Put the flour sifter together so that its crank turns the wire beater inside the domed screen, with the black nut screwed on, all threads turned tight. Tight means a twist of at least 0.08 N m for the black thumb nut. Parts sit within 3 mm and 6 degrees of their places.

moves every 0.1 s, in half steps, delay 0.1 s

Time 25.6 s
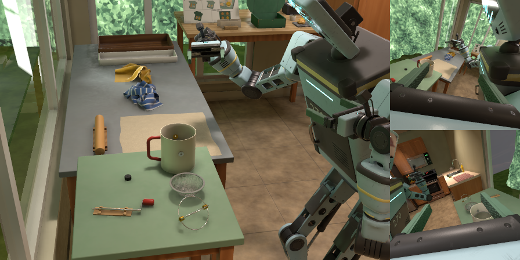C530 R512654646499507400400507501110e567702709 L589640527453508588588496547110e622713477

hold
B504500506
B514500520
B524501534
B528502538
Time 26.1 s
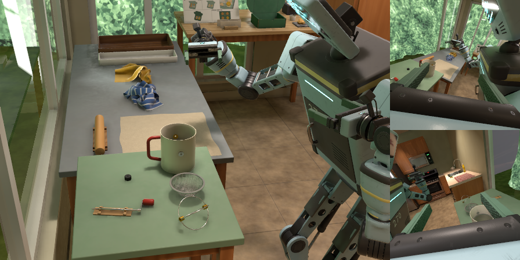C530 R508653640503507400400507497110e562702706 L590640525449508586586496551110e622713476

B522501529
B509500513
hold
hold
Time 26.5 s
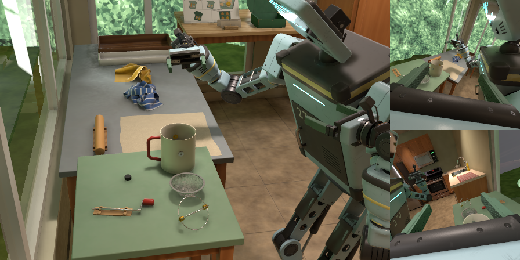C530 R497654628510507401401507490110e545702697 L587640518444508582582496557110e624713472

hold
hold
hold
hold
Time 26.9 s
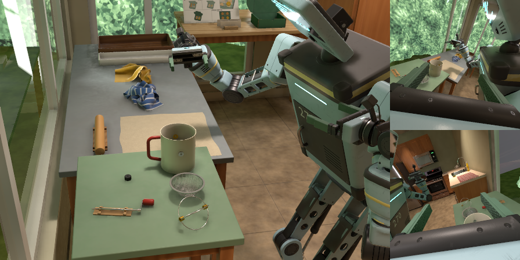C530 R497654628510507401401507490110e546702697 L587640519444508582582495557110e624713473

R501512486508500502500
R499528467518498504494
R498544451527498506500
R498552442534498505494
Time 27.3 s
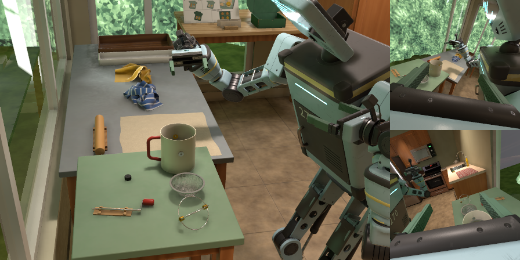C530 R497659622511519402401506490104e544700698 L587640519444508582582496557110e624713472

R497556438536498506500
R497556440535498508496
R497556440535498508500
R497556440538498506497
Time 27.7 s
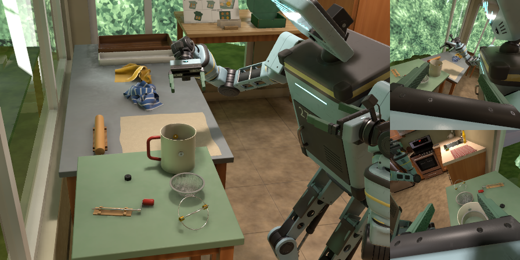C530 R497670610512541410401504489097e539695697 L587640519444508582582496557110e624713472

R497556440538498506500
R497554440535498508496
R498554440535498508500
R498554440536498506496
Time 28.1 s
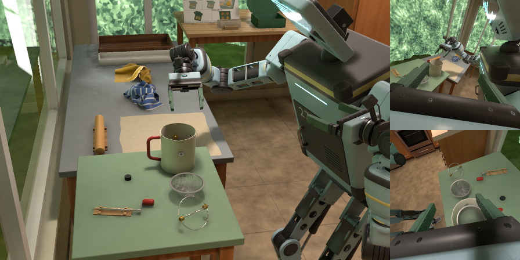C530 R496684596511567427401502488090e528690687 L587640519444508582582496557110e624713472

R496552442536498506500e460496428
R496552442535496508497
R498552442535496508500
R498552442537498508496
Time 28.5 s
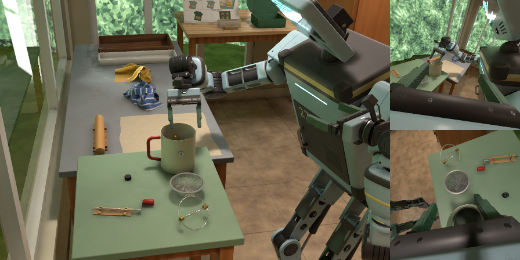C530 R495694584509583445401501486083e522689675 L587640519444508582582496557110e624713472

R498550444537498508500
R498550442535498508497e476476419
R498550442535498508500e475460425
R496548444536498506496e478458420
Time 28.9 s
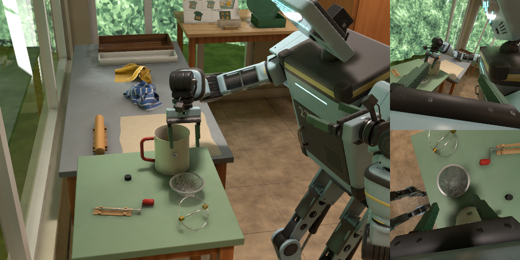C530 R495705572505595469401500484076e515686657 L587640519444508582582496557110e624713473

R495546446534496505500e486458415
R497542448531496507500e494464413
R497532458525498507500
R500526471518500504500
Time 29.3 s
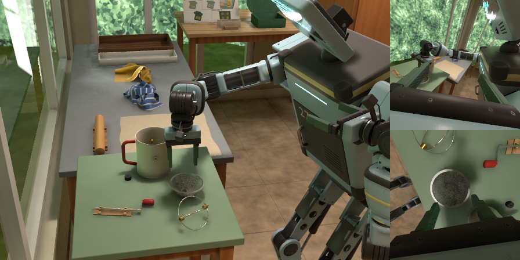C530 R494715561501600494402500482072e512677639 L587640519444508582582496557110e624712472

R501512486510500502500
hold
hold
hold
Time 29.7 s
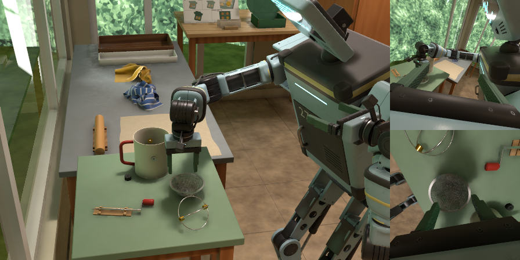C530 R494717558500600500402500482072e513675631 L587640519444508582582496557110e624713472

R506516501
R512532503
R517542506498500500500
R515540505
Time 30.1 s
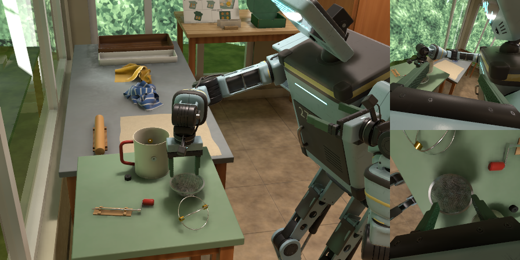C530 R496723558500600500402500482072e513679633 L587640519444508582582496557110e624713472

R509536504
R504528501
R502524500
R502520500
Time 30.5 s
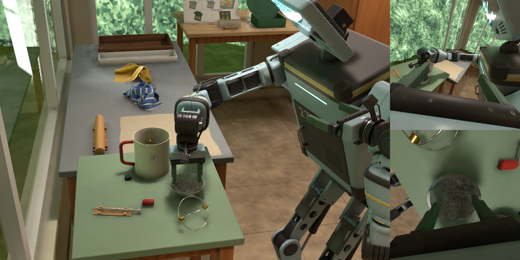C530 R498729559500600499402500482072e514682634 L587640519444508582582496557110e624713473

R500512500
R498504500500500502538
hold
R500500500500500500500
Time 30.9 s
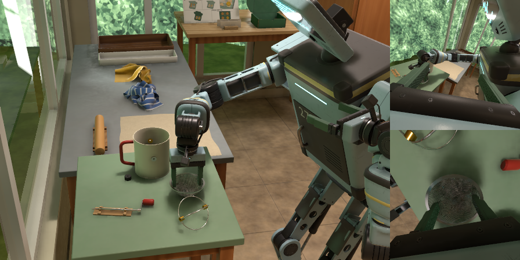C530 R498731559499600499402499482078e515683634 L587640519444508582582496557110e624713472

hold
hold
hold
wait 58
R500480500
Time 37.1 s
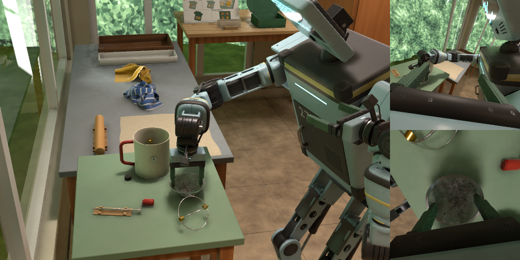C530 R498731559500600499402500482081e515683634 L587640519444508582582496557110e624713473

R499456504
R498430510500508500500
R498414518500516500500e483444515
R497400522500520500500e477412524
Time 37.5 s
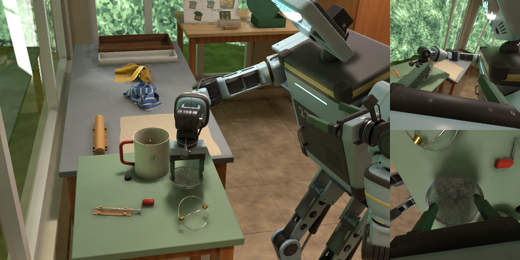C530 R497723560500600499401500484081e513679635 L587640519444508582582496557110e624713472

R496394528500522500500e478396528
R494396536500522498500e484400535
R492400545500524498500e493408543
R488418567500524500500e499430561
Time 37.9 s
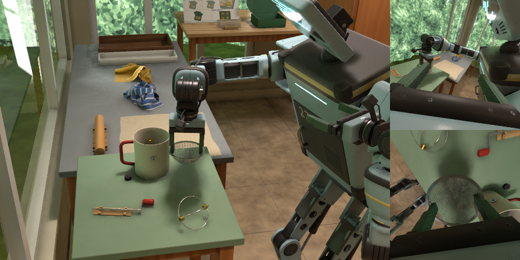C530 R496698567500600499400500502081e509654644 L587640519444508582582496557110e624713472

R484438585500522500500e504444579
R481464598500524498500e509464592
R480486604500524498500e514484595
R481508600500520500500
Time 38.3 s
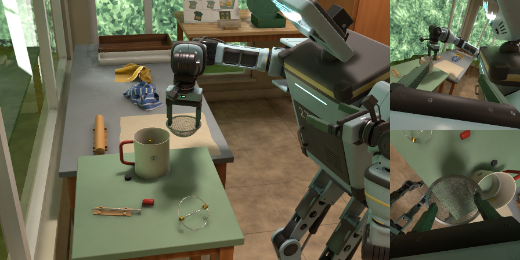C530 R493686586500600499402500520081e511646663 L587640519444508582582496557110e624713472

R483524590502518500500
R488528565502514498500
R492522537500510498500
R497514516
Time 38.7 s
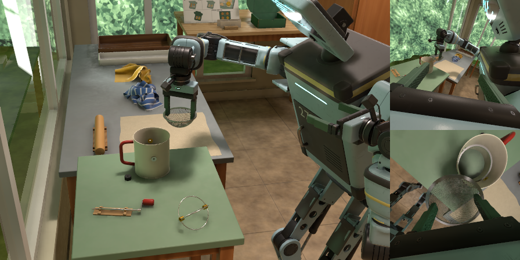C530 R490690602500600500405500531081e514649675 L587640519444508582582496557110e624713473

hold
R500500500
hold
hold
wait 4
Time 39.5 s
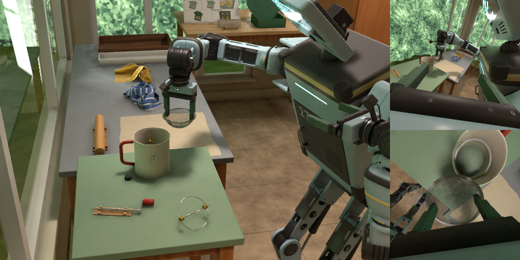C530 R489692604500600500406500533082e514650677 L587640519444508582582496557110e624713473

hold
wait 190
R485500493
R470500487
R457502483
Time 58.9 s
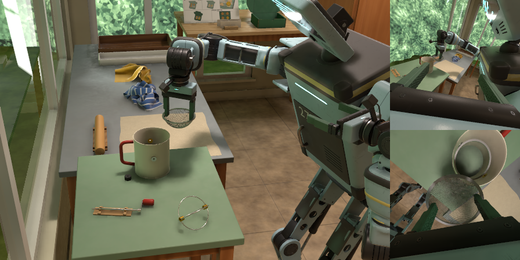C530 R487692603500600500406500533082e513650674 L587640519444508582582496557110e624713473

R451502479500500502500
R448502477
R448500477
R448500477
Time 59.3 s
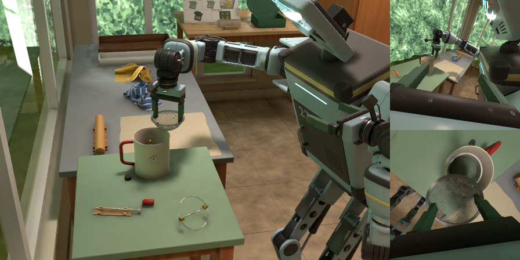C530 R478692599500600500406500533082e512650668 L587640519444508582582496557110e624713473

R449500479
R461502483498500502500
R472500488
R485500495
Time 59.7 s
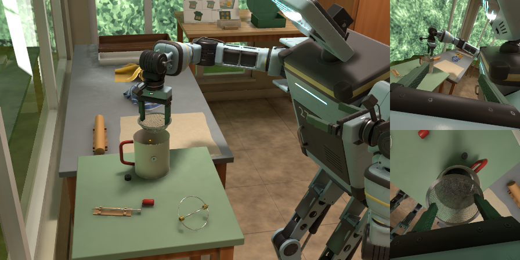C530 R467693595500600499406500533082e510649658 L587640519444508582582496557110e624713473

hold
R500500500
hold
hold
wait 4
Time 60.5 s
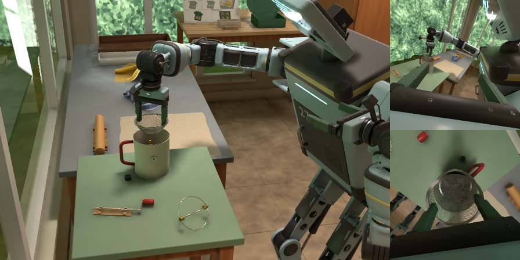C530 R466693594499600499406500533082e510649658 L587640519444508582582496557110e624713473

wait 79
R500518500
R498538502
R498554502
R498558502
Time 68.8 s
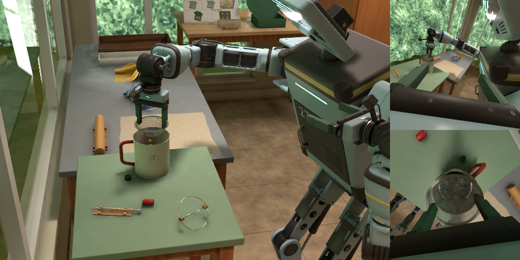C530 R466697594499600499406500533082e510651658 L587640519444508582582496557110e624713473

R498562500
R498562500
R500558500
R500550500e502516502
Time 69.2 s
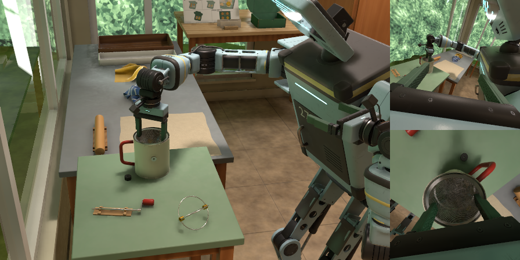C530 R465710594499600499406500533082e510657659 L587640519444508582582496557110e624713473

R500538500
R500528500
R500526500
R500524500
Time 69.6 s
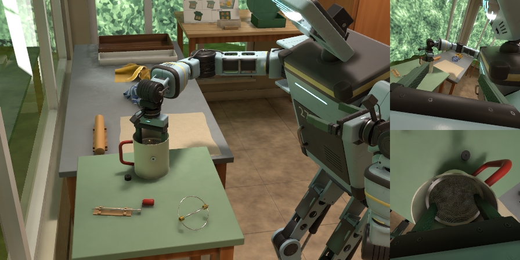C530 R465719594499600499406500533082e510660659 L587640519444508582582496557110e624713473

R500522500
R500520500
R500512500
R500504500
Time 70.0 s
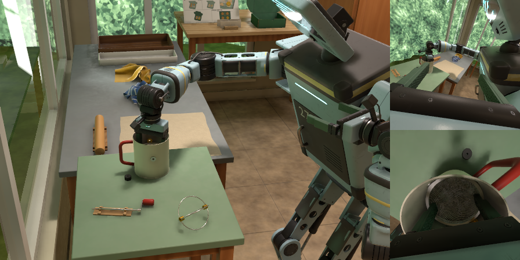C530 R465724594499600499406500533082e510663658 L587640519444508582582496557110e624713473

hold
R500500500500500500490
R500500500500500500490
R500500500500500500490
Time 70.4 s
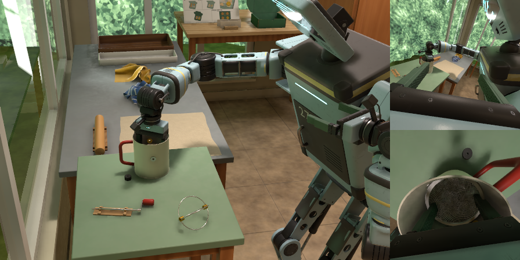C530 R465724594499600498406500533074e510663658 L587640519444508582582496557110e624713473

R500502500500500500496
hold
hold
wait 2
R500488500
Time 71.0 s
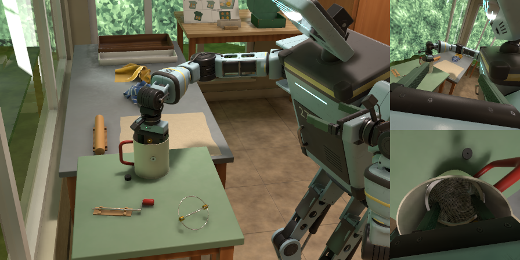C530 R465724594499600499406500533068e510663658 L587640519444508582582496557110e624713473

R500476500502500498509
R500474500
R500480498502500498535
R500486500
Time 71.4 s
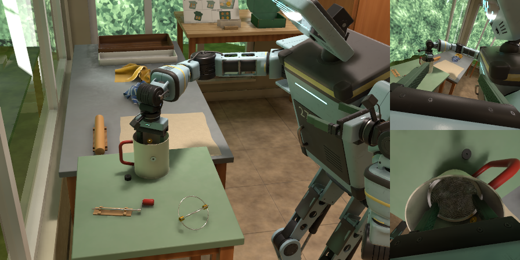C530 R465721594500600500406500533077e510661658 L587640519444508582582496557110e624713473

hold
hold
hold
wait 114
R514490503
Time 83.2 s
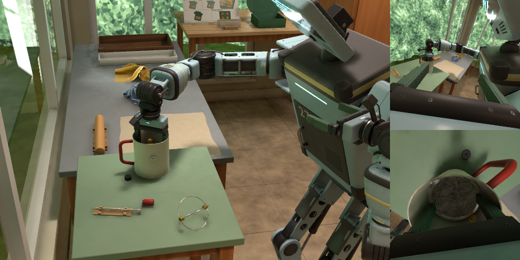C530 R465719594500600500406500533090e510661657 L587640519444508582582496557110e624713473

R532484505
R547488510
R559496513
R563500513
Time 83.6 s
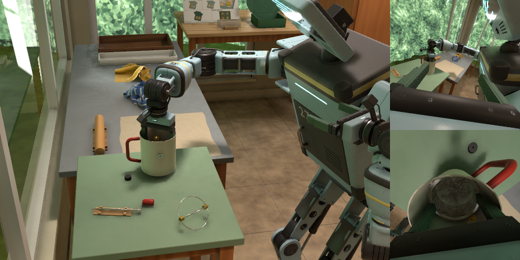C530 R473717596500600500406500533090e510660662 L587640519444508582582496557110e624713473

R561500511500500500500
R545502508
R527506506
R516512503
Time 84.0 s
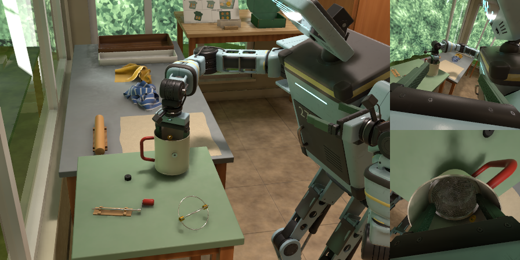C530 R484718598500600500406500533090e512661670 L587640519444508582582496557110e624713473

R510514502
hold
hold
R500500500500500500490
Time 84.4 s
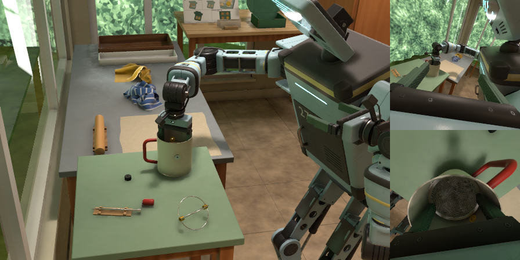C530 R486720598500600500406500533090e513662671 L587640519444508582582496557110e624713473

R500500500500500500490
R500500500502500500490
R500500500502500500488
hold
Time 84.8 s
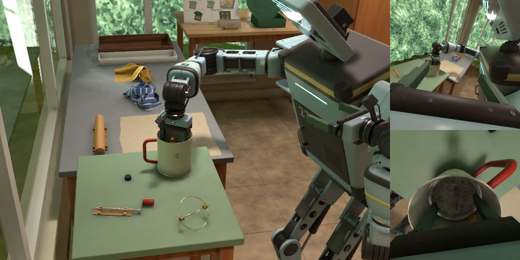C530 R486720598500600501406500533072e512662671 L587640519444508582582496557110e624713473

hold
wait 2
R500480500
R500456500
R500428500e498462502
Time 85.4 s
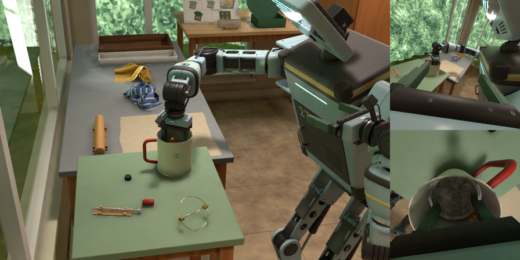C530 R486718598500600501406500533068e512661671 L587640519444508582582496557110e624713473

R500412498498502500500
R499414487497506503500
R495430474497512505496
R488450459494522509500
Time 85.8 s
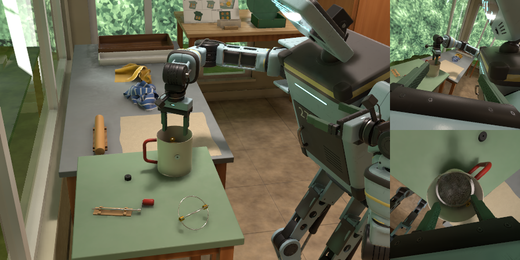C530 R486701597499600499406499535068e512653670 L587640519444508582582496557110e624713472

R483468445491528514494
R482490441488530516500
R484508443488532516500
R484520450490532516500
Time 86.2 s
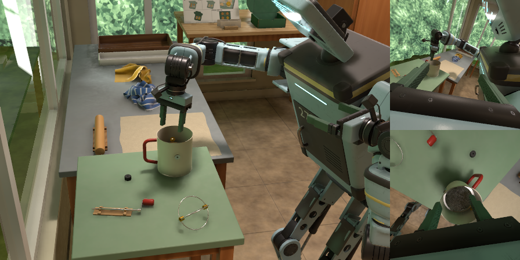C530 R482694585488599494417493555062e510650661 L587640519444508582582496557110e624713472

R485524454490532516496
R483528453488532516500
R484534452488532516500
R484538450488532516500
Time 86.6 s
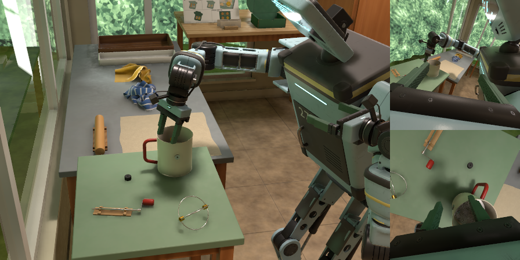C530 R479700575474596491434489574058e509653654 L587640519444508582582496557110e624713472

R484540450488532516496
R482540449490532516500
R482540449490532516500
R484540450488532518500
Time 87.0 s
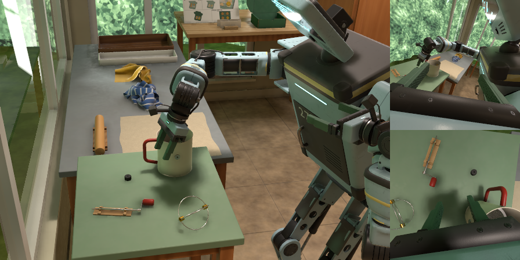C530 R476707565463592491452489587054e509657646 L587640519444508582582496557110e624713472

R484540452488532518496
R484540452488532516500
R484538452490532516500
R486540452490532516500
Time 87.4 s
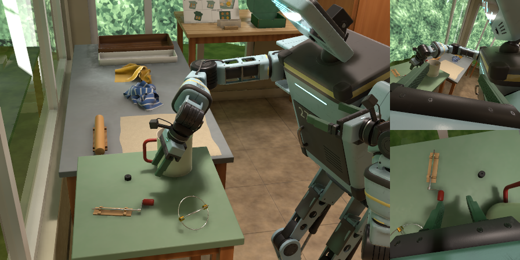C530 R472716554450586494476493597050e510663634 L587640519444508582582496557110e624713472

R487536454488532516496
R490532461491526514500
R492524472494520511500
R495512485
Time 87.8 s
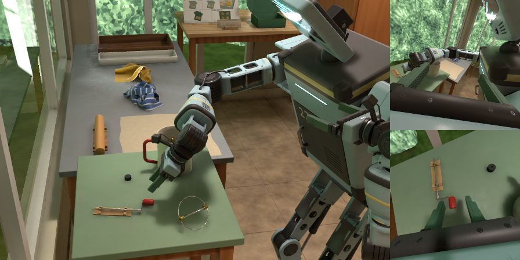C530 R469724544440580500499498600046e514669620 L587640519444508582582496557110e624713472

hold
hold
R500500502500500500500
R500500500
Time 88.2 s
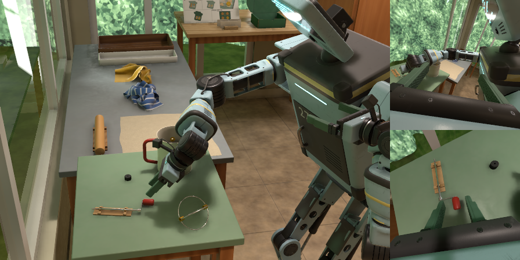C530 R468726542438579502503500600046e516670616 L587640519444508582582496557110e624713472

hold
R498510500500500500494
R494524499500498500500
R493536496500498500494
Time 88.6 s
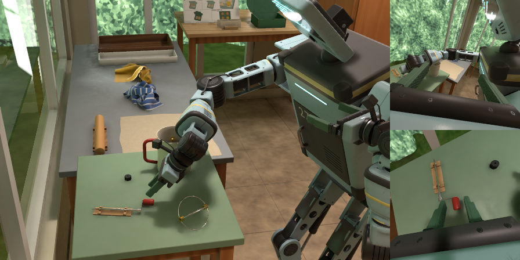C530 R468727542438579502503500600040e516670616 L587640519444508582582496557110e624713472

R493538496500498500500
R495536497
R494530499
R494522501
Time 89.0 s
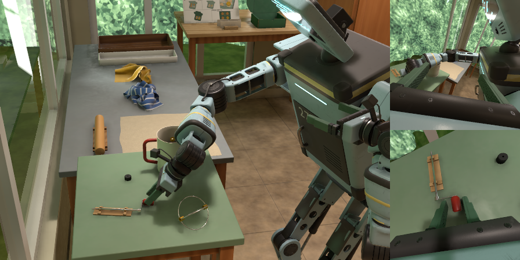C530 R467735542439579502502500600034e518674614 L587640519444508582582496557110e624713472

R496520501
R498516500
R498508498
hold
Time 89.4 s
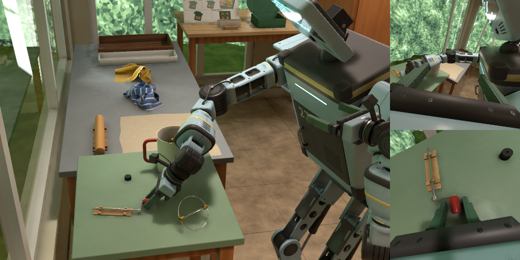C530 R466738542438579501502500600034e519677613 L587640519444508582582496557110e624713472

hold
hold
R498502502500498500466
hold
hold
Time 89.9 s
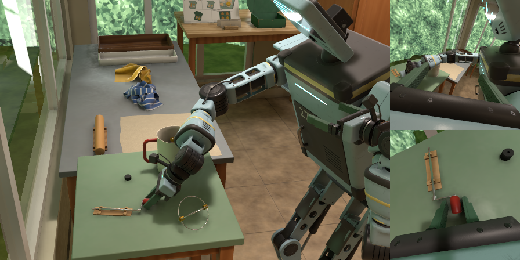C530 R466738541438579501501500600022e519677614 L587640519444508582582496557110e624713472

hold
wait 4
R500486500
R500470500
R498456500e491470504
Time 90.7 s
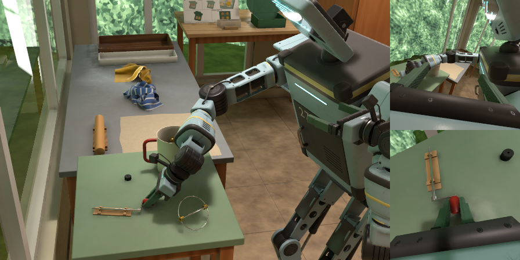C530 R466737542438579501501500600021e518675614 L587640519444508582582496557110e624713472

R500452500
R500438500
R502426500
R500412500
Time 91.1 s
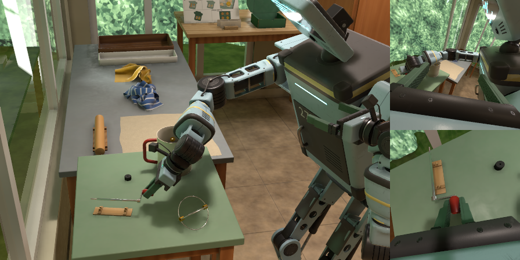C530 R466727542438579501501500600021e516670615 L587640519444508582582496557110e624713472

R500408500
R500410500
R502420500
R502442500
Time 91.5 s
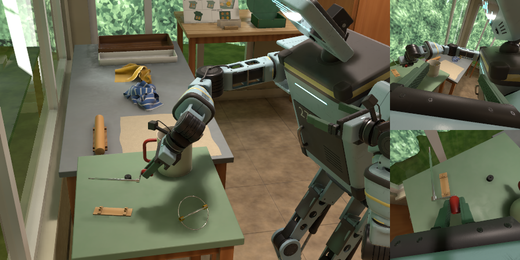C530 R466707542438579501501500600021e514660617 L587640519444508582582496557110e624713472

R500464500
R500482498
hold
hold
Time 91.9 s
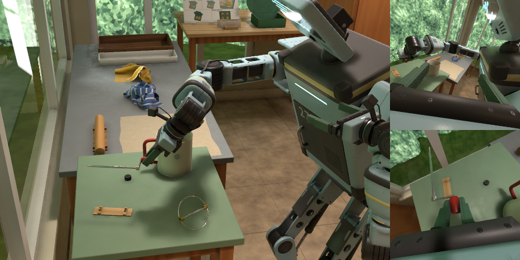C530 R466698542438579501501499600021e514655617 L587640519444508582582496557110e624713472

hold
B501498495
B504492481
B507483463
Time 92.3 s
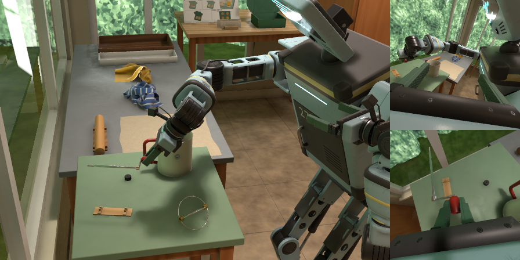C530 R466698542438579502502499600021e514655617 L587640519444508583583496556110e623713473

R492504507498500500500 B509476449
B510474444
R499500504 B510477449
B508483462
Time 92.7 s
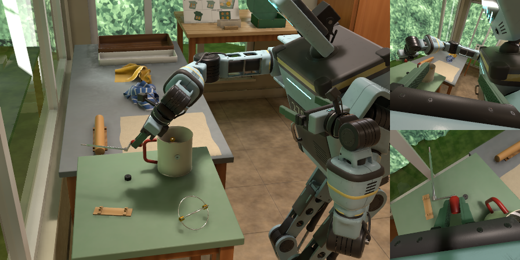C530 R453699573439579510516500599021e512656640 L570640533456508589590496544110e601713481

B504491480
B502495488
B506492479
B511485461
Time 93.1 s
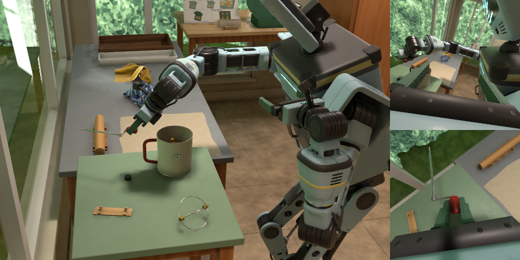C530 R448699591440579514523500597021e512656654 L561640542463508593593496537110e587713488

B515479448
B516477445
B515480451
B510486466
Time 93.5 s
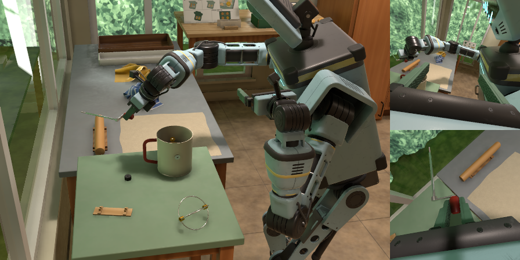C530 R439699626443579523538500592021e513656680 L544640560478508597597495522110e559713504

B504494485
hold
hold
hold
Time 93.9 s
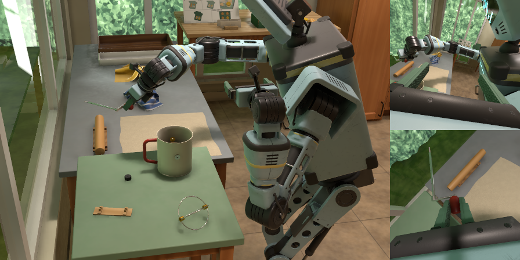C530 R439699636444579526542500591021e514656684 L540640565483508598598496518110e555713507

hold
hold
hold
hold
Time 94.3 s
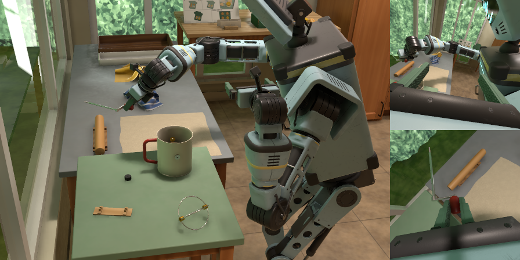C530 R439699635444579526542500591021e514656684 L540640564482508598598496518110e555713507

L492518490493506503500
L481538482485514505500
L475556474480520508500
L470566467475524511500e514502493
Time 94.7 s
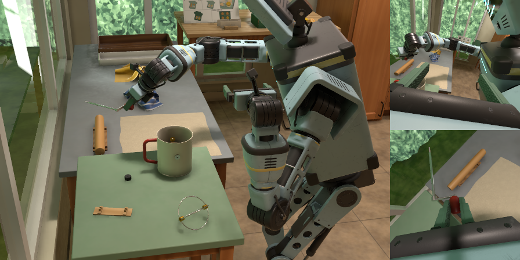C530 R439698635444579526542500591021e514655684 L538645562489514598599499511110e556714508

L469570465473526513500e528490467
L469570463471526510497e536476448
L467570462471524510500e533468444
L465568462473524513500e528460445
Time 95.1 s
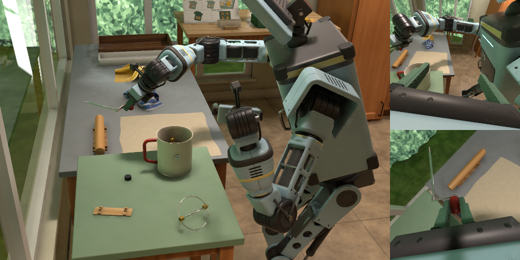C530 R439699635444579526542500591021e514656684 L531659555504531595600507493108e561712502

L465570462473526513500e522454447
L466568460471526512500e514448452
L466570460471524510500e508446455
L465568462473524511500e502444462
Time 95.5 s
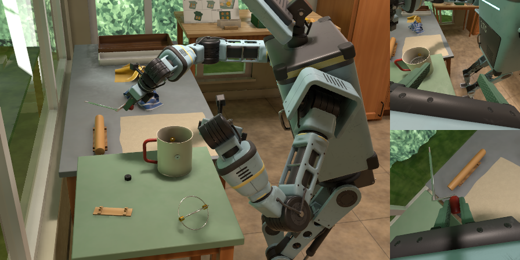C530 R439698635444579526542500591021e514655684 L524674546519550585595512472107e565703491

L463568461473524513500e495446468
L464566459471524512497e489448475
L464568459471524510500e483456484
L462566459473526513500e479462491
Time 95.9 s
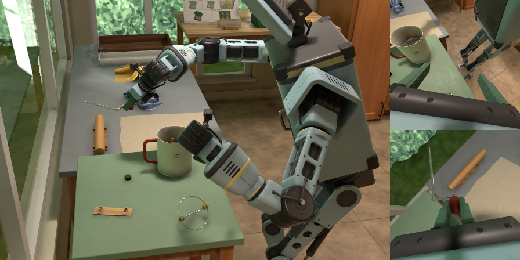C530 R439699635444579526542500591021e514656684 L516689538528568568587512452105e564691484

L462568459473526513500e476470497
L462568457473524513500e476476499
L462566457473524513500e475478503
L462562459473524513500e474484507
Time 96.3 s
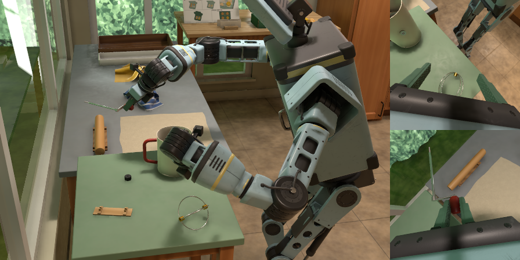C530 R439699635444579526542500591021e514656684 L508704528533582547575507434104e559685483

L468550469478520509500e480486506
L478538479484514507500e487486501
L488516489
L497506495498502502500
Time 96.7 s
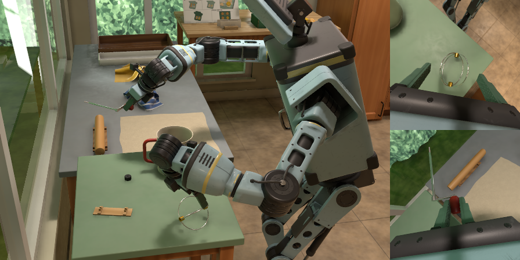C530 R439698635444579526542500591021e514655684 L501715521533590528564500423104e555681484

hold
hold
L503512507500498502493e506494493
L508524510500498502488e511488488
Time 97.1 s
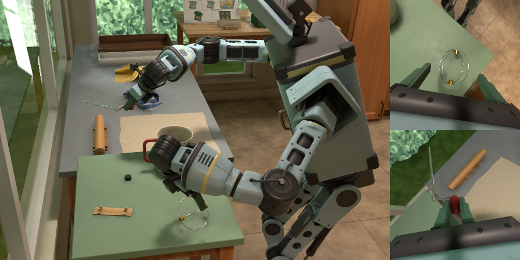C530 R439698635444579526542500591021e514655684 L501716520533590527563500422104e555681484

L510530508e510486490
L509528508e510488492
L509526508e507494495
L507522508498500500500
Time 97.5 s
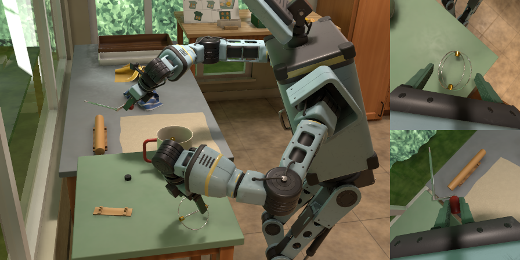C530 R439698635444578526542500591021e514655684 L503722522532591527564500423092e557678482

L505516505
L505516505
L503510503
hold
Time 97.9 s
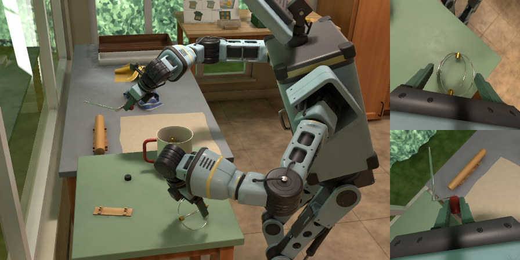C530 R439698635444579526542500591021e514655684 L504726524532591526564500423092e558679482

hold
L500500500500500500468
hold
hold
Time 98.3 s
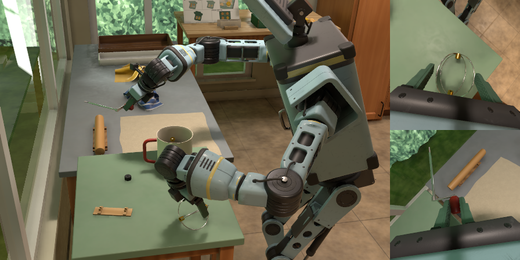C530 R439698635444579526542500591021e514655684 L504726524532591526564500423075e558679482

hold
hold
hold
R503504505500490500500 L502482500
R506508511500478500500 L502460500
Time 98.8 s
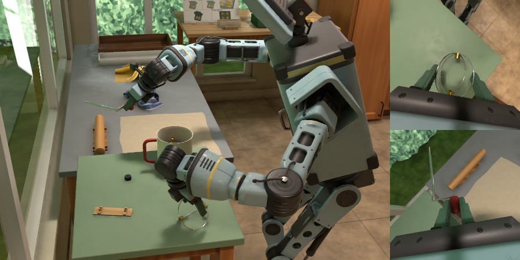C530 R439699635444579526541500591021e514656685 L504726524532591526564499423072e558679482

R507510516500468500500 L500436500
R507512516500464500500 L500420500e494460490
R509512516500462500500 L500406500e492442488
R511512517500464500500 L500398500e490438492
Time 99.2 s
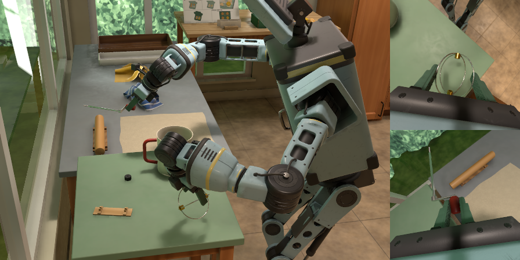C530 R441701638439579512518500598021e516658699 L504711524532591526564500423072e556671480

R509510516500464500500 L500392502e489438496
R509514516500462500500 L501396504e488442499
R511512517500462500500 L496412520500494500500e485450505
R513514517500462500500 L491434541500486500500e479466510
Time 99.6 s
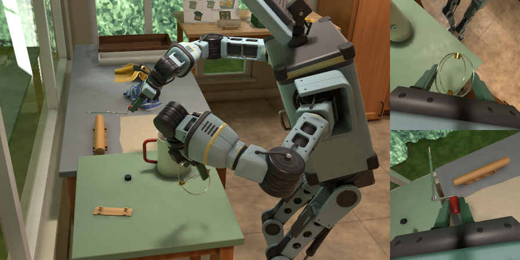C530 R443703641438579497494499600021e519659708 L504691524532591527564500423072e554661480

R513514517500462500500 L486460565500476500500e472484515
R511514517500464500500 L480480582502468500500e472496516
R511510517500464500500 L479490590502464500500e469498520
R513510515500462500500 L478494593502462500500e466498523
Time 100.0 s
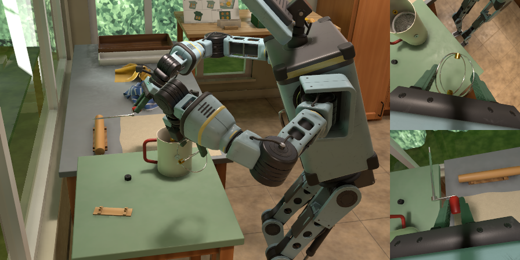C530 R446706645442579480466499594021e524661718 L502682537527591531576500435072e549656483

R515516516500462498500 L477498595500462500500e464500525
R515514517500462498500 L476494595502464500500e461498528
R514512519500462500500 L476494595502464500500e460496532
R515510517500464500500 L478494593502462500500
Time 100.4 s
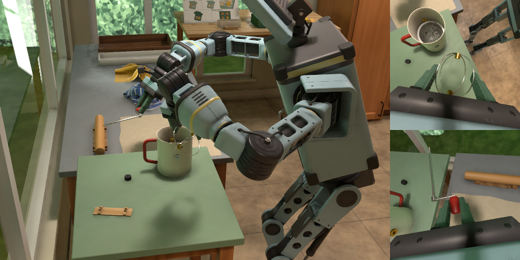C530 R449709648450579464441499581021e528662725 L497680557517591538591500459072e541656488

R515512516500462500500 L478496591500462502500
R517514518500462500500 L477502587500464502500
R517512518500462500500 L477506587502464500500
R517512518500462500500 L478512585502464500500
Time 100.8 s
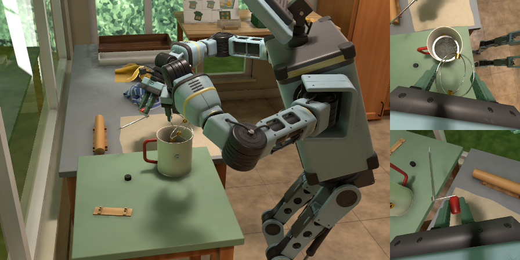C530 R452712653463579451419499559021e532665730 L491680580505591541599500489072e530655499

R517512518500462500500 L478520583502464500500
R516512520500462500500 L479526577502466500500
R516514520500462500500 L485524560500474500500
R517514518500462500500 L490516539500484500500
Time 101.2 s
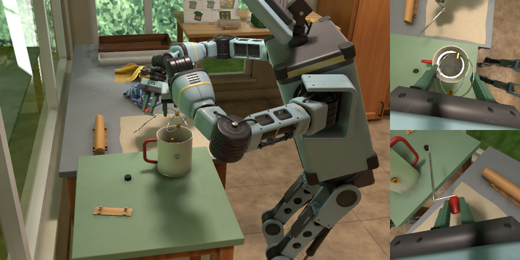C530 R456714656476579443407499537021e533668730 L487684595495591542599500512072e524655507

R519512518500462500500 L496508518500492500500
R519512518500462498500
R517512518500464500500 L500500498
R516510514500464500500
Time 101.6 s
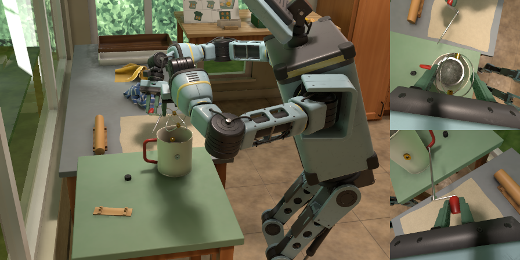C530 R459717661494579439400500510021e532670728 L486686601492591541598500519072e522656511

R516510510500464500500
R516508503500468500500 L500500500
R515506489502482500500
R511504476502494500500
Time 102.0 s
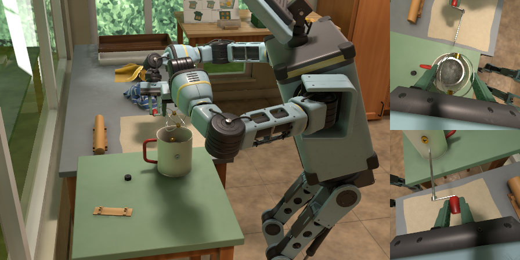C530 R463719663510579439401499484021e529671724 L486686601492591541598500519072e522656511

R506502481
hold
R500500500
hold
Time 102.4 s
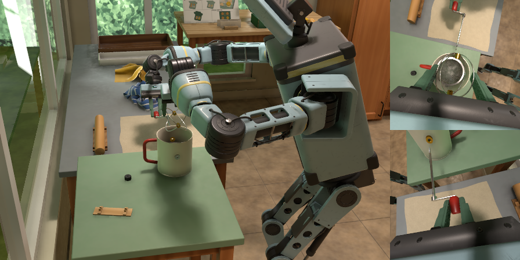C530 R464720659511579440402499481021e529672723 L486686601492591541598500519072e522656511

R500500500 L500502500
R496500499498500500500 L497518497
R495500497498498500500 L493538496
R493500496 L493554496
R493500496500498500500 L495562497
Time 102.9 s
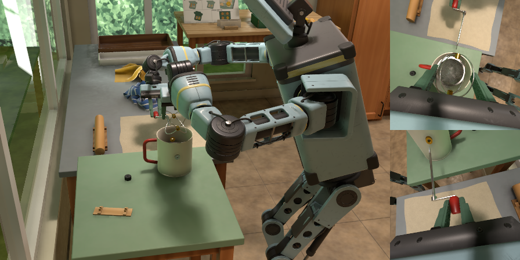C530 R463720659512579440402499480021e528672722 L485692600492591541598500519072e522659510

L498564500
L500562500
L500552500
L500538500
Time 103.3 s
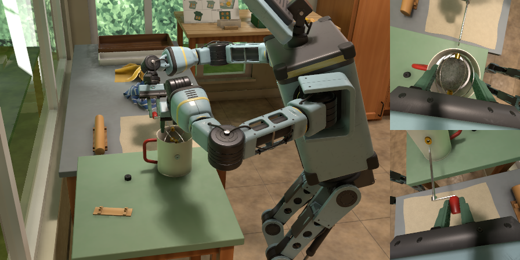C530 R463720659512579440402499480021e527672721 L485704600492591541598500519072e523665510

L500528500
L500526500
L500526500
L500522500
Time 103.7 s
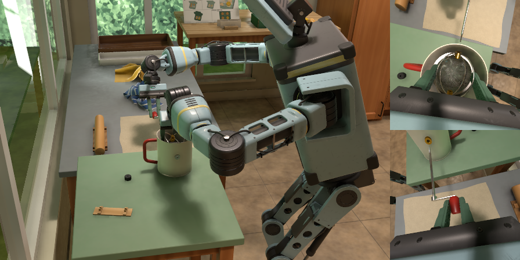C530 R463720659512579440402499480021e527672721 L485712600492591541598500519072e524669510

L500512500
hold
hold
hold
R501500496 L500500500
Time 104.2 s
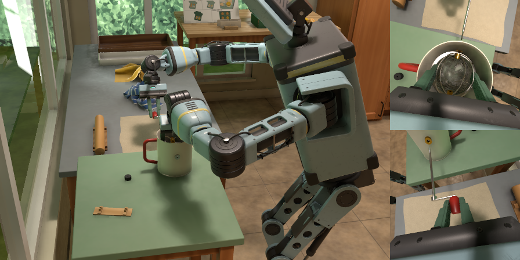C530 R463720659512579440402499480021e527672721 L485714600492591541598500519072e524670510

R502498492498500500500 L502502500
R503498488
R503498488
R503500488
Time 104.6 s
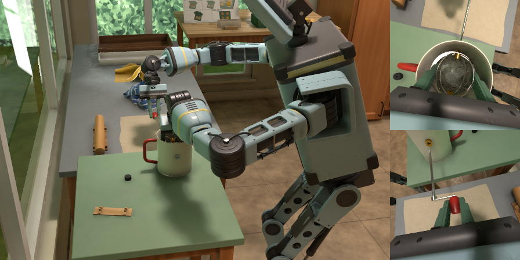C530 R463720657512578439402499480021e527672721 L485714600492591541598500519072e524670510

R502500490
R503500488
R503500488
R503500488
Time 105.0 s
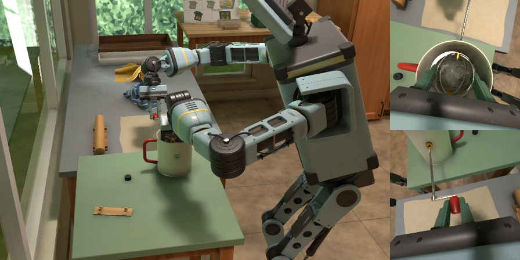C530 R464720654512578439402499480021e527672720 L485714600492591541598500519072e524670509

R503500488
R503500488
R502500490
R502500490
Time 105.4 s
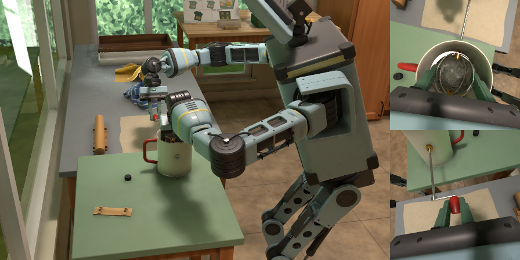C530 R464720652512578439402499480021e527672720 L485714600492591541598500519072e524670509

R503500488
R503500488
R503500488
R502500490
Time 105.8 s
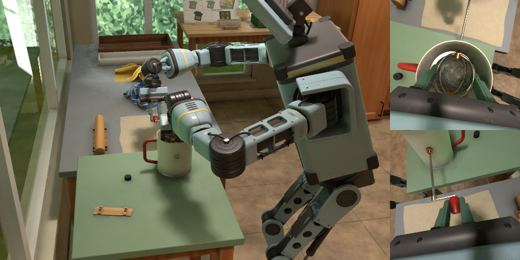C530 R465720650512578439402499480021e526673719 L485714600492591541598500519072e524670509

R502500490
R503500488
R503500488
R502500490
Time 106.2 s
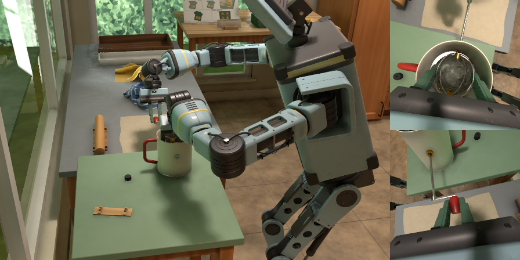C530 R465720647512578439402499480021e526673718 L485714600492591541598500519072e524670510

R502500490
hold
hold
hold
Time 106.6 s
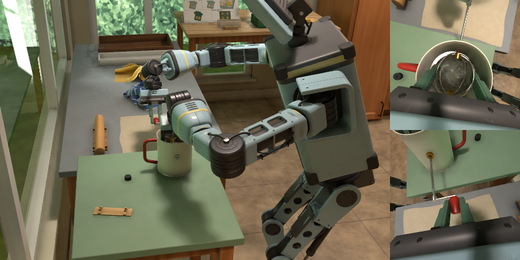C530 R465720645512578439402499480021e526673717 L485714600492591541598500519072e524670510

R503498486e495492497 L500500498498500498500
R504498472
R506498464502500500500
R508498463
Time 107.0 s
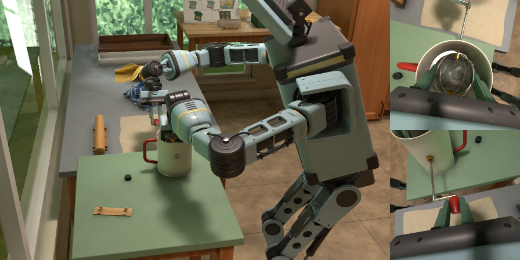C530 R466720642512578439402499480021e525672717 L485714600493591540598499519072e524670510

R508500461500502500500
R507500457
R507500457
R507500459 L500500500
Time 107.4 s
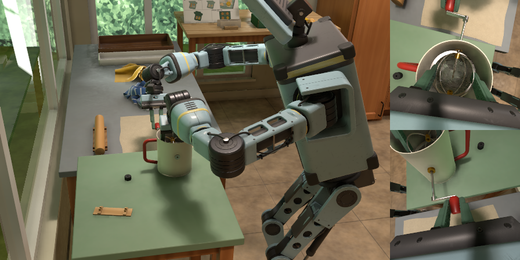C530 R468720633512579439402499480021e523672713 L485714600493591540598499519072e524670510

R505500466
R504500474
R502500480
R502500480
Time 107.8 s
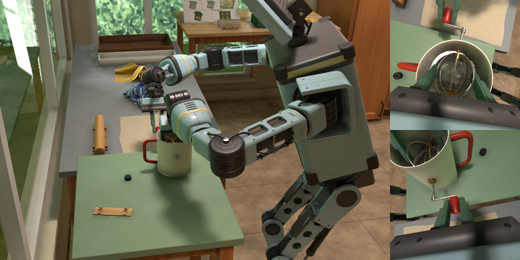C530 R469720626512579439402500480021e522673709 L485714600493591540598499519072e524670510

R502500480
R502500480
R502500480
R502500480
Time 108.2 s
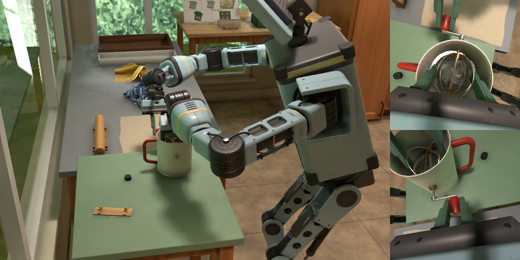C530 R470720622512579439402500480021e521673707 L485715600493591540598499519072e524670510

R502500480
R504500482
R503500488
hold
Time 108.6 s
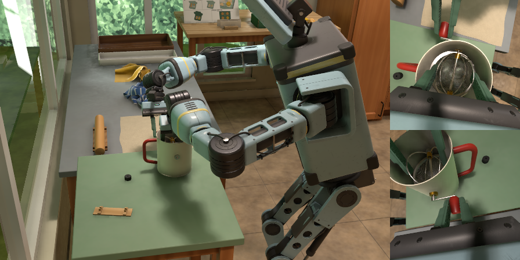C530 R471720618512579439402499480021e520673704 L485714600493591541598499519072e524670510

hold
hold
L500500500500500500510
L500500500500500500507
hold
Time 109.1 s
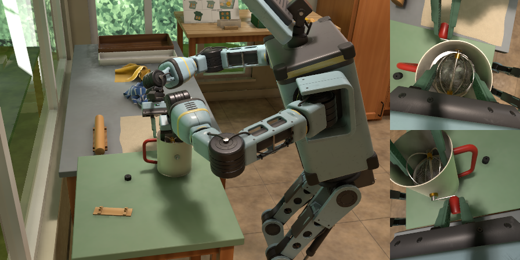C530 R471720617512579439402499480021e520673704 L485714600493591541598499519080e524670510

hold
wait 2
L500498500
L500492500
L500476500
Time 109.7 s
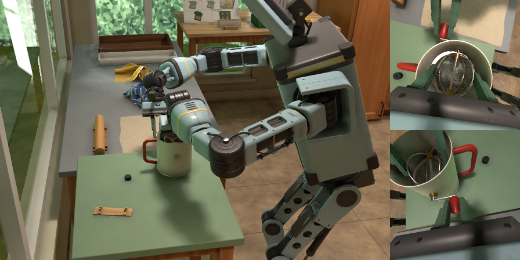C530 R471720617512579439402499480021e520673704 L485714600493591541598499519079e524670510

L500458500
L502442500
L502432500
L485432493498504500495
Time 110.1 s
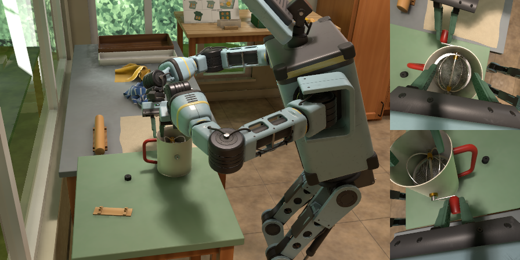C530 R471720617512579439402499480021e520673704 L485704600493591541598499519079e523666510

L458446477492512500500
L430464463485516501492
L414482455484520501500
L408500452482522500491
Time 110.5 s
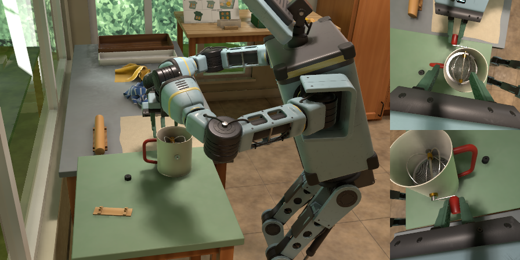C530 R471720617512579439402499480021e520673704 L472694593497594533600501508067e519658516

L408516452481524502500
L416538455479526504494
L429564460477526503500
L445586470477524503495
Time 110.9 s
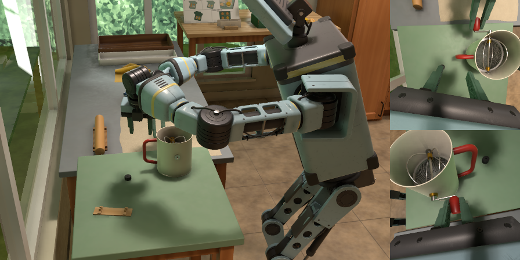C530 R471720617512579439402499480021e520673704 L453701583500598519599502488052e514657528

L462600477479522504500
L473602482481522502497
L479598485483520503500
L484582490487516503500
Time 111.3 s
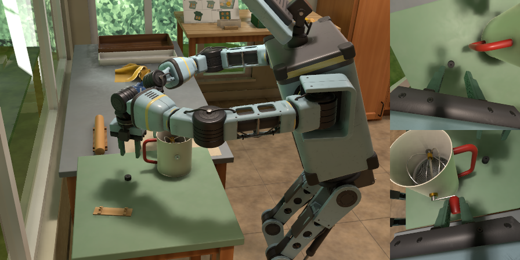C530 R471720617512579439402499480021e520673704 L447719579502600506596500474044e512662535

L487558493491512502500
L493532494493506503500
L498514498
L500502500500500502497
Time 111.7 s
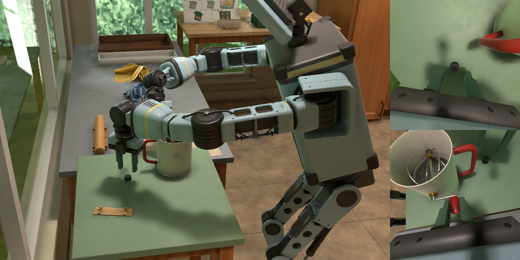C530 R471720618512579439402499480021e520673704 L445730578500600500594500467044e512667541

L500500500500500500497
hold
hold
hold
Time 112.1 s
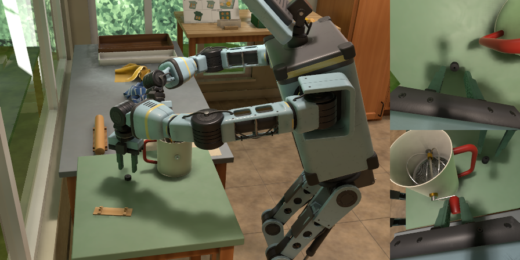C530 R471720617512579439402499480021e520673704 L445730578500600500594500467041e512667541

L498516500502500500495
L497532497502500500493
L498536498500500500500
L498530498
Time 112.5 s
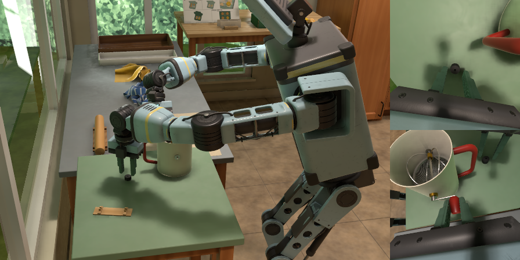C530 R471720617512579439402499480021e520673704 L445735577500600501594500467034e512669542

L500526500
L500520500
L500512500
hold
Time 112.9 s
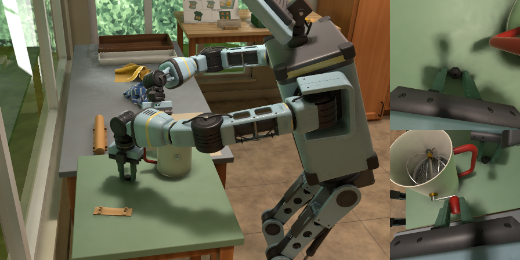C530 R471720618512579439402499480021e520673704 L445740577500600500594500467034e512671544

hold
L500500500500500500484
hold
hold
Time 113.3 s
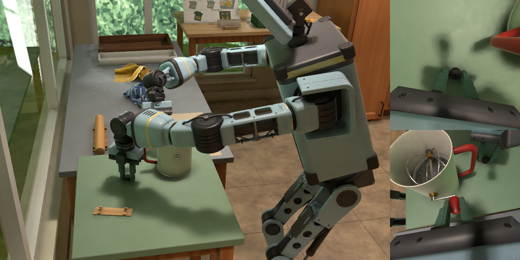C530 R471720618512579439402499480021e520673704 L445740577500600500594500467023e512672544

hold
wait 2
L503482497
L510466494502498500500
L516466493513494497500
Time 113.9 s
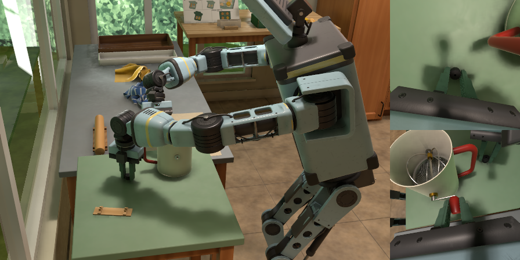C530 R471720618512579439402499480021e520673704 L445737577500600500594500467023e512671543

L522478492524490493500
L526486491532486493500
L531490490535486491500
L533494489535486491500
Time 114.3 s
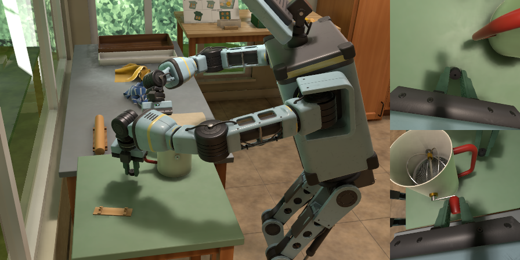C530 R471720618512579439402499480021e520673704 L450733575503598519597501475023e515671531

L533492489535486491500
L534494487533486491500
L533492489533486491500
L533492489535486491500
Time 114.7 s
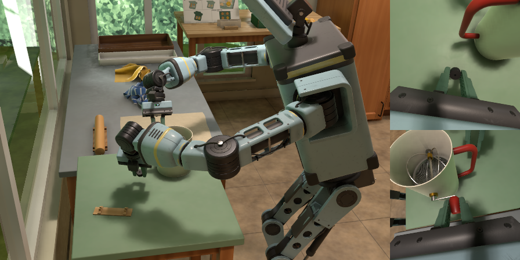C530 R471720617512579439402499480021e520673704 L459731572507589546599499487023e523677514

L533492489534486493500e540518447
L533492491532486493500
L532490493533486491500
L532492495535486491500
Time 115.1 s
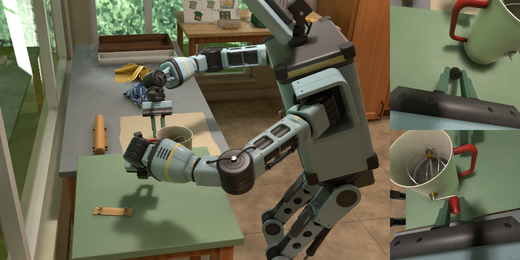C530 R471720617512579439402499480021e520673704 L466729570505574567600495498023e532681503

L532490495535486491500
L533490497535486491500
L533490497534486493500
L533490499534486493500
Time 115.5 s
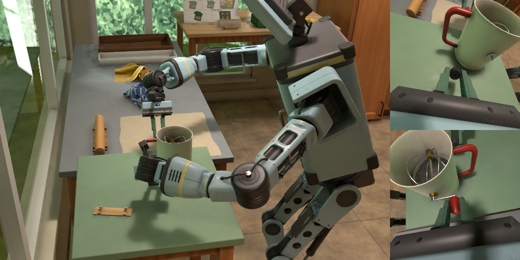C530 R471720617512579439402499480021e520673704 L472727570502557582599489505023e540686497

L533488501533486491500
L534488503533486491500
L534488505534486493500
L533490507534486493500
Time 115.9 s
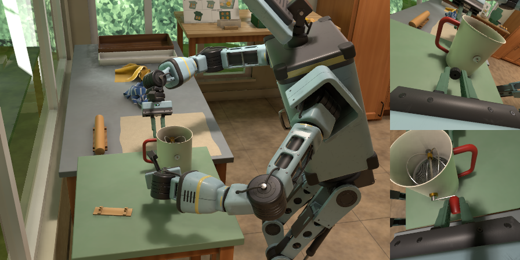C530 R471720617512579439402499480021e520673704 L479725570495536593597480513023e550691491

L533490507535486491500
L533488509535486491500
L533488509532486493500
L527490508528488494500
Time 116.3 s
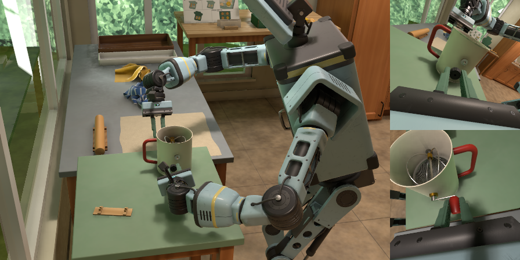C530 R471720617512579439402499480021e520673704 L486722572486512598594470517023e561697489

L521494507522492494500
hold
L504498501504498499500
L500500500e499496496
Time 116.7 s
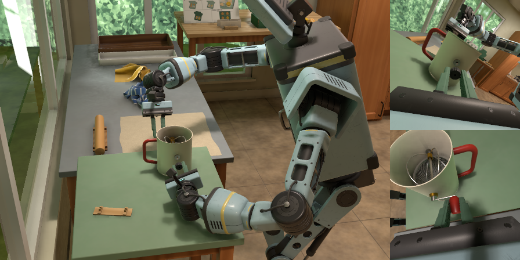C530 R471720617512579439402499480021e520673704 L490721573481501598592465518023e568701488

hold
hold
hold
L499498504
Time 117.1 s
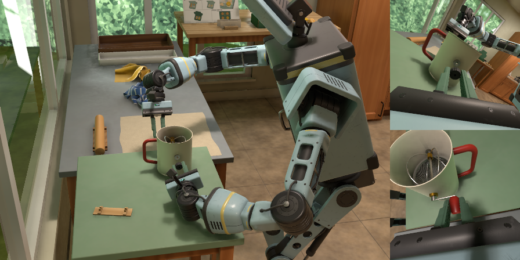C530 R471720618512579439402499480021e520673704 L490721573481500598592465518023e567700488

R500500498 L498496508
L500496510
L500496510498500500500
L498496510
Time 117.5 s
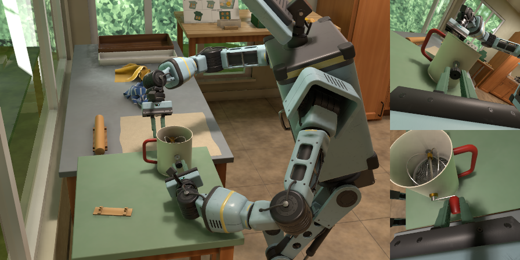C530 R471720617512579439402499480021e520673704 L490720575481500598592465518023e567700488

L498494508
L498496510
L498496510
L498498510
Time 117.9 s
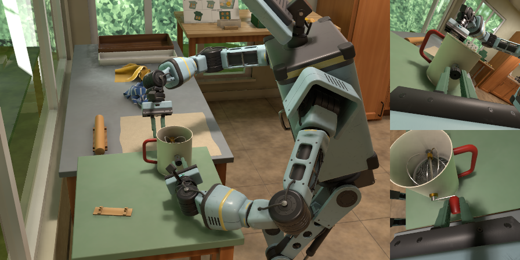C530 R471720617512579439402499480021e520673704 L489719577481501598592465518023e566700488

L498498508498500500500
L498498510
L498500510
L500500510
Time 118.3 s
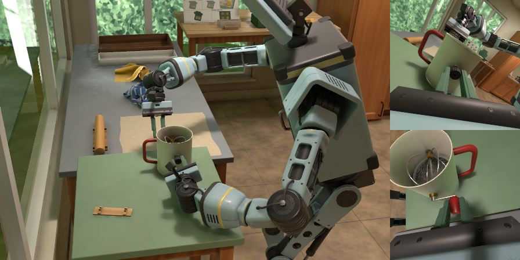C530 R471720617512579439402499480021e520673704 L489719579481502598592465519023e565700489

L498500510
L497498512
L498500510
hold
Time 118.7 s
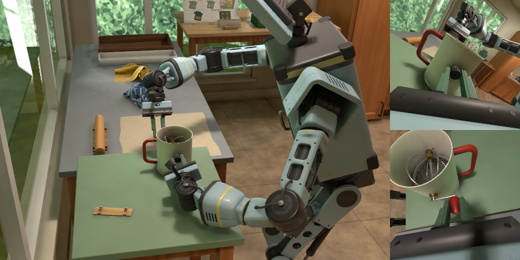C530 R471720617512579439402499480021e520673704 L489719581481502598592465519023e564701490

L500500502
hold
hold
L500500502491500543500
L502500500482502586500
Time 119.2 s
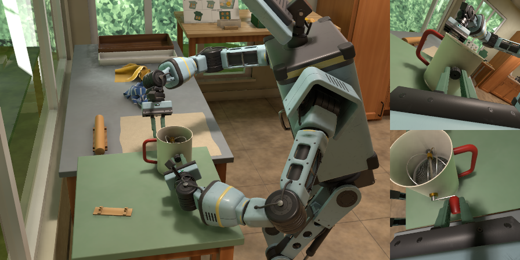C530 R471720617512579439402499480021e520673704 L489719581481502598592465519023e564701490

L502500500480502602500
L502500500480502602500
L502500502480500602500e513524517
L502502502480502602500
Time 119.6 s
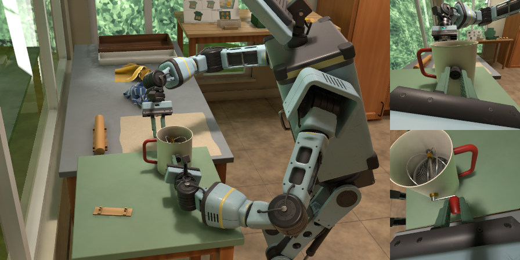C530 R471720617512579439402499480021e520673704 L489719581481502598588544516023e568708494

L502502500478502602500
L502502500480502594500
L502502500487502559500
L502502500495502522500
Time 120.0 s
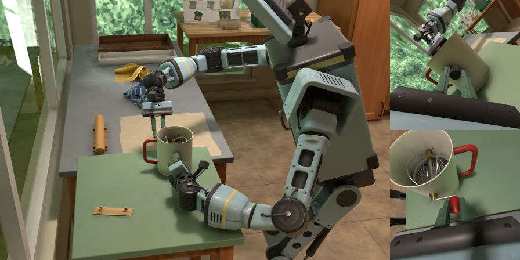C530 R471720617512579439402499479021e520673704 L489719581481502598543590507023e570713498

hold
hold
L500500502508500453510
L498500502518500408508
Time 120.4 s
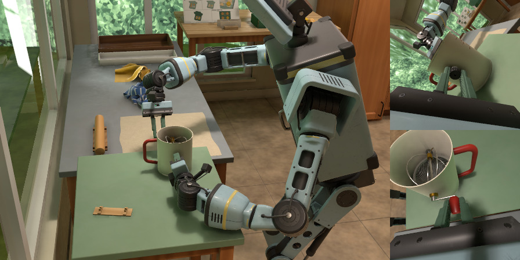C530 R471720617512579439402499479021e520673704 L489719582481501598534594505023e570714499

L496500499521500392500e481466473
L498500500522500390500
L500500500522500390500
L502500500523498392500
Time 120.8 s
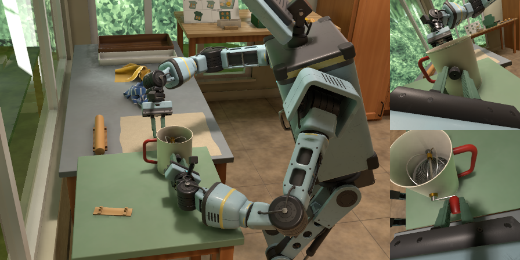C530 R471720617512579439402499480021e520673704 L488719582481502598592535517031e566706493

L502500500521498392500
L500498502521500392500e483466482
L500498500523500392500
L502500500521498392500
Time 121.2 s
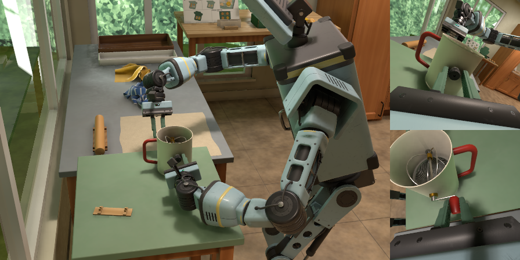C530 R471720617512579439402499480021e520673704 L489719582481502598587454517031e563700490

L502500500521500394500
L500498500521500394500
L500498500521500392500
L502498502521500392500e484468490
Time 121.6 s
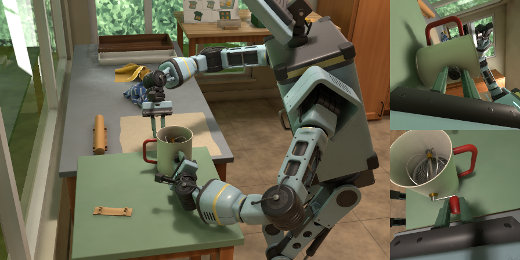C530 R471720617512579439402499480021e520673704 L489719582481502598536407508031e561696488

L502498502521500392500
L500498500519498400500
L500500500511498437500
L500500500505500478500
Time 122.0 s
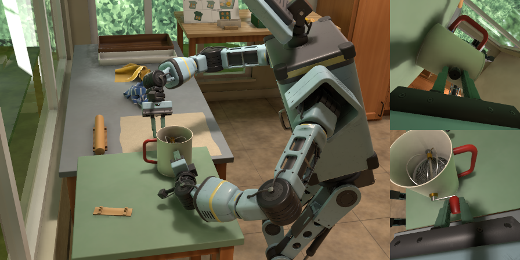C530 R471720617512579439402499480021e520673704 L489719582481502598459409493031e558690487

hold
L500500500
L500500500498500508487
L500500500490500545500
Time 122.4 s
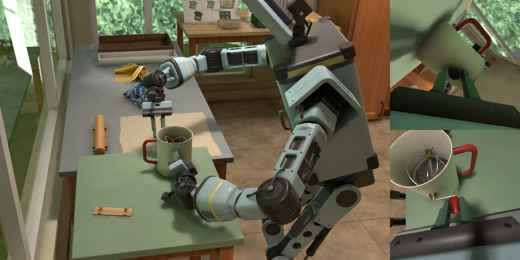C530 R471720617512579439402499480021e520673704 L489719582481501598450414491031e557689486

L500500500484500585500
L500502500480500604500
L500502500479500608500e511522506
L500502500479500606500
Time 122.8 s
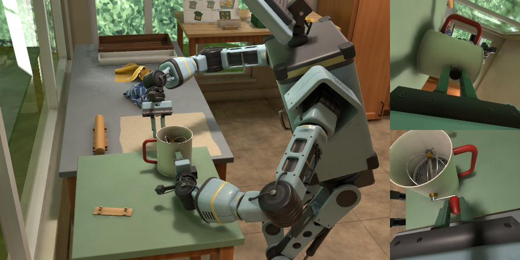C530 R471720617512579439402499480021e520673704 L489719582481501598511401504023e560694488

L498500500477500606500
L498500498477500606500
L498500498479502606500
L498502500479502606500
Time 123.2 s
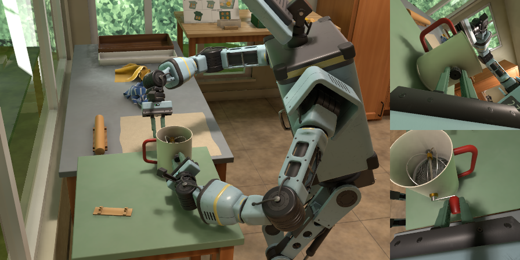C530 R471720617512578439402499480021e520673704 L489719582481502598572432515023e562698489

L500500500479500608500
L500500498479500606500e514524513
R500500502502500500500 L500500498479502606500
R498500502 L498500498479502606500
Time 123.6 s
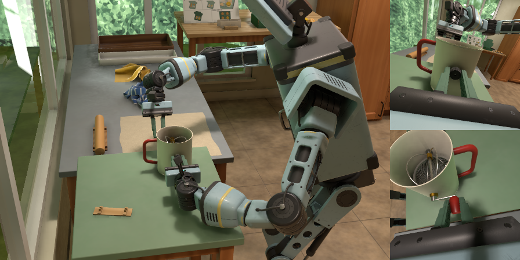C530 R471720617512578439402499480021e520673704 L489719582481502598598507519023e566705492

L500500498477500606500
L500500498477500608500
L500498498479502600500e510524519
L500500498486502565500
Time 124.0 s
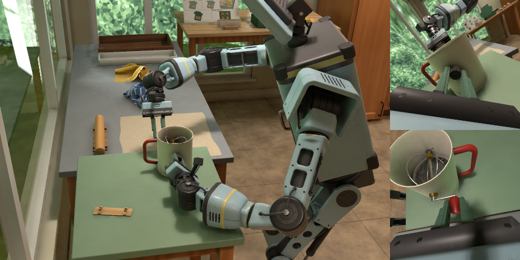C530 R471720617512578439402499480021e520673704 L488719582481502598562578511023e569711497

L502500500495502522510
L502500500508500465508
L502500500518500416500
L502500498523500394500e485466474
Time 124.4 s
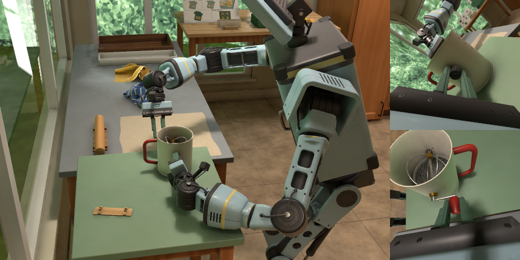C530 R471720617512579439402500479021e520673704 L488719582481502598554584509023e569712497

L502500498522500388500
R500500500 L502502500522500390500
L502502502522500390500
L500500500522500390500
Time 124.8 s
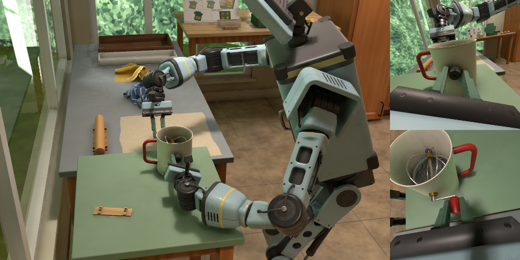C530 R471720617512579440402499480021e520673704 L489719582481502598597515518031e565705493

L500498500523498392500
L502498500523498394500
L502498500521500392500e483466484
L500498500521500392500
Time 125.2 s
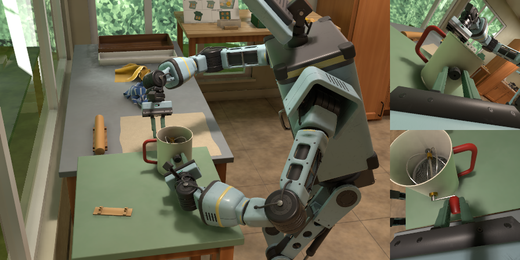C530 R471720617512579440402499480021e520673704 L489719582481501598582446517031e564701490

L500498500521500392500
L502500502521500392500
L502498502521500394500
L500498500521500394500
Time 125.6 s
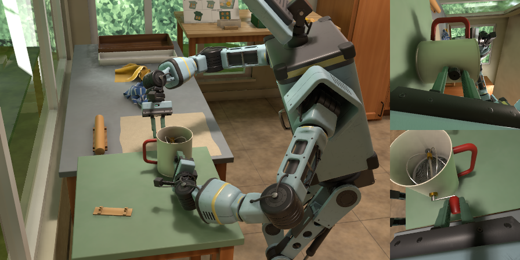C530 R471720617512579440402499480021e520673704 L489719582481502598506400503031e559693487

L500498500519500400500e483472492
L500498500511500437500
L500498500505500478500
L500500500
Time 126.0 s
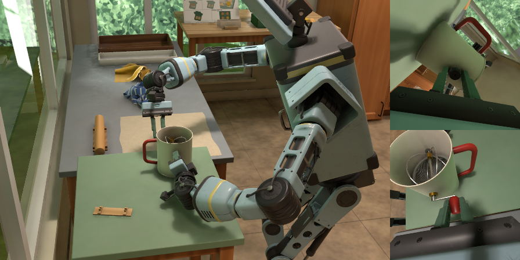C530 R471720617512579440402499480021e520673704 L489719582481502598451413492031e557689486

L500500500500500500500
hold
hold
L500502500490500545486
L500502500483500590500
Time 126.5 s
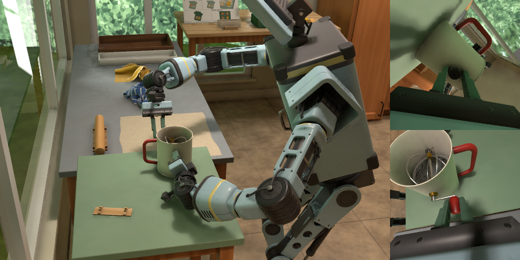C530 R471720617512579440402499480021e520673704 L489719582481502598453412493031e557689486

L500502500479500606500
L500502500479500606500
L500502500479500606500
L498500500479500608500e512522509
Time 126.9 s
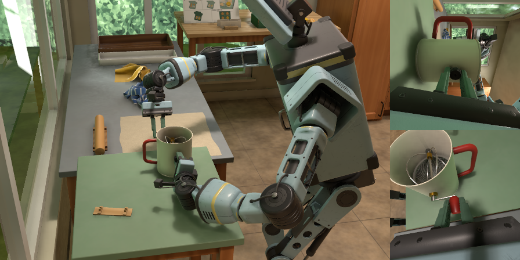C530 R471720617512579439402499480021e520673704 L489719582481502598539408509023e561696488

L498500500479500608500
L498500498479500606500
L500502498479500606500
L500500500479502608500
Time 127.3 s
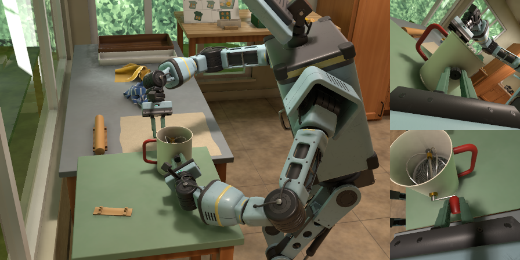C530 R471720617512579439402499480021e520673704 L489719582481502598588457518023e563700490

L498500500479502608500e511526515
L498500498479502606500
L500500498479502606500
L500498498479500606500
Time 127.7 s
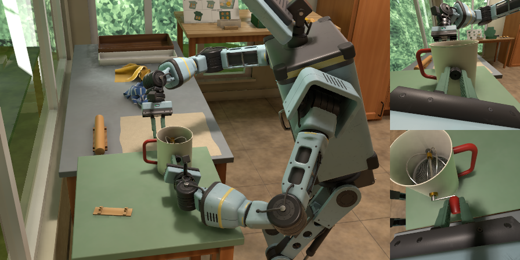C530 R471720617512579439402499480021e520673704 L488719582481502598591537517023e566706494

L500498498479500606500
L500500498479502600500
L500500498486500566500
L500500498495500522510
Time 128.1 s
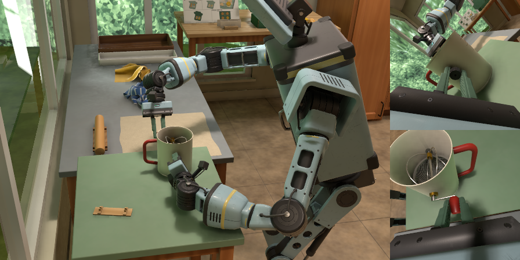C530 R471720617512579439402499480021e520673704 L488719582481502598538592506023e570714499

L502500498508500463508e493484486
L502500500516500415500
L500502502521500394500
L500500500524498390500
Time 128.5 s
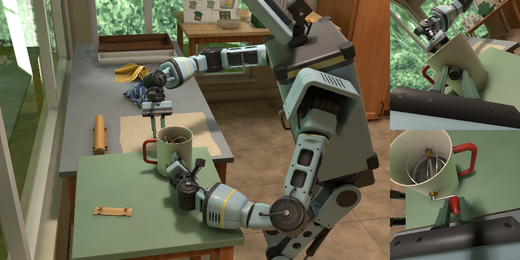C530 R470720617512579440402499480021e520673704 L488719582481502598577562513031e568710496

L500500500523498392500
L502500500521500392500e484466478
L502500500521500392500
L500500500521500392500
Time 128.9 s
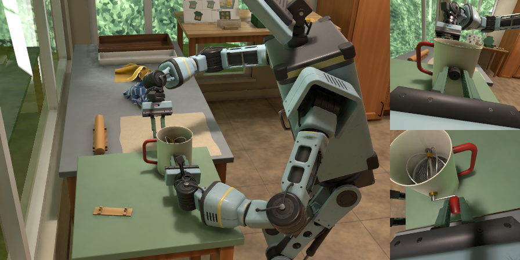C530 R471720617512579440402499480021e520673704 L488719582481502598598495519031e565705493

L502500502523500392500
L502498500521498392500
L502498500521498392500e485466484
L502498500521500394500
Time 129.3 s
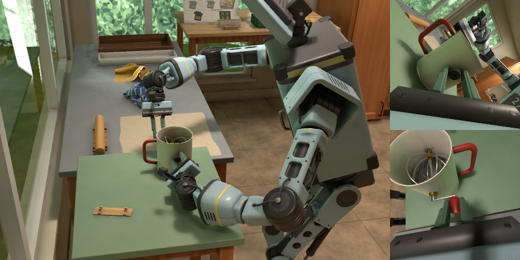C530 R471720617512579440402499480021e520673704 L489719582481502598562423513031e563699489

L500498500521500392500
L500498502521500392500
L500498502521500392500
L500498500519500400500
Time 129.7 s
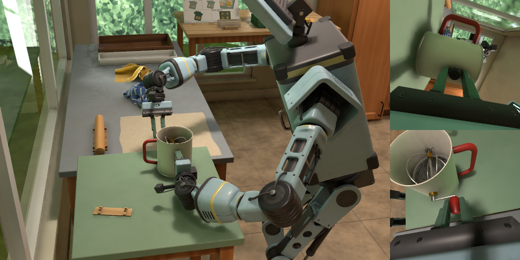C530 R471720617512579440402499480021e520673704 L489719582481502598476403497031e558691487

L500498500513498437500
hold
L500500500500500498500
hold
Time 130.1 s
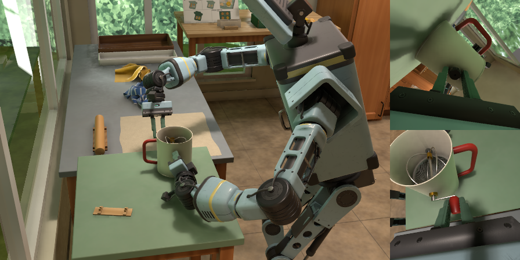C530 R471720617512579440402499480021e520673704 L489719582480501598450414491031e557690487

L500500500498502508487
L500500500490500545500
L500502500482500584500e510514502
L500502500480500604500
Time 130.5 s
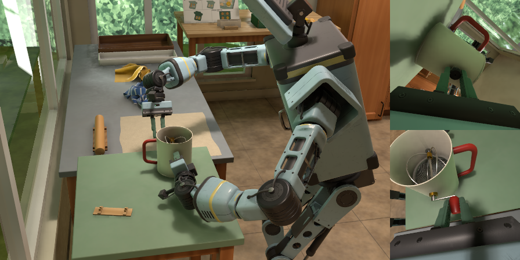C530 R470720617512579440402499480021e520673704 L489719582481502598471405496022e558691487

L500502500479500606500
L500502500479500606500
L500500500479500608500
L498500498479500608500e512524509
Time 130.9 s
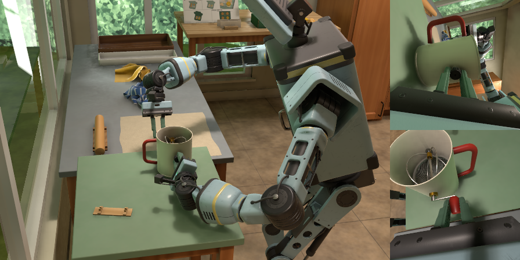C530 R470720617512579439402499480021e520673704 L489719582481502598548413511022e561696488

L498500498479500606500
L498500500479500606500
L498500500479500606500
L500500498479502608500
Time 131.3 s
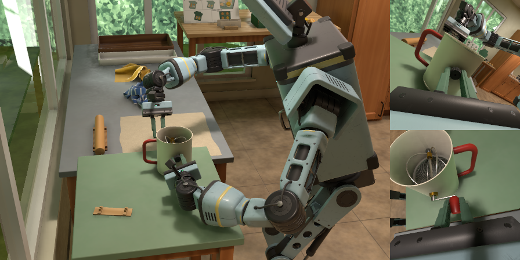C530 R471720617512579439402499480021e520673704 L488719582481502598597487519022e565704492

L500500498479502606500
L500500498479500606500e513524517
L500500498479500608500
L500500498477502608500
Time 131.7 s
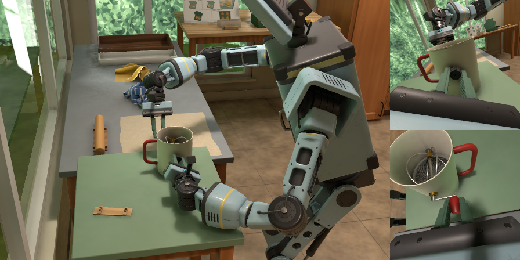C530 R471720617512579439402499480021e520673704 L488719582481501598582556515022e567708495

L500500498479502598500
L500500498486500565500
L500500498495500522510
L502500500508500463509
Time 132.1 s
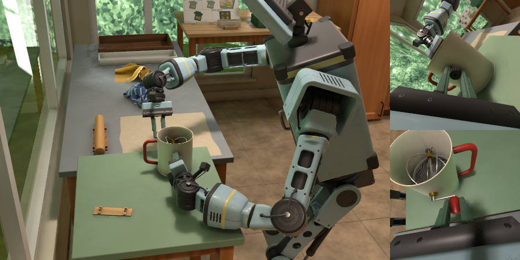C530 R471720617512579439402499480021e520673704 L488719582481502598537593506022e569714499

L502500500518500416500
L500502500520500396500e485468474
L500500500521500392500
L500500500521498392500
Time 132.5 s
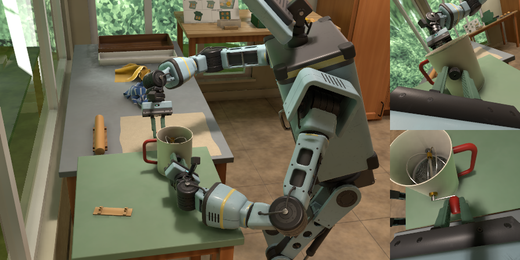C530 R471720617512579440402499480021e520673704 L488719582481502598583554515031e568710496

L502500502522498390500
L502500502523500392500e484468480
L502500500523500392500
L500500498521500392500
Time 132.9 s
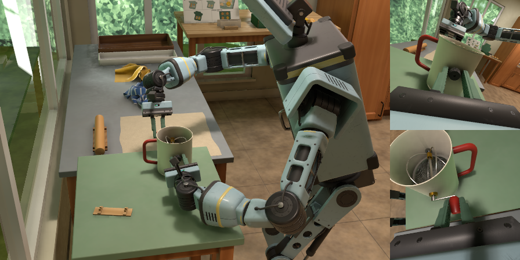C530 R471720617512579440402499480021e520673704 L489719582481501598595474518031e564703492

L502498500521500392500
L502498502521498394500
L502498502521498392500
L500498500521500392500
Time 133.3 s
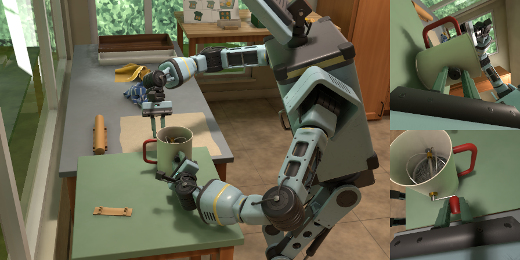C530 R470720617512579440402499480021e520673704 L489719582480502598545411510031e562697489

L500498500521500392500
L500498500521500392500e483468492
L500498500521500400500
L498498500513500439500
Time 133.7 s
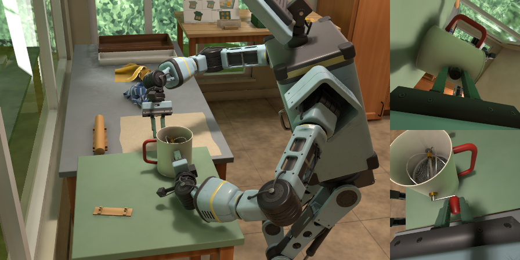C530 R470720617512579440402499480021e520673704 L489719582481502598466406495031e558691487

L500500500503500478500
hold
L502500500
L502502500498500508486
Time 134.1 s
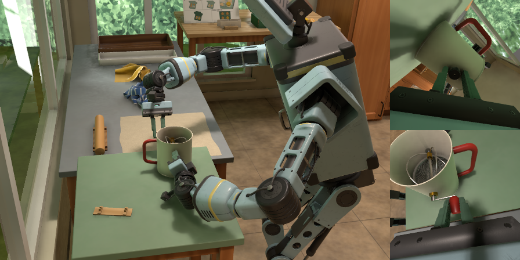C530 R471720617512579440402499480021e520673704 L489718582481502598450414492031e557689486

L500502500492500545500
L500502502484500585500
L500500500480500604500
L500500500479500606500
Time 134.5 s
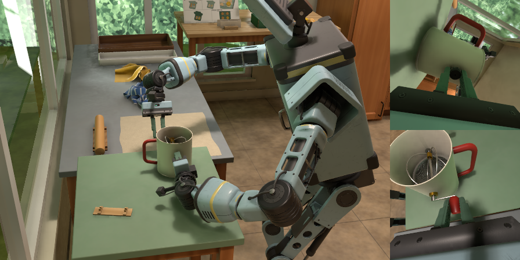C530 R470720617512579440402499480021e520673704 L489719582481502598500400502023e560693487

L498502500479500606500e511522506
L498502500479500606500
L498500500479502608500
L500500500479500608500
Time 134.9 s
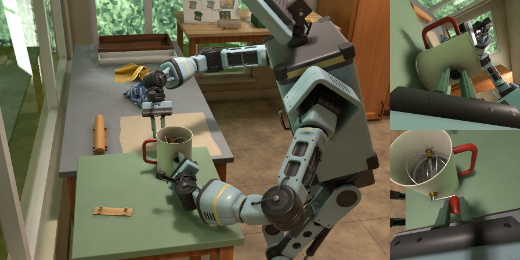C530 R470720617512579439402499480021e520673704 L489719582481501598564425514023e561697489

L500500500479500606500
L500500498479500606500
L498500498479500606500
L498500500477502606500e511524517
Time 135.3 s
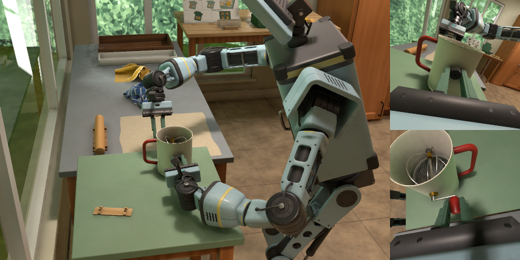C530 R471720617512579439402499480021e520673704 L488719582481501598598497519023e565704492

L498500500477502608500
L500500498479500608500
L500500498479500606500e514528519
L500498498479502600500
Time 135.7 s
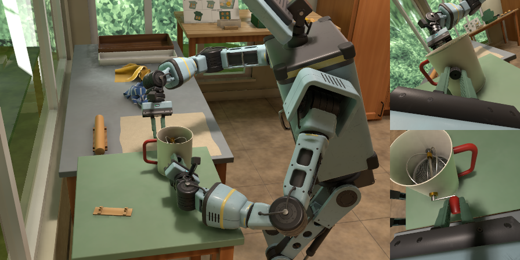C530 R471720617512579439402499480021e520673704 L488719582481501598569571513023e568710496

L500500498486502565500
L502500498495500522510
L502500500508500463508
L502500500518500416500
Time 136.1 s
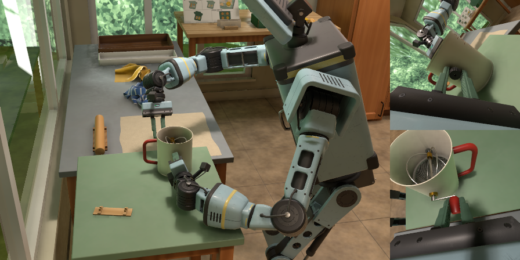C530 R471720617512579440402499480021e520673704 L488719582481502598540591506033e569714499

L500500500523500394500
L500500500521500392500e485466474
L500500500521500392500
L502500500521498392500
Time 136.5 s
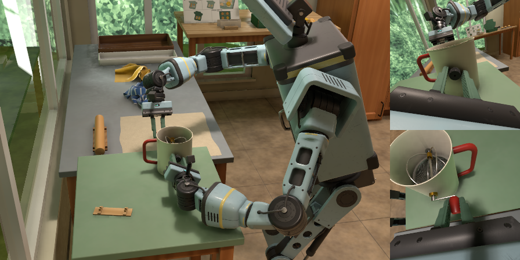C530 R470720617512579440402499480021e520673704 L488719582481502598592535517031e567708495

L502500500523498392500
L502500500523500392500
L502500502521500392500e481466484
L500498502521500392500
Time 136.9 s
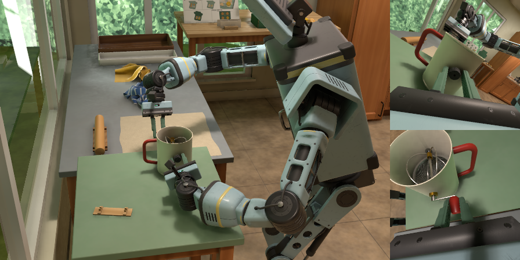C530 R471720617512579440402499480021e520673704 L489719582481501598587454517031e564702491

L500498500521500392500
L502500500521500392500
L502498500521498392500
L502498500521498392500
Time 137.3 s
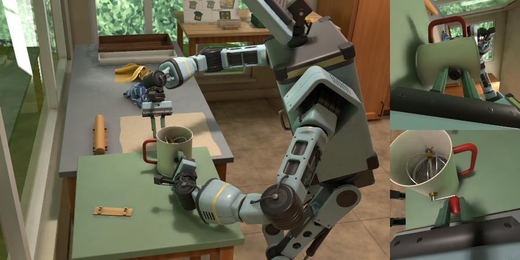C530 R471720617512579440402499480021e520673704 L489719582481502598526404507031e561696488

L500498500521500392500
L498498502521500400500e481472494
L498498500513500437500
hold
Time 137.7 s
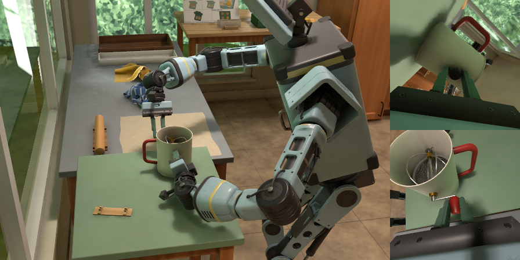C530 R471720617512579440402499480021e520673704 L489719582481501598453412492031e557690487

L502500500
hold
hold
hold
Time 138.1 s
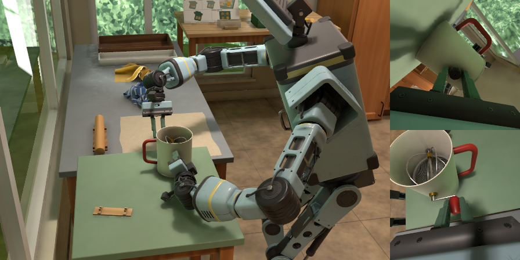C530 R471720617512579440402499480021e520673704 L489719582481502598450414492031e557689486

L500500500490500545487
L500502500481500588500
L500502500480500604500
L500502500479500606500
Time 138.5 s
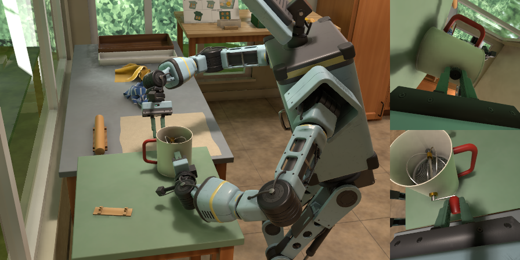C530 R470720617511579440402499480021e520673704 L489719582481502598499400502022e559693487

L500502500479500608500
L500500500479500608500
L498500500479500608500e512522511
L498500500477500606500
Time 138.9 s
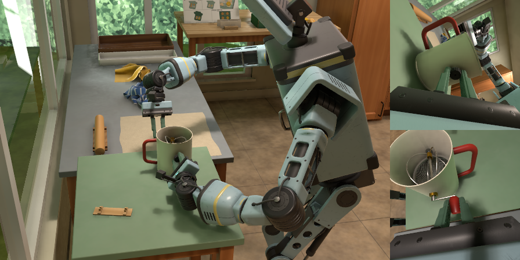C530 R471720617512579439402499480021e520673704 L489719582481501598572432515022e562699490

L498500498477500606500
L500502498479502606500
L498500498479502608500
L498500500479500608500
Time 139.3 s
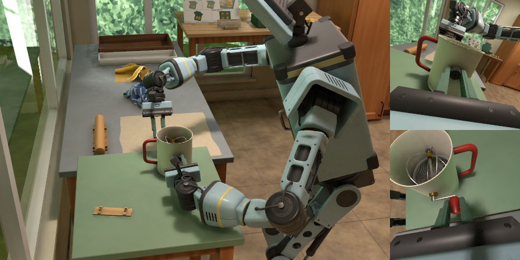C530 R471720617512579439402499480021e520673704 L488719582481501598598497519022e565704492

L500500500479500606500
L500500498477500606500e511524517
L500500498477500606500
L500500498481502600500
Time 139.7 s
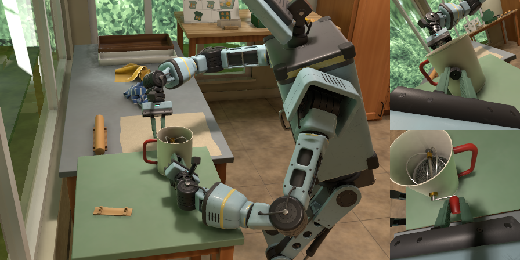C530 R471720617512579439402499480021e520673704 L488719582481502598569571512022e568710496

L500500498488502567500
L500500498495500522510
L502500498506500462509
L502500500518500416500e489472475
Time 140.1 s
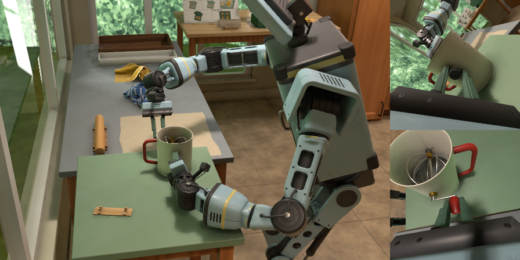C530 R471720617512579440402499480021e520673704 L488719582481502598540591506032e569714500

L500500502522500396500
L500500500522500390500
L502500500522500390500
L502500500521498392500
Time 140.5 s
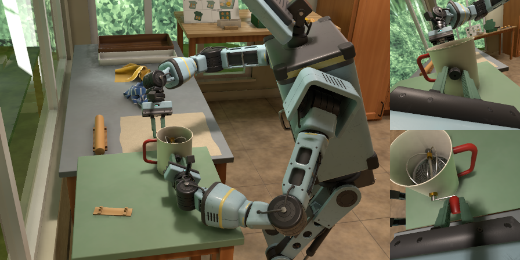C530 R470720617512579440402499480021e520673704 L488719582481502598595525518031e566706494

L502500500521498392500
L500498500523498392500
L500498502523500392500
L502500502521500394500e481466486
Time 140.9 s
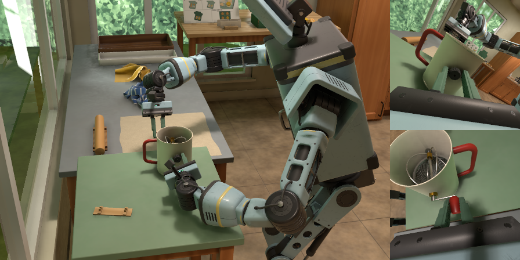C530 R470720617512579440402499480021e520673704 L489719582481501598587454518031e564702491

L502500500521500392500
L502498500521500392500
L500498500521500392500
L500496500521500394500
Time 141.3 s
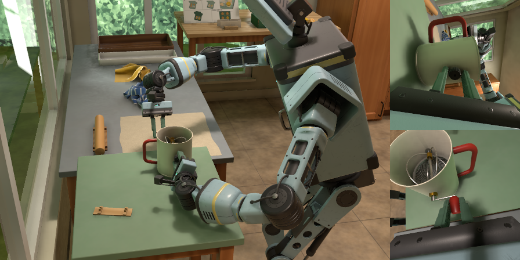C530 R471720617512579440402499480021e520673704 L489719582481502598516401505031e560694488

L500498500521498392500
L500498500519498400500
L500500502513500437500
L500500500
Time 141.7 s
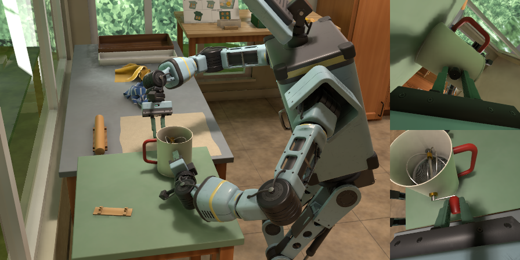C530 R471720617512579440402499480021e520673704 L489719582480502598453412492031e558690487

hold
hold
L500500500490500545486e502504500
L500502500481500590500
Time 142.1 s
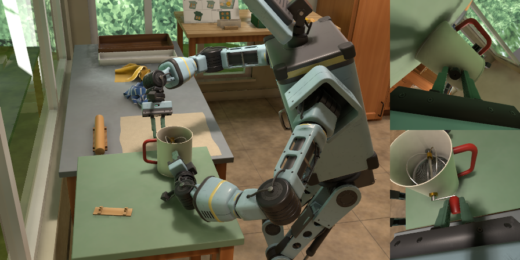C530 R471720617512579440402499480021e520673704 L489719582481502598453412492031e557690487

L502502502479500606500
L500500500479500606500
L500502500479500606500
L498502500479500608500
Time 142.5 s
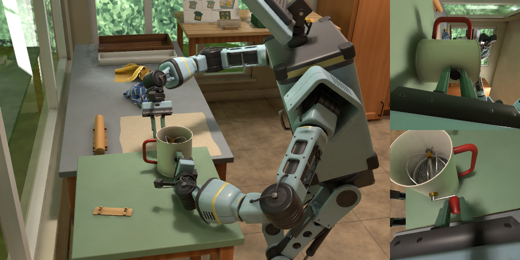C530 R471720617512579440402499480021e520673704 L489719582480502598529405507022e560695488

L500502500477500608500e512524511
L498500500477500606500
L498500500479502606500
L498502500479502608500
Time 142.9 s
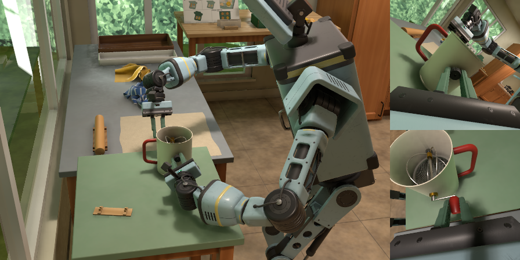C530 R471720617512579439402499480021e520673704 L488719582481501598589457518022e563701490

L500500500479500608500e514526513
L500500498479500606500
L500500498477500606500
L498500498477500606500
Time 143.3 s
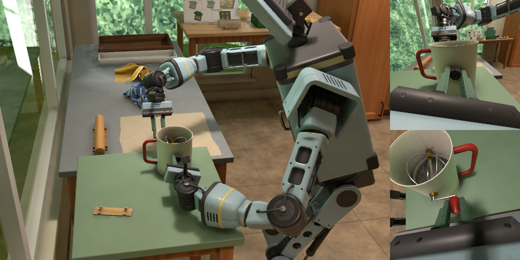C530 R471720617512579439402499480021e520673704 L488719582481501598587546516022e567708495

L500500500479502608500
L500500500479502600500
L500500498486500565500
L500500498495500522510
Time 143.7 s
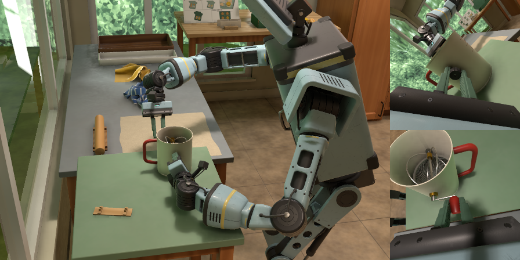C530 R471720617512579439402499480021e520673704 L488719582481502598541591506022e569714499

L500500498508500463509e495484487
L500500498516500415500
L500500500520500396500
L502502502523500392500
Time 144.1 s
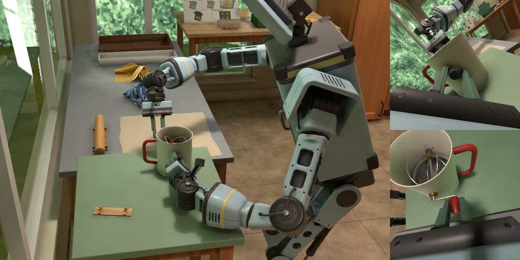C530 R470720617512579440402499480021e520673704 L488719582481502598570570512031e568711497

L500500500523498392500
L502500500521498392500e485466476
L502498500521500392500
L500500500521500392500
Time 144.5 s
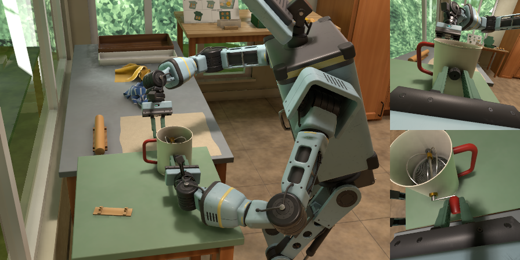C530 R471720617512579440402499480021e520673704 L488719582481501598597484519031e565703492

L500500500521500392500
L502498502521500392500
L502498500521498392500
L502498500521498392500e484468486
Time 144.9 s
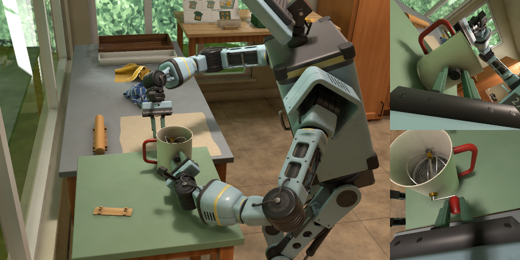C530 R470720617512579440402499480021e520673704 L489719582481502598562423513031e562699490

L502498500523500392500
L500498502523500392500
L500498502521500392500
L500498500519500400500
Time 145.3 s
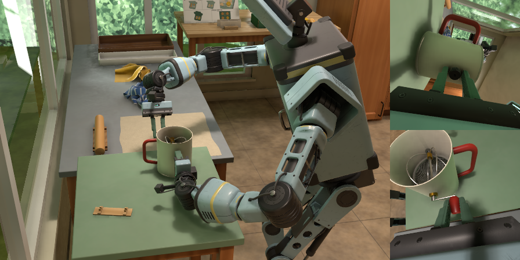C530 R471720617512579440402499480021e520673704 L489719582481501598485401498031e559693487

L500498500511500439500
L500500500503500478500
hold
hold
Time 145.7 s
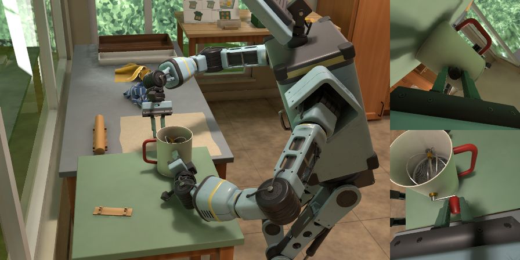C530 R470720617512579440402499480021e520673704 L489719582481502598449414492031e557690487

L500500500492500545486
L500502500483500590500e509518504
L500502500479500606500
L500500500479500608500
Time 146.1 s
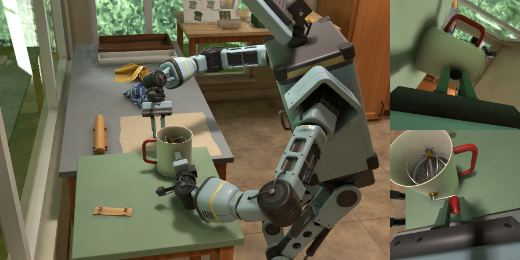C530 R470720617511579439402499480021e520673704 L489719582481502598500400502022e559693487

L500502500479500606500
L498502500477500606500
L498500498477500608500
L498500498479500608500e514524513
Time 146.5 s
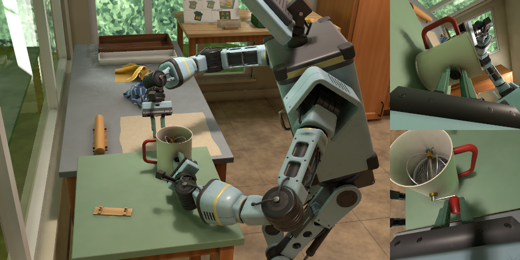C530 R470720617512579439402499480021e520673704 L489719582481502598564425514022e562698489

L498500500479500606500
L498500500479500606500
L500502498479500606500
L498500498479500606500
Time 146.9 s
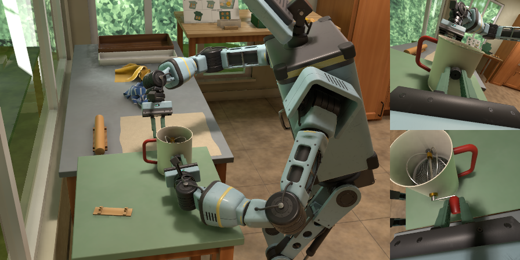C530 R471720617512579439402499480021e520673704 L488719582481501598598507519022e566706493

L498500498479500606500e511526517
L500500498477500606500
L500498498477500608500
L500498498481500600500
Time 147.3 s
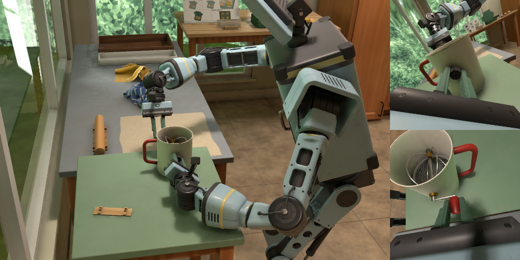C530 R471720617512579439402499480021e520673704 L488719582481502598562578511022e568712497

L500500498486500566500
L500500498495500522510
L500500498508500463509
L502502500518500416500
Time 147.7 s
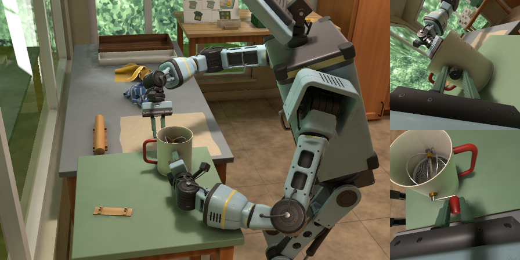C530 R471720617512579440402499480021e520673704 L488719582481501598547588508031e569713499

L502502502520500396500e485468474
L500500502522500390500
L500498500521498392500
L502500500521498392500
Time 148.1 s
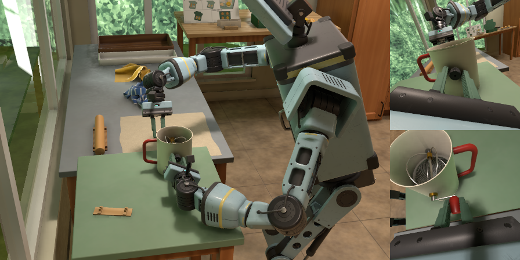C530 R470720617512579440402499480021e520673704 L488719582481501598592535517031e567708495

L502500500523500392500
L502500500523500392500e483468482
L502500500521500392500
L500498500521498392500
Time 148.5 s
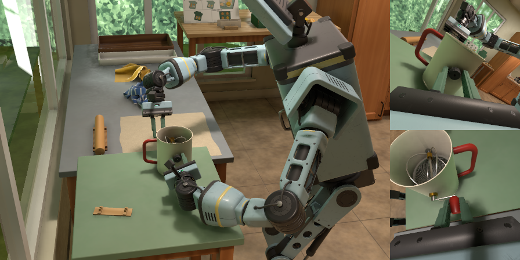C530 R471720617512579440402499480021e520673704 L488719582481501598587454518031e564702491

L502498502521498394500
L502498502521500392500
L500498500523500392500
L500498500521500392500
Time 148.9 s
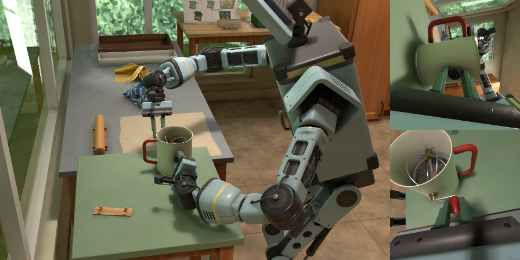C530 R471720617512579440402499480021e520673704 L489719582481502598526404507031e561696488

L500498500521500394500
L500498500519500400500e483470492
L500500500513500437500
L500498500505500478500
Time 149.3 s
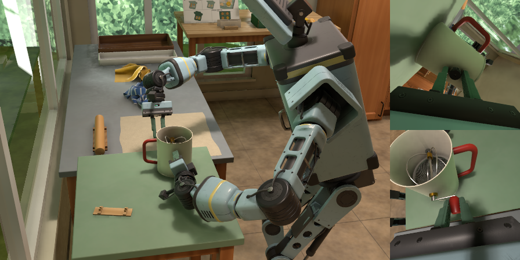C530 R471720617512579440402499480021e520673704 L489719582481502598453412492031e557690487

hold
L500500500
L500502500498500508486
L500502500490500545500
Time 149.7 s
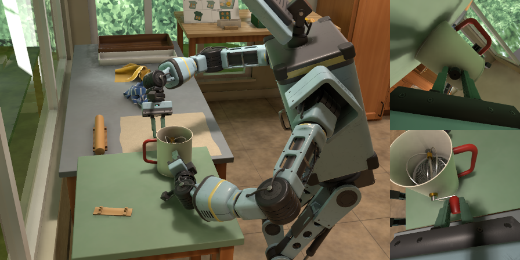C530 R471720617512579440402499480021e520673704 L489719582481502598450414492031e557690487

L500502500482500584500
L500500500480500604500
L500500500479500606500
L500502500479500606500
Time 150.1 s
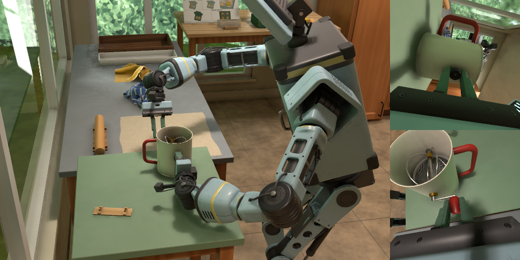C530 R471720617512579440402499480021e520673704 L489719582481502598510401504022e559693488

L498502500479500608500e512522509
L498502500479500608500
L498500500477500608500
L498500498477500606500
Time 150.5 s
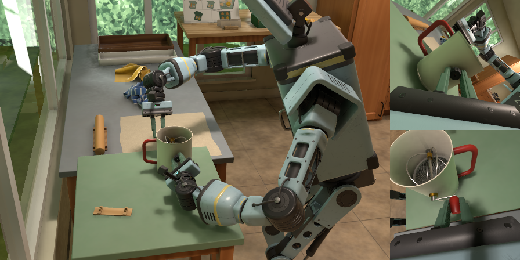C530 R470720617512579439402499480021e520673704 L488719582481501598584449517022e563701490

L500500498479500606500
L500500498479500606500
L498500500479500606500
L498500500477502606500e510524519
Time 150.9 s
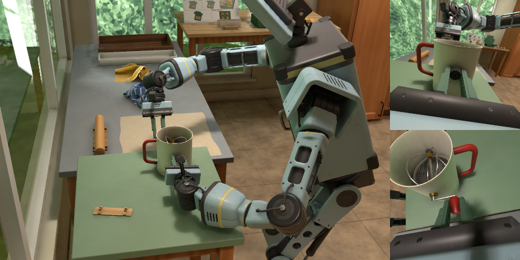C530 R471720617512579439402499480021e520673704 L488719582481501598594527518022e566708494

L500500498477502606500
L500500498479500608500
L500500498481500600500
L500500498486502566500
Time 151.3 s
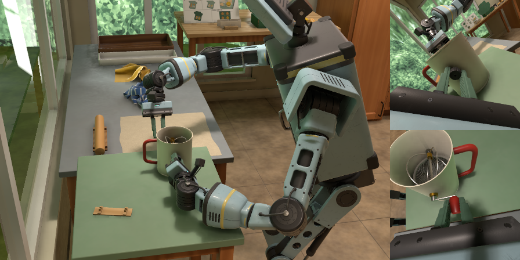C530 R471720617512579440402499480021e520673704 L488719582481501598554584509022e568712498

L500500498495502522510
L502500498508500463509e495486485
L502500500518500416500
L500500502521500394500
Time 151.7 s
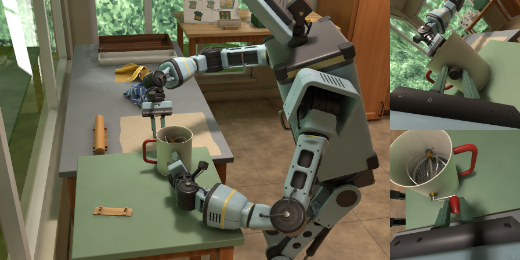C530 R470720617512579440402499480021e520673704 L488719582481501598555583509031e569713499

L500500502522498390500
L500500500521498392500
L502500500523500392500e486468479
L502500500523500392500
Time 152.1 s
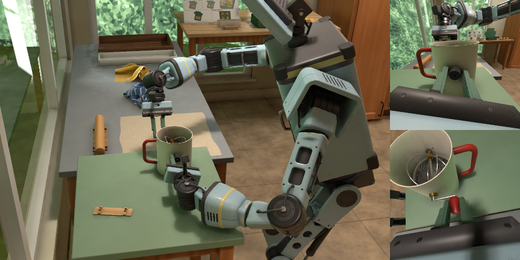C530 R470720617512579440402499480021e520673704 L488719582481501598597515519031e566707494

L500500500521498392500
L502498500521500392500
L502498500521500394500
L502500500521500394500
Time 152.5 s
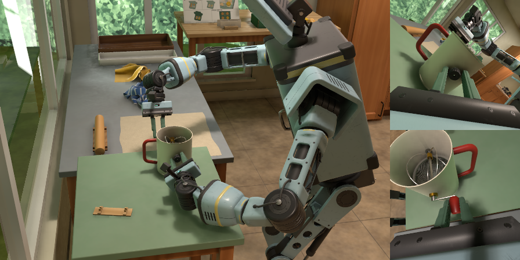C530 R470720617512579440402499480021e520673704 L489719582481501598576437516031e563701490

L500498502521500392500e482468488
L500498502521498392500
L500498500521498392500
L502498500521500392500
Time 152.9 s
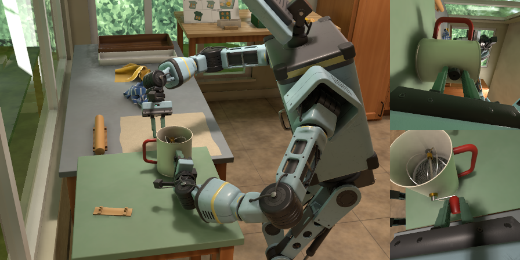C530 R470720617512579440402499480021e520673704 L489719582480502598506400503031e560694488

L500496500521500400500
L500498500513500437500
L500500500505500477500
hold
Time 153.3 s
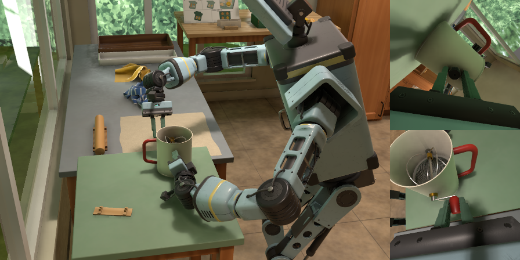C530 R470720617512579440402499480021e520673704 L489719582481502598449414491031e557690487

hold
L500502500490500547486
L500502500481500590500e509516504
L500502500477500606500
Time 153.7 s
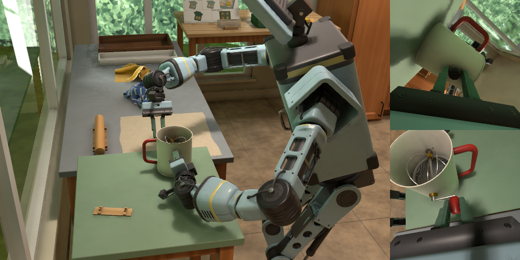C530 R470720617511579440402499480021e520673704 L489719582480502598480402498022e558692487

L500500500479500608500
L500502500479502608500
L498502500479500606500
L498500500479500606500e512524509
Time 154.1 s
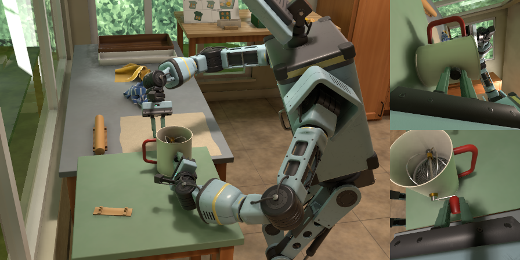C530 R470720617511579439402499481021e520673704 L488719582481502598548413511022e561697489

L500500500477500608500
L498500500477500608500
L498500498479500606500
L498502498479500606500
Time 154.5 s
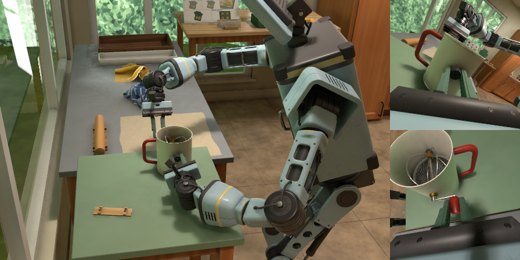C530 R471720617512579439402499480021e520673704 L488719583481501598597487519022e565704492

L498500498477500608500
L500500498477500606500e511524517
L500500500479500606500
L500500498479500606500
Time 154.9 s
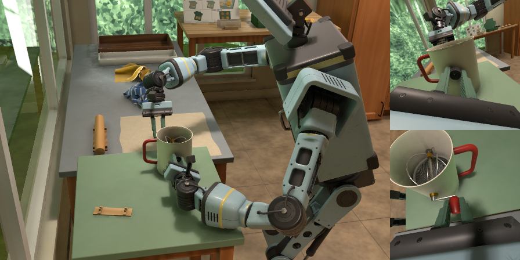C530 R471720617512579439402499480021e520673704 L488719582481501598576564514022e568711497

L500500498479502600500
L500500498486502565500
L500500498495500522510
L500500498508500463509
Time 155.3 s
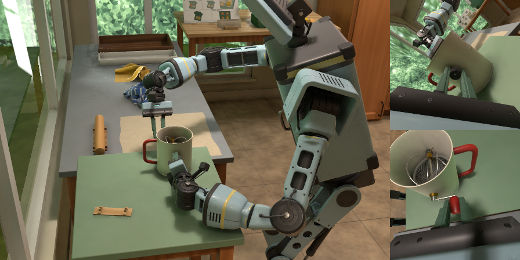C530 R471720617512579439402499480021e520673704 L488719583481501598537593506023e569715500

L502500500516500415500e489472475
L500502502520500396500
L500500500521498392500
L502500500522498390500
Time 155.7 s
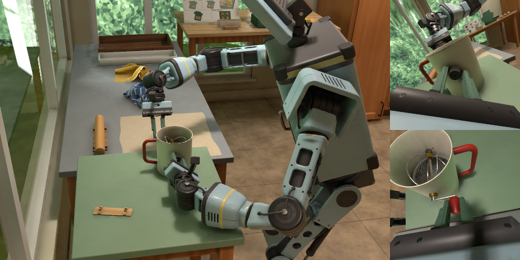C530 R470720617512579440402499480021e520673704 L488719582481501598588545516031e567709495

L502500500523500392500e486468479
L502500502523500394500
L500500500521498392500
L502498500521500392500
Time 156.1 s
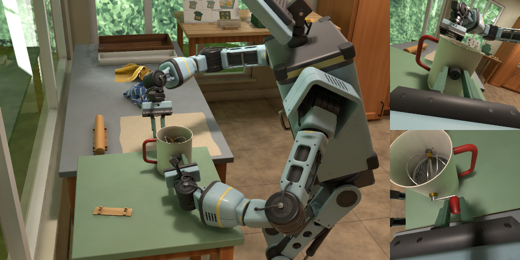C530 R470720617512579440402499480021e520673704 L488719582481501598591464519031e564702491

L502498500521500392500
L502498500521500392500
L500498502521498392500
L500498502521498392500e482468488
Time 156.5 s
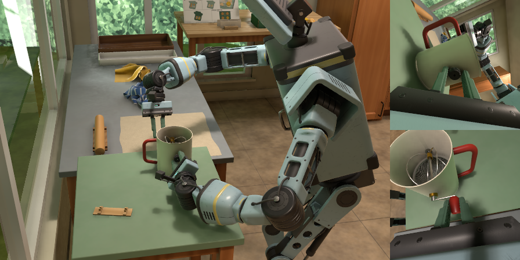C530 R470720617512579440402499480021e520673704 L489719582481502598545411510031e562698489

L502498500523500392500
L500498500521500394500
L500498500519500402500
L500498500513500437500
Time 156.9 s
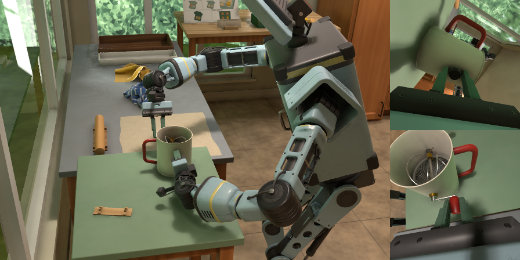C530 R470720617512579440402499480021e520673704 L489719582481502598467406495031e558692487

hold
hold
hold
L500502500491500541486
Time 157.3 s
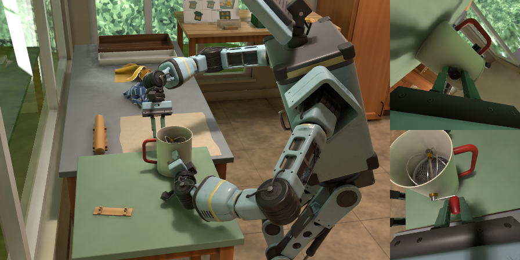C530 R470720617512579440402499480021e520673704 L489719582481502598450414491031e557690487

L500502500482500582500
L502502500479500596500
L500500500481500596500e511518506
L500502500481500598500
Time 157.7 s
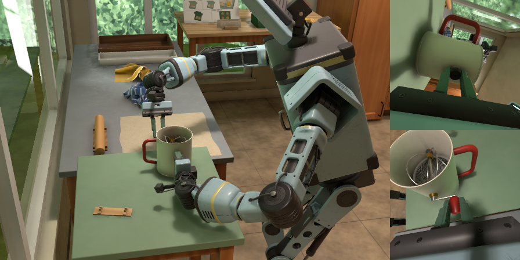C530 R471720617512579439402499480021e520673704 L489719582480502598504400503023e559693487

L498502500481500598500
L500502500479500596500
L500500500479500596500
L498500500479500598500
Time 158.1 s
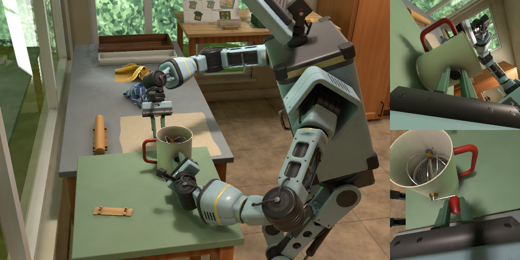C530 R471720617512579439402499480021e520673704 L489719583480502598570430515022e562698489

L498500498481502598500
L498500498481502596500e510524512
L498500500483500590500
L500500500487500561500
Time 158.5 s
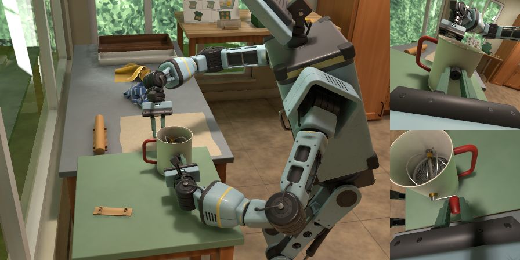C530 R471720617511579439402499480021e520673704 L488719582481501598598496519023e565704492

L500500500494500529500
hold
hold
R500502502500500498509 L500500498500500500515
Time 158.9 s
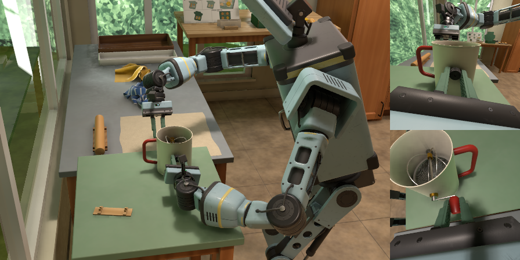C530 R471720617512579439402499480021e520673704 L488719582481501598597517518023e566707494

hold
R500500502
hold
R500498500500500502518 L500500498
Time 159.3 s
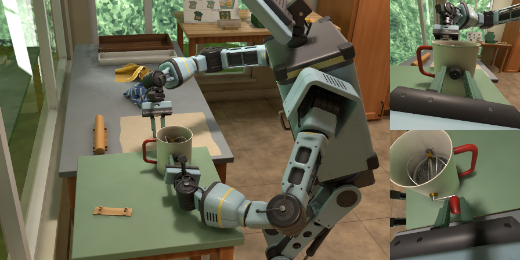C530 R471720617512579440402500480021e520673704 L488719582481501598597517518038e566707494

L503500488
R500498500500500500511 L505500475
R500496502 L512498452
R498492508 L518490434
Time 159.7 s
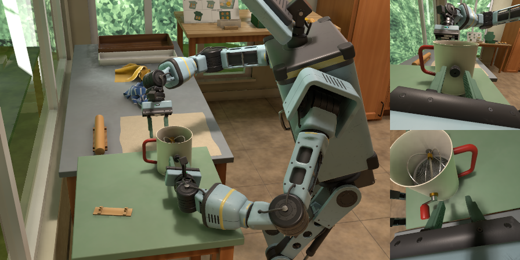C530 R470719618512579440402500480046e520673704 L489719576481501598597517518038e568705491

R495478522 L526462438
R494462536 L532434454
R492450547 L535418471e530436455
R490446555 L532420482e525436460
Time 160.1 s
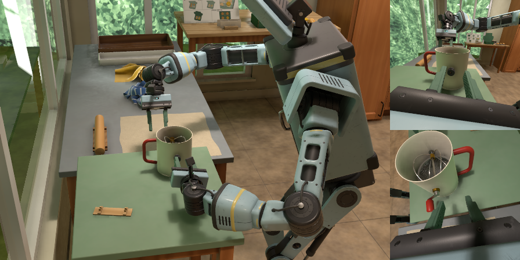C530 R469712625512579440402499480046e521669709 L496707566481502598597517519038e576694482

R488446557 L522436491
R491452551 L515460495
R492460539 L507478497
R494474527
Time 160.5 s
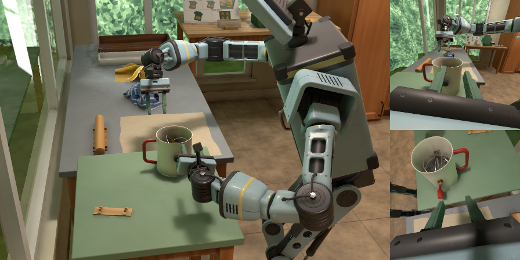C530 R467702635512579440402499480046e522665714 L499697564481502598597517519038e578687478

R497488512
hold
hold
R500500500
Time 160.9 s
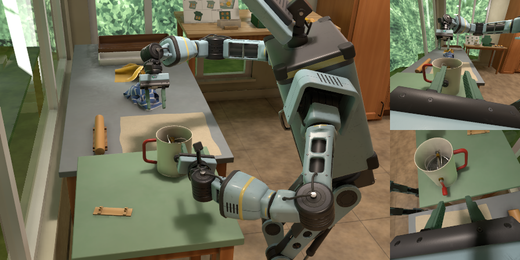C530 R467700637512579440402500480046e523663715 L499696564481501598597517518038e578686477

hold
hold
hold
hold
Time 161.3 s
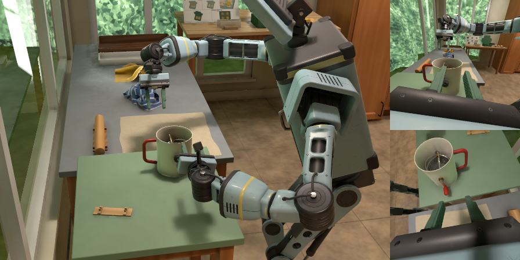C530 R467700637512579440402500480046e523663715 L499697564481501598597517518038e578686477

hold
hold
hold
hold
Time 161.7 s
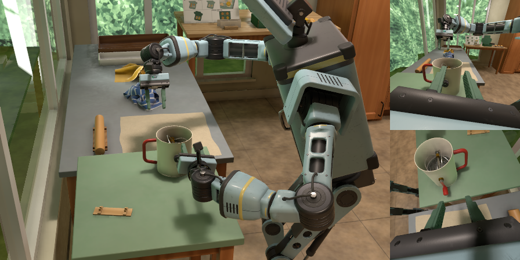C530 R467700637512579440402500480046e523663715 L499697564481501598597517518038e578686477

hold
hold
hold
hold
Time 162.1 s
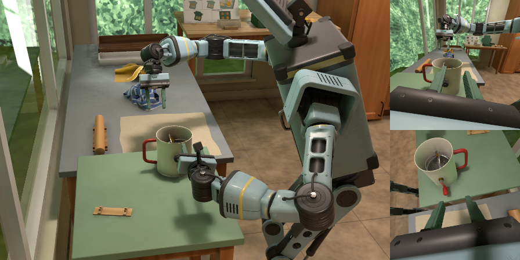C530 R467700637512579440402500480046e523663715 L499697564481501598597517518038e578686477

hold
hold
hold
hold
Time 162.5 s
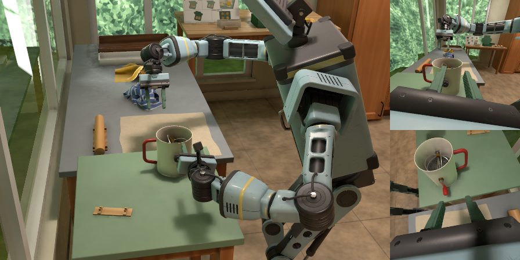C530 R467700637512579440402500480046e523663715 L499697564481501598597517518038e578686477

hold
hold
hold
hold
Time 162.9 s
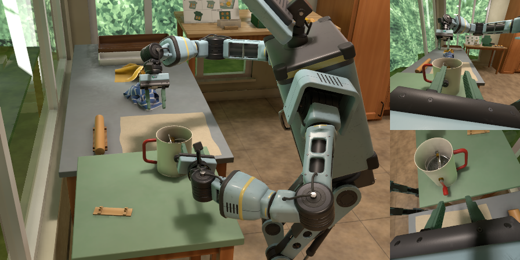C530 R467700637512579440402500480046e523663715 L499697564481501598597517518038e578686477

hold
hold
hold
hold
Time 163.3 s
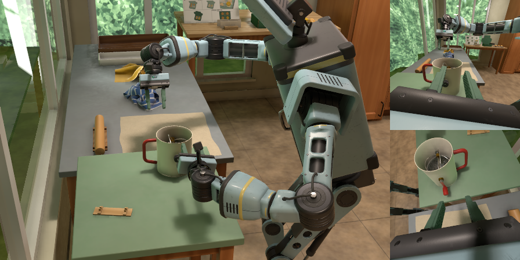C530 R467700637512579440402500480046e523663715 L499697564481501598597517518038e578686477

hold
hold
hold
hold
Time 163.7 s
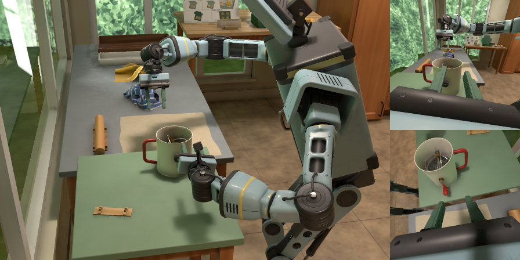C530 R467700637512579440402500480046e523663715 L499697564481501598597517518038e578686477

hold
hold
hold
hold
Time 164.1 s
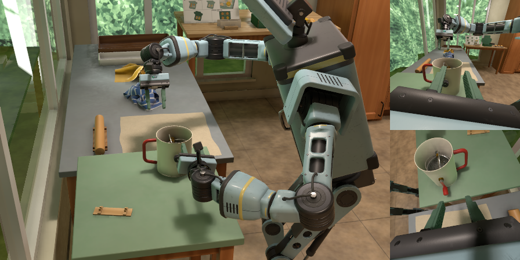C530 R467700637512579440402500480046e523663715 L499697564481501598597517518038e578686477

hold
hold
hold
hold
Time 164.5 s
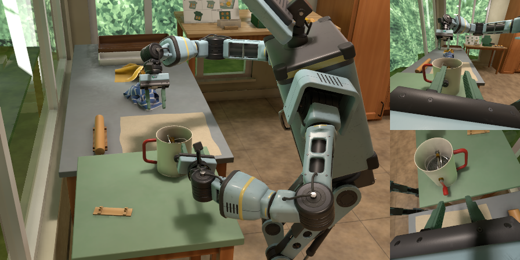C530 R467700637512579440402500480046e523663715 L499697564481501598597517518038e578686477

hold
hold
hold
hold
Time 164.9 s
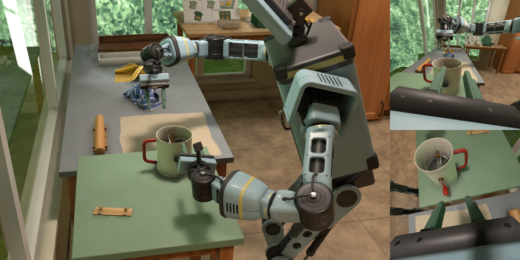C530 R467700637512579440402500480046e523663715 L499697564481501598597517518038e578686477

done
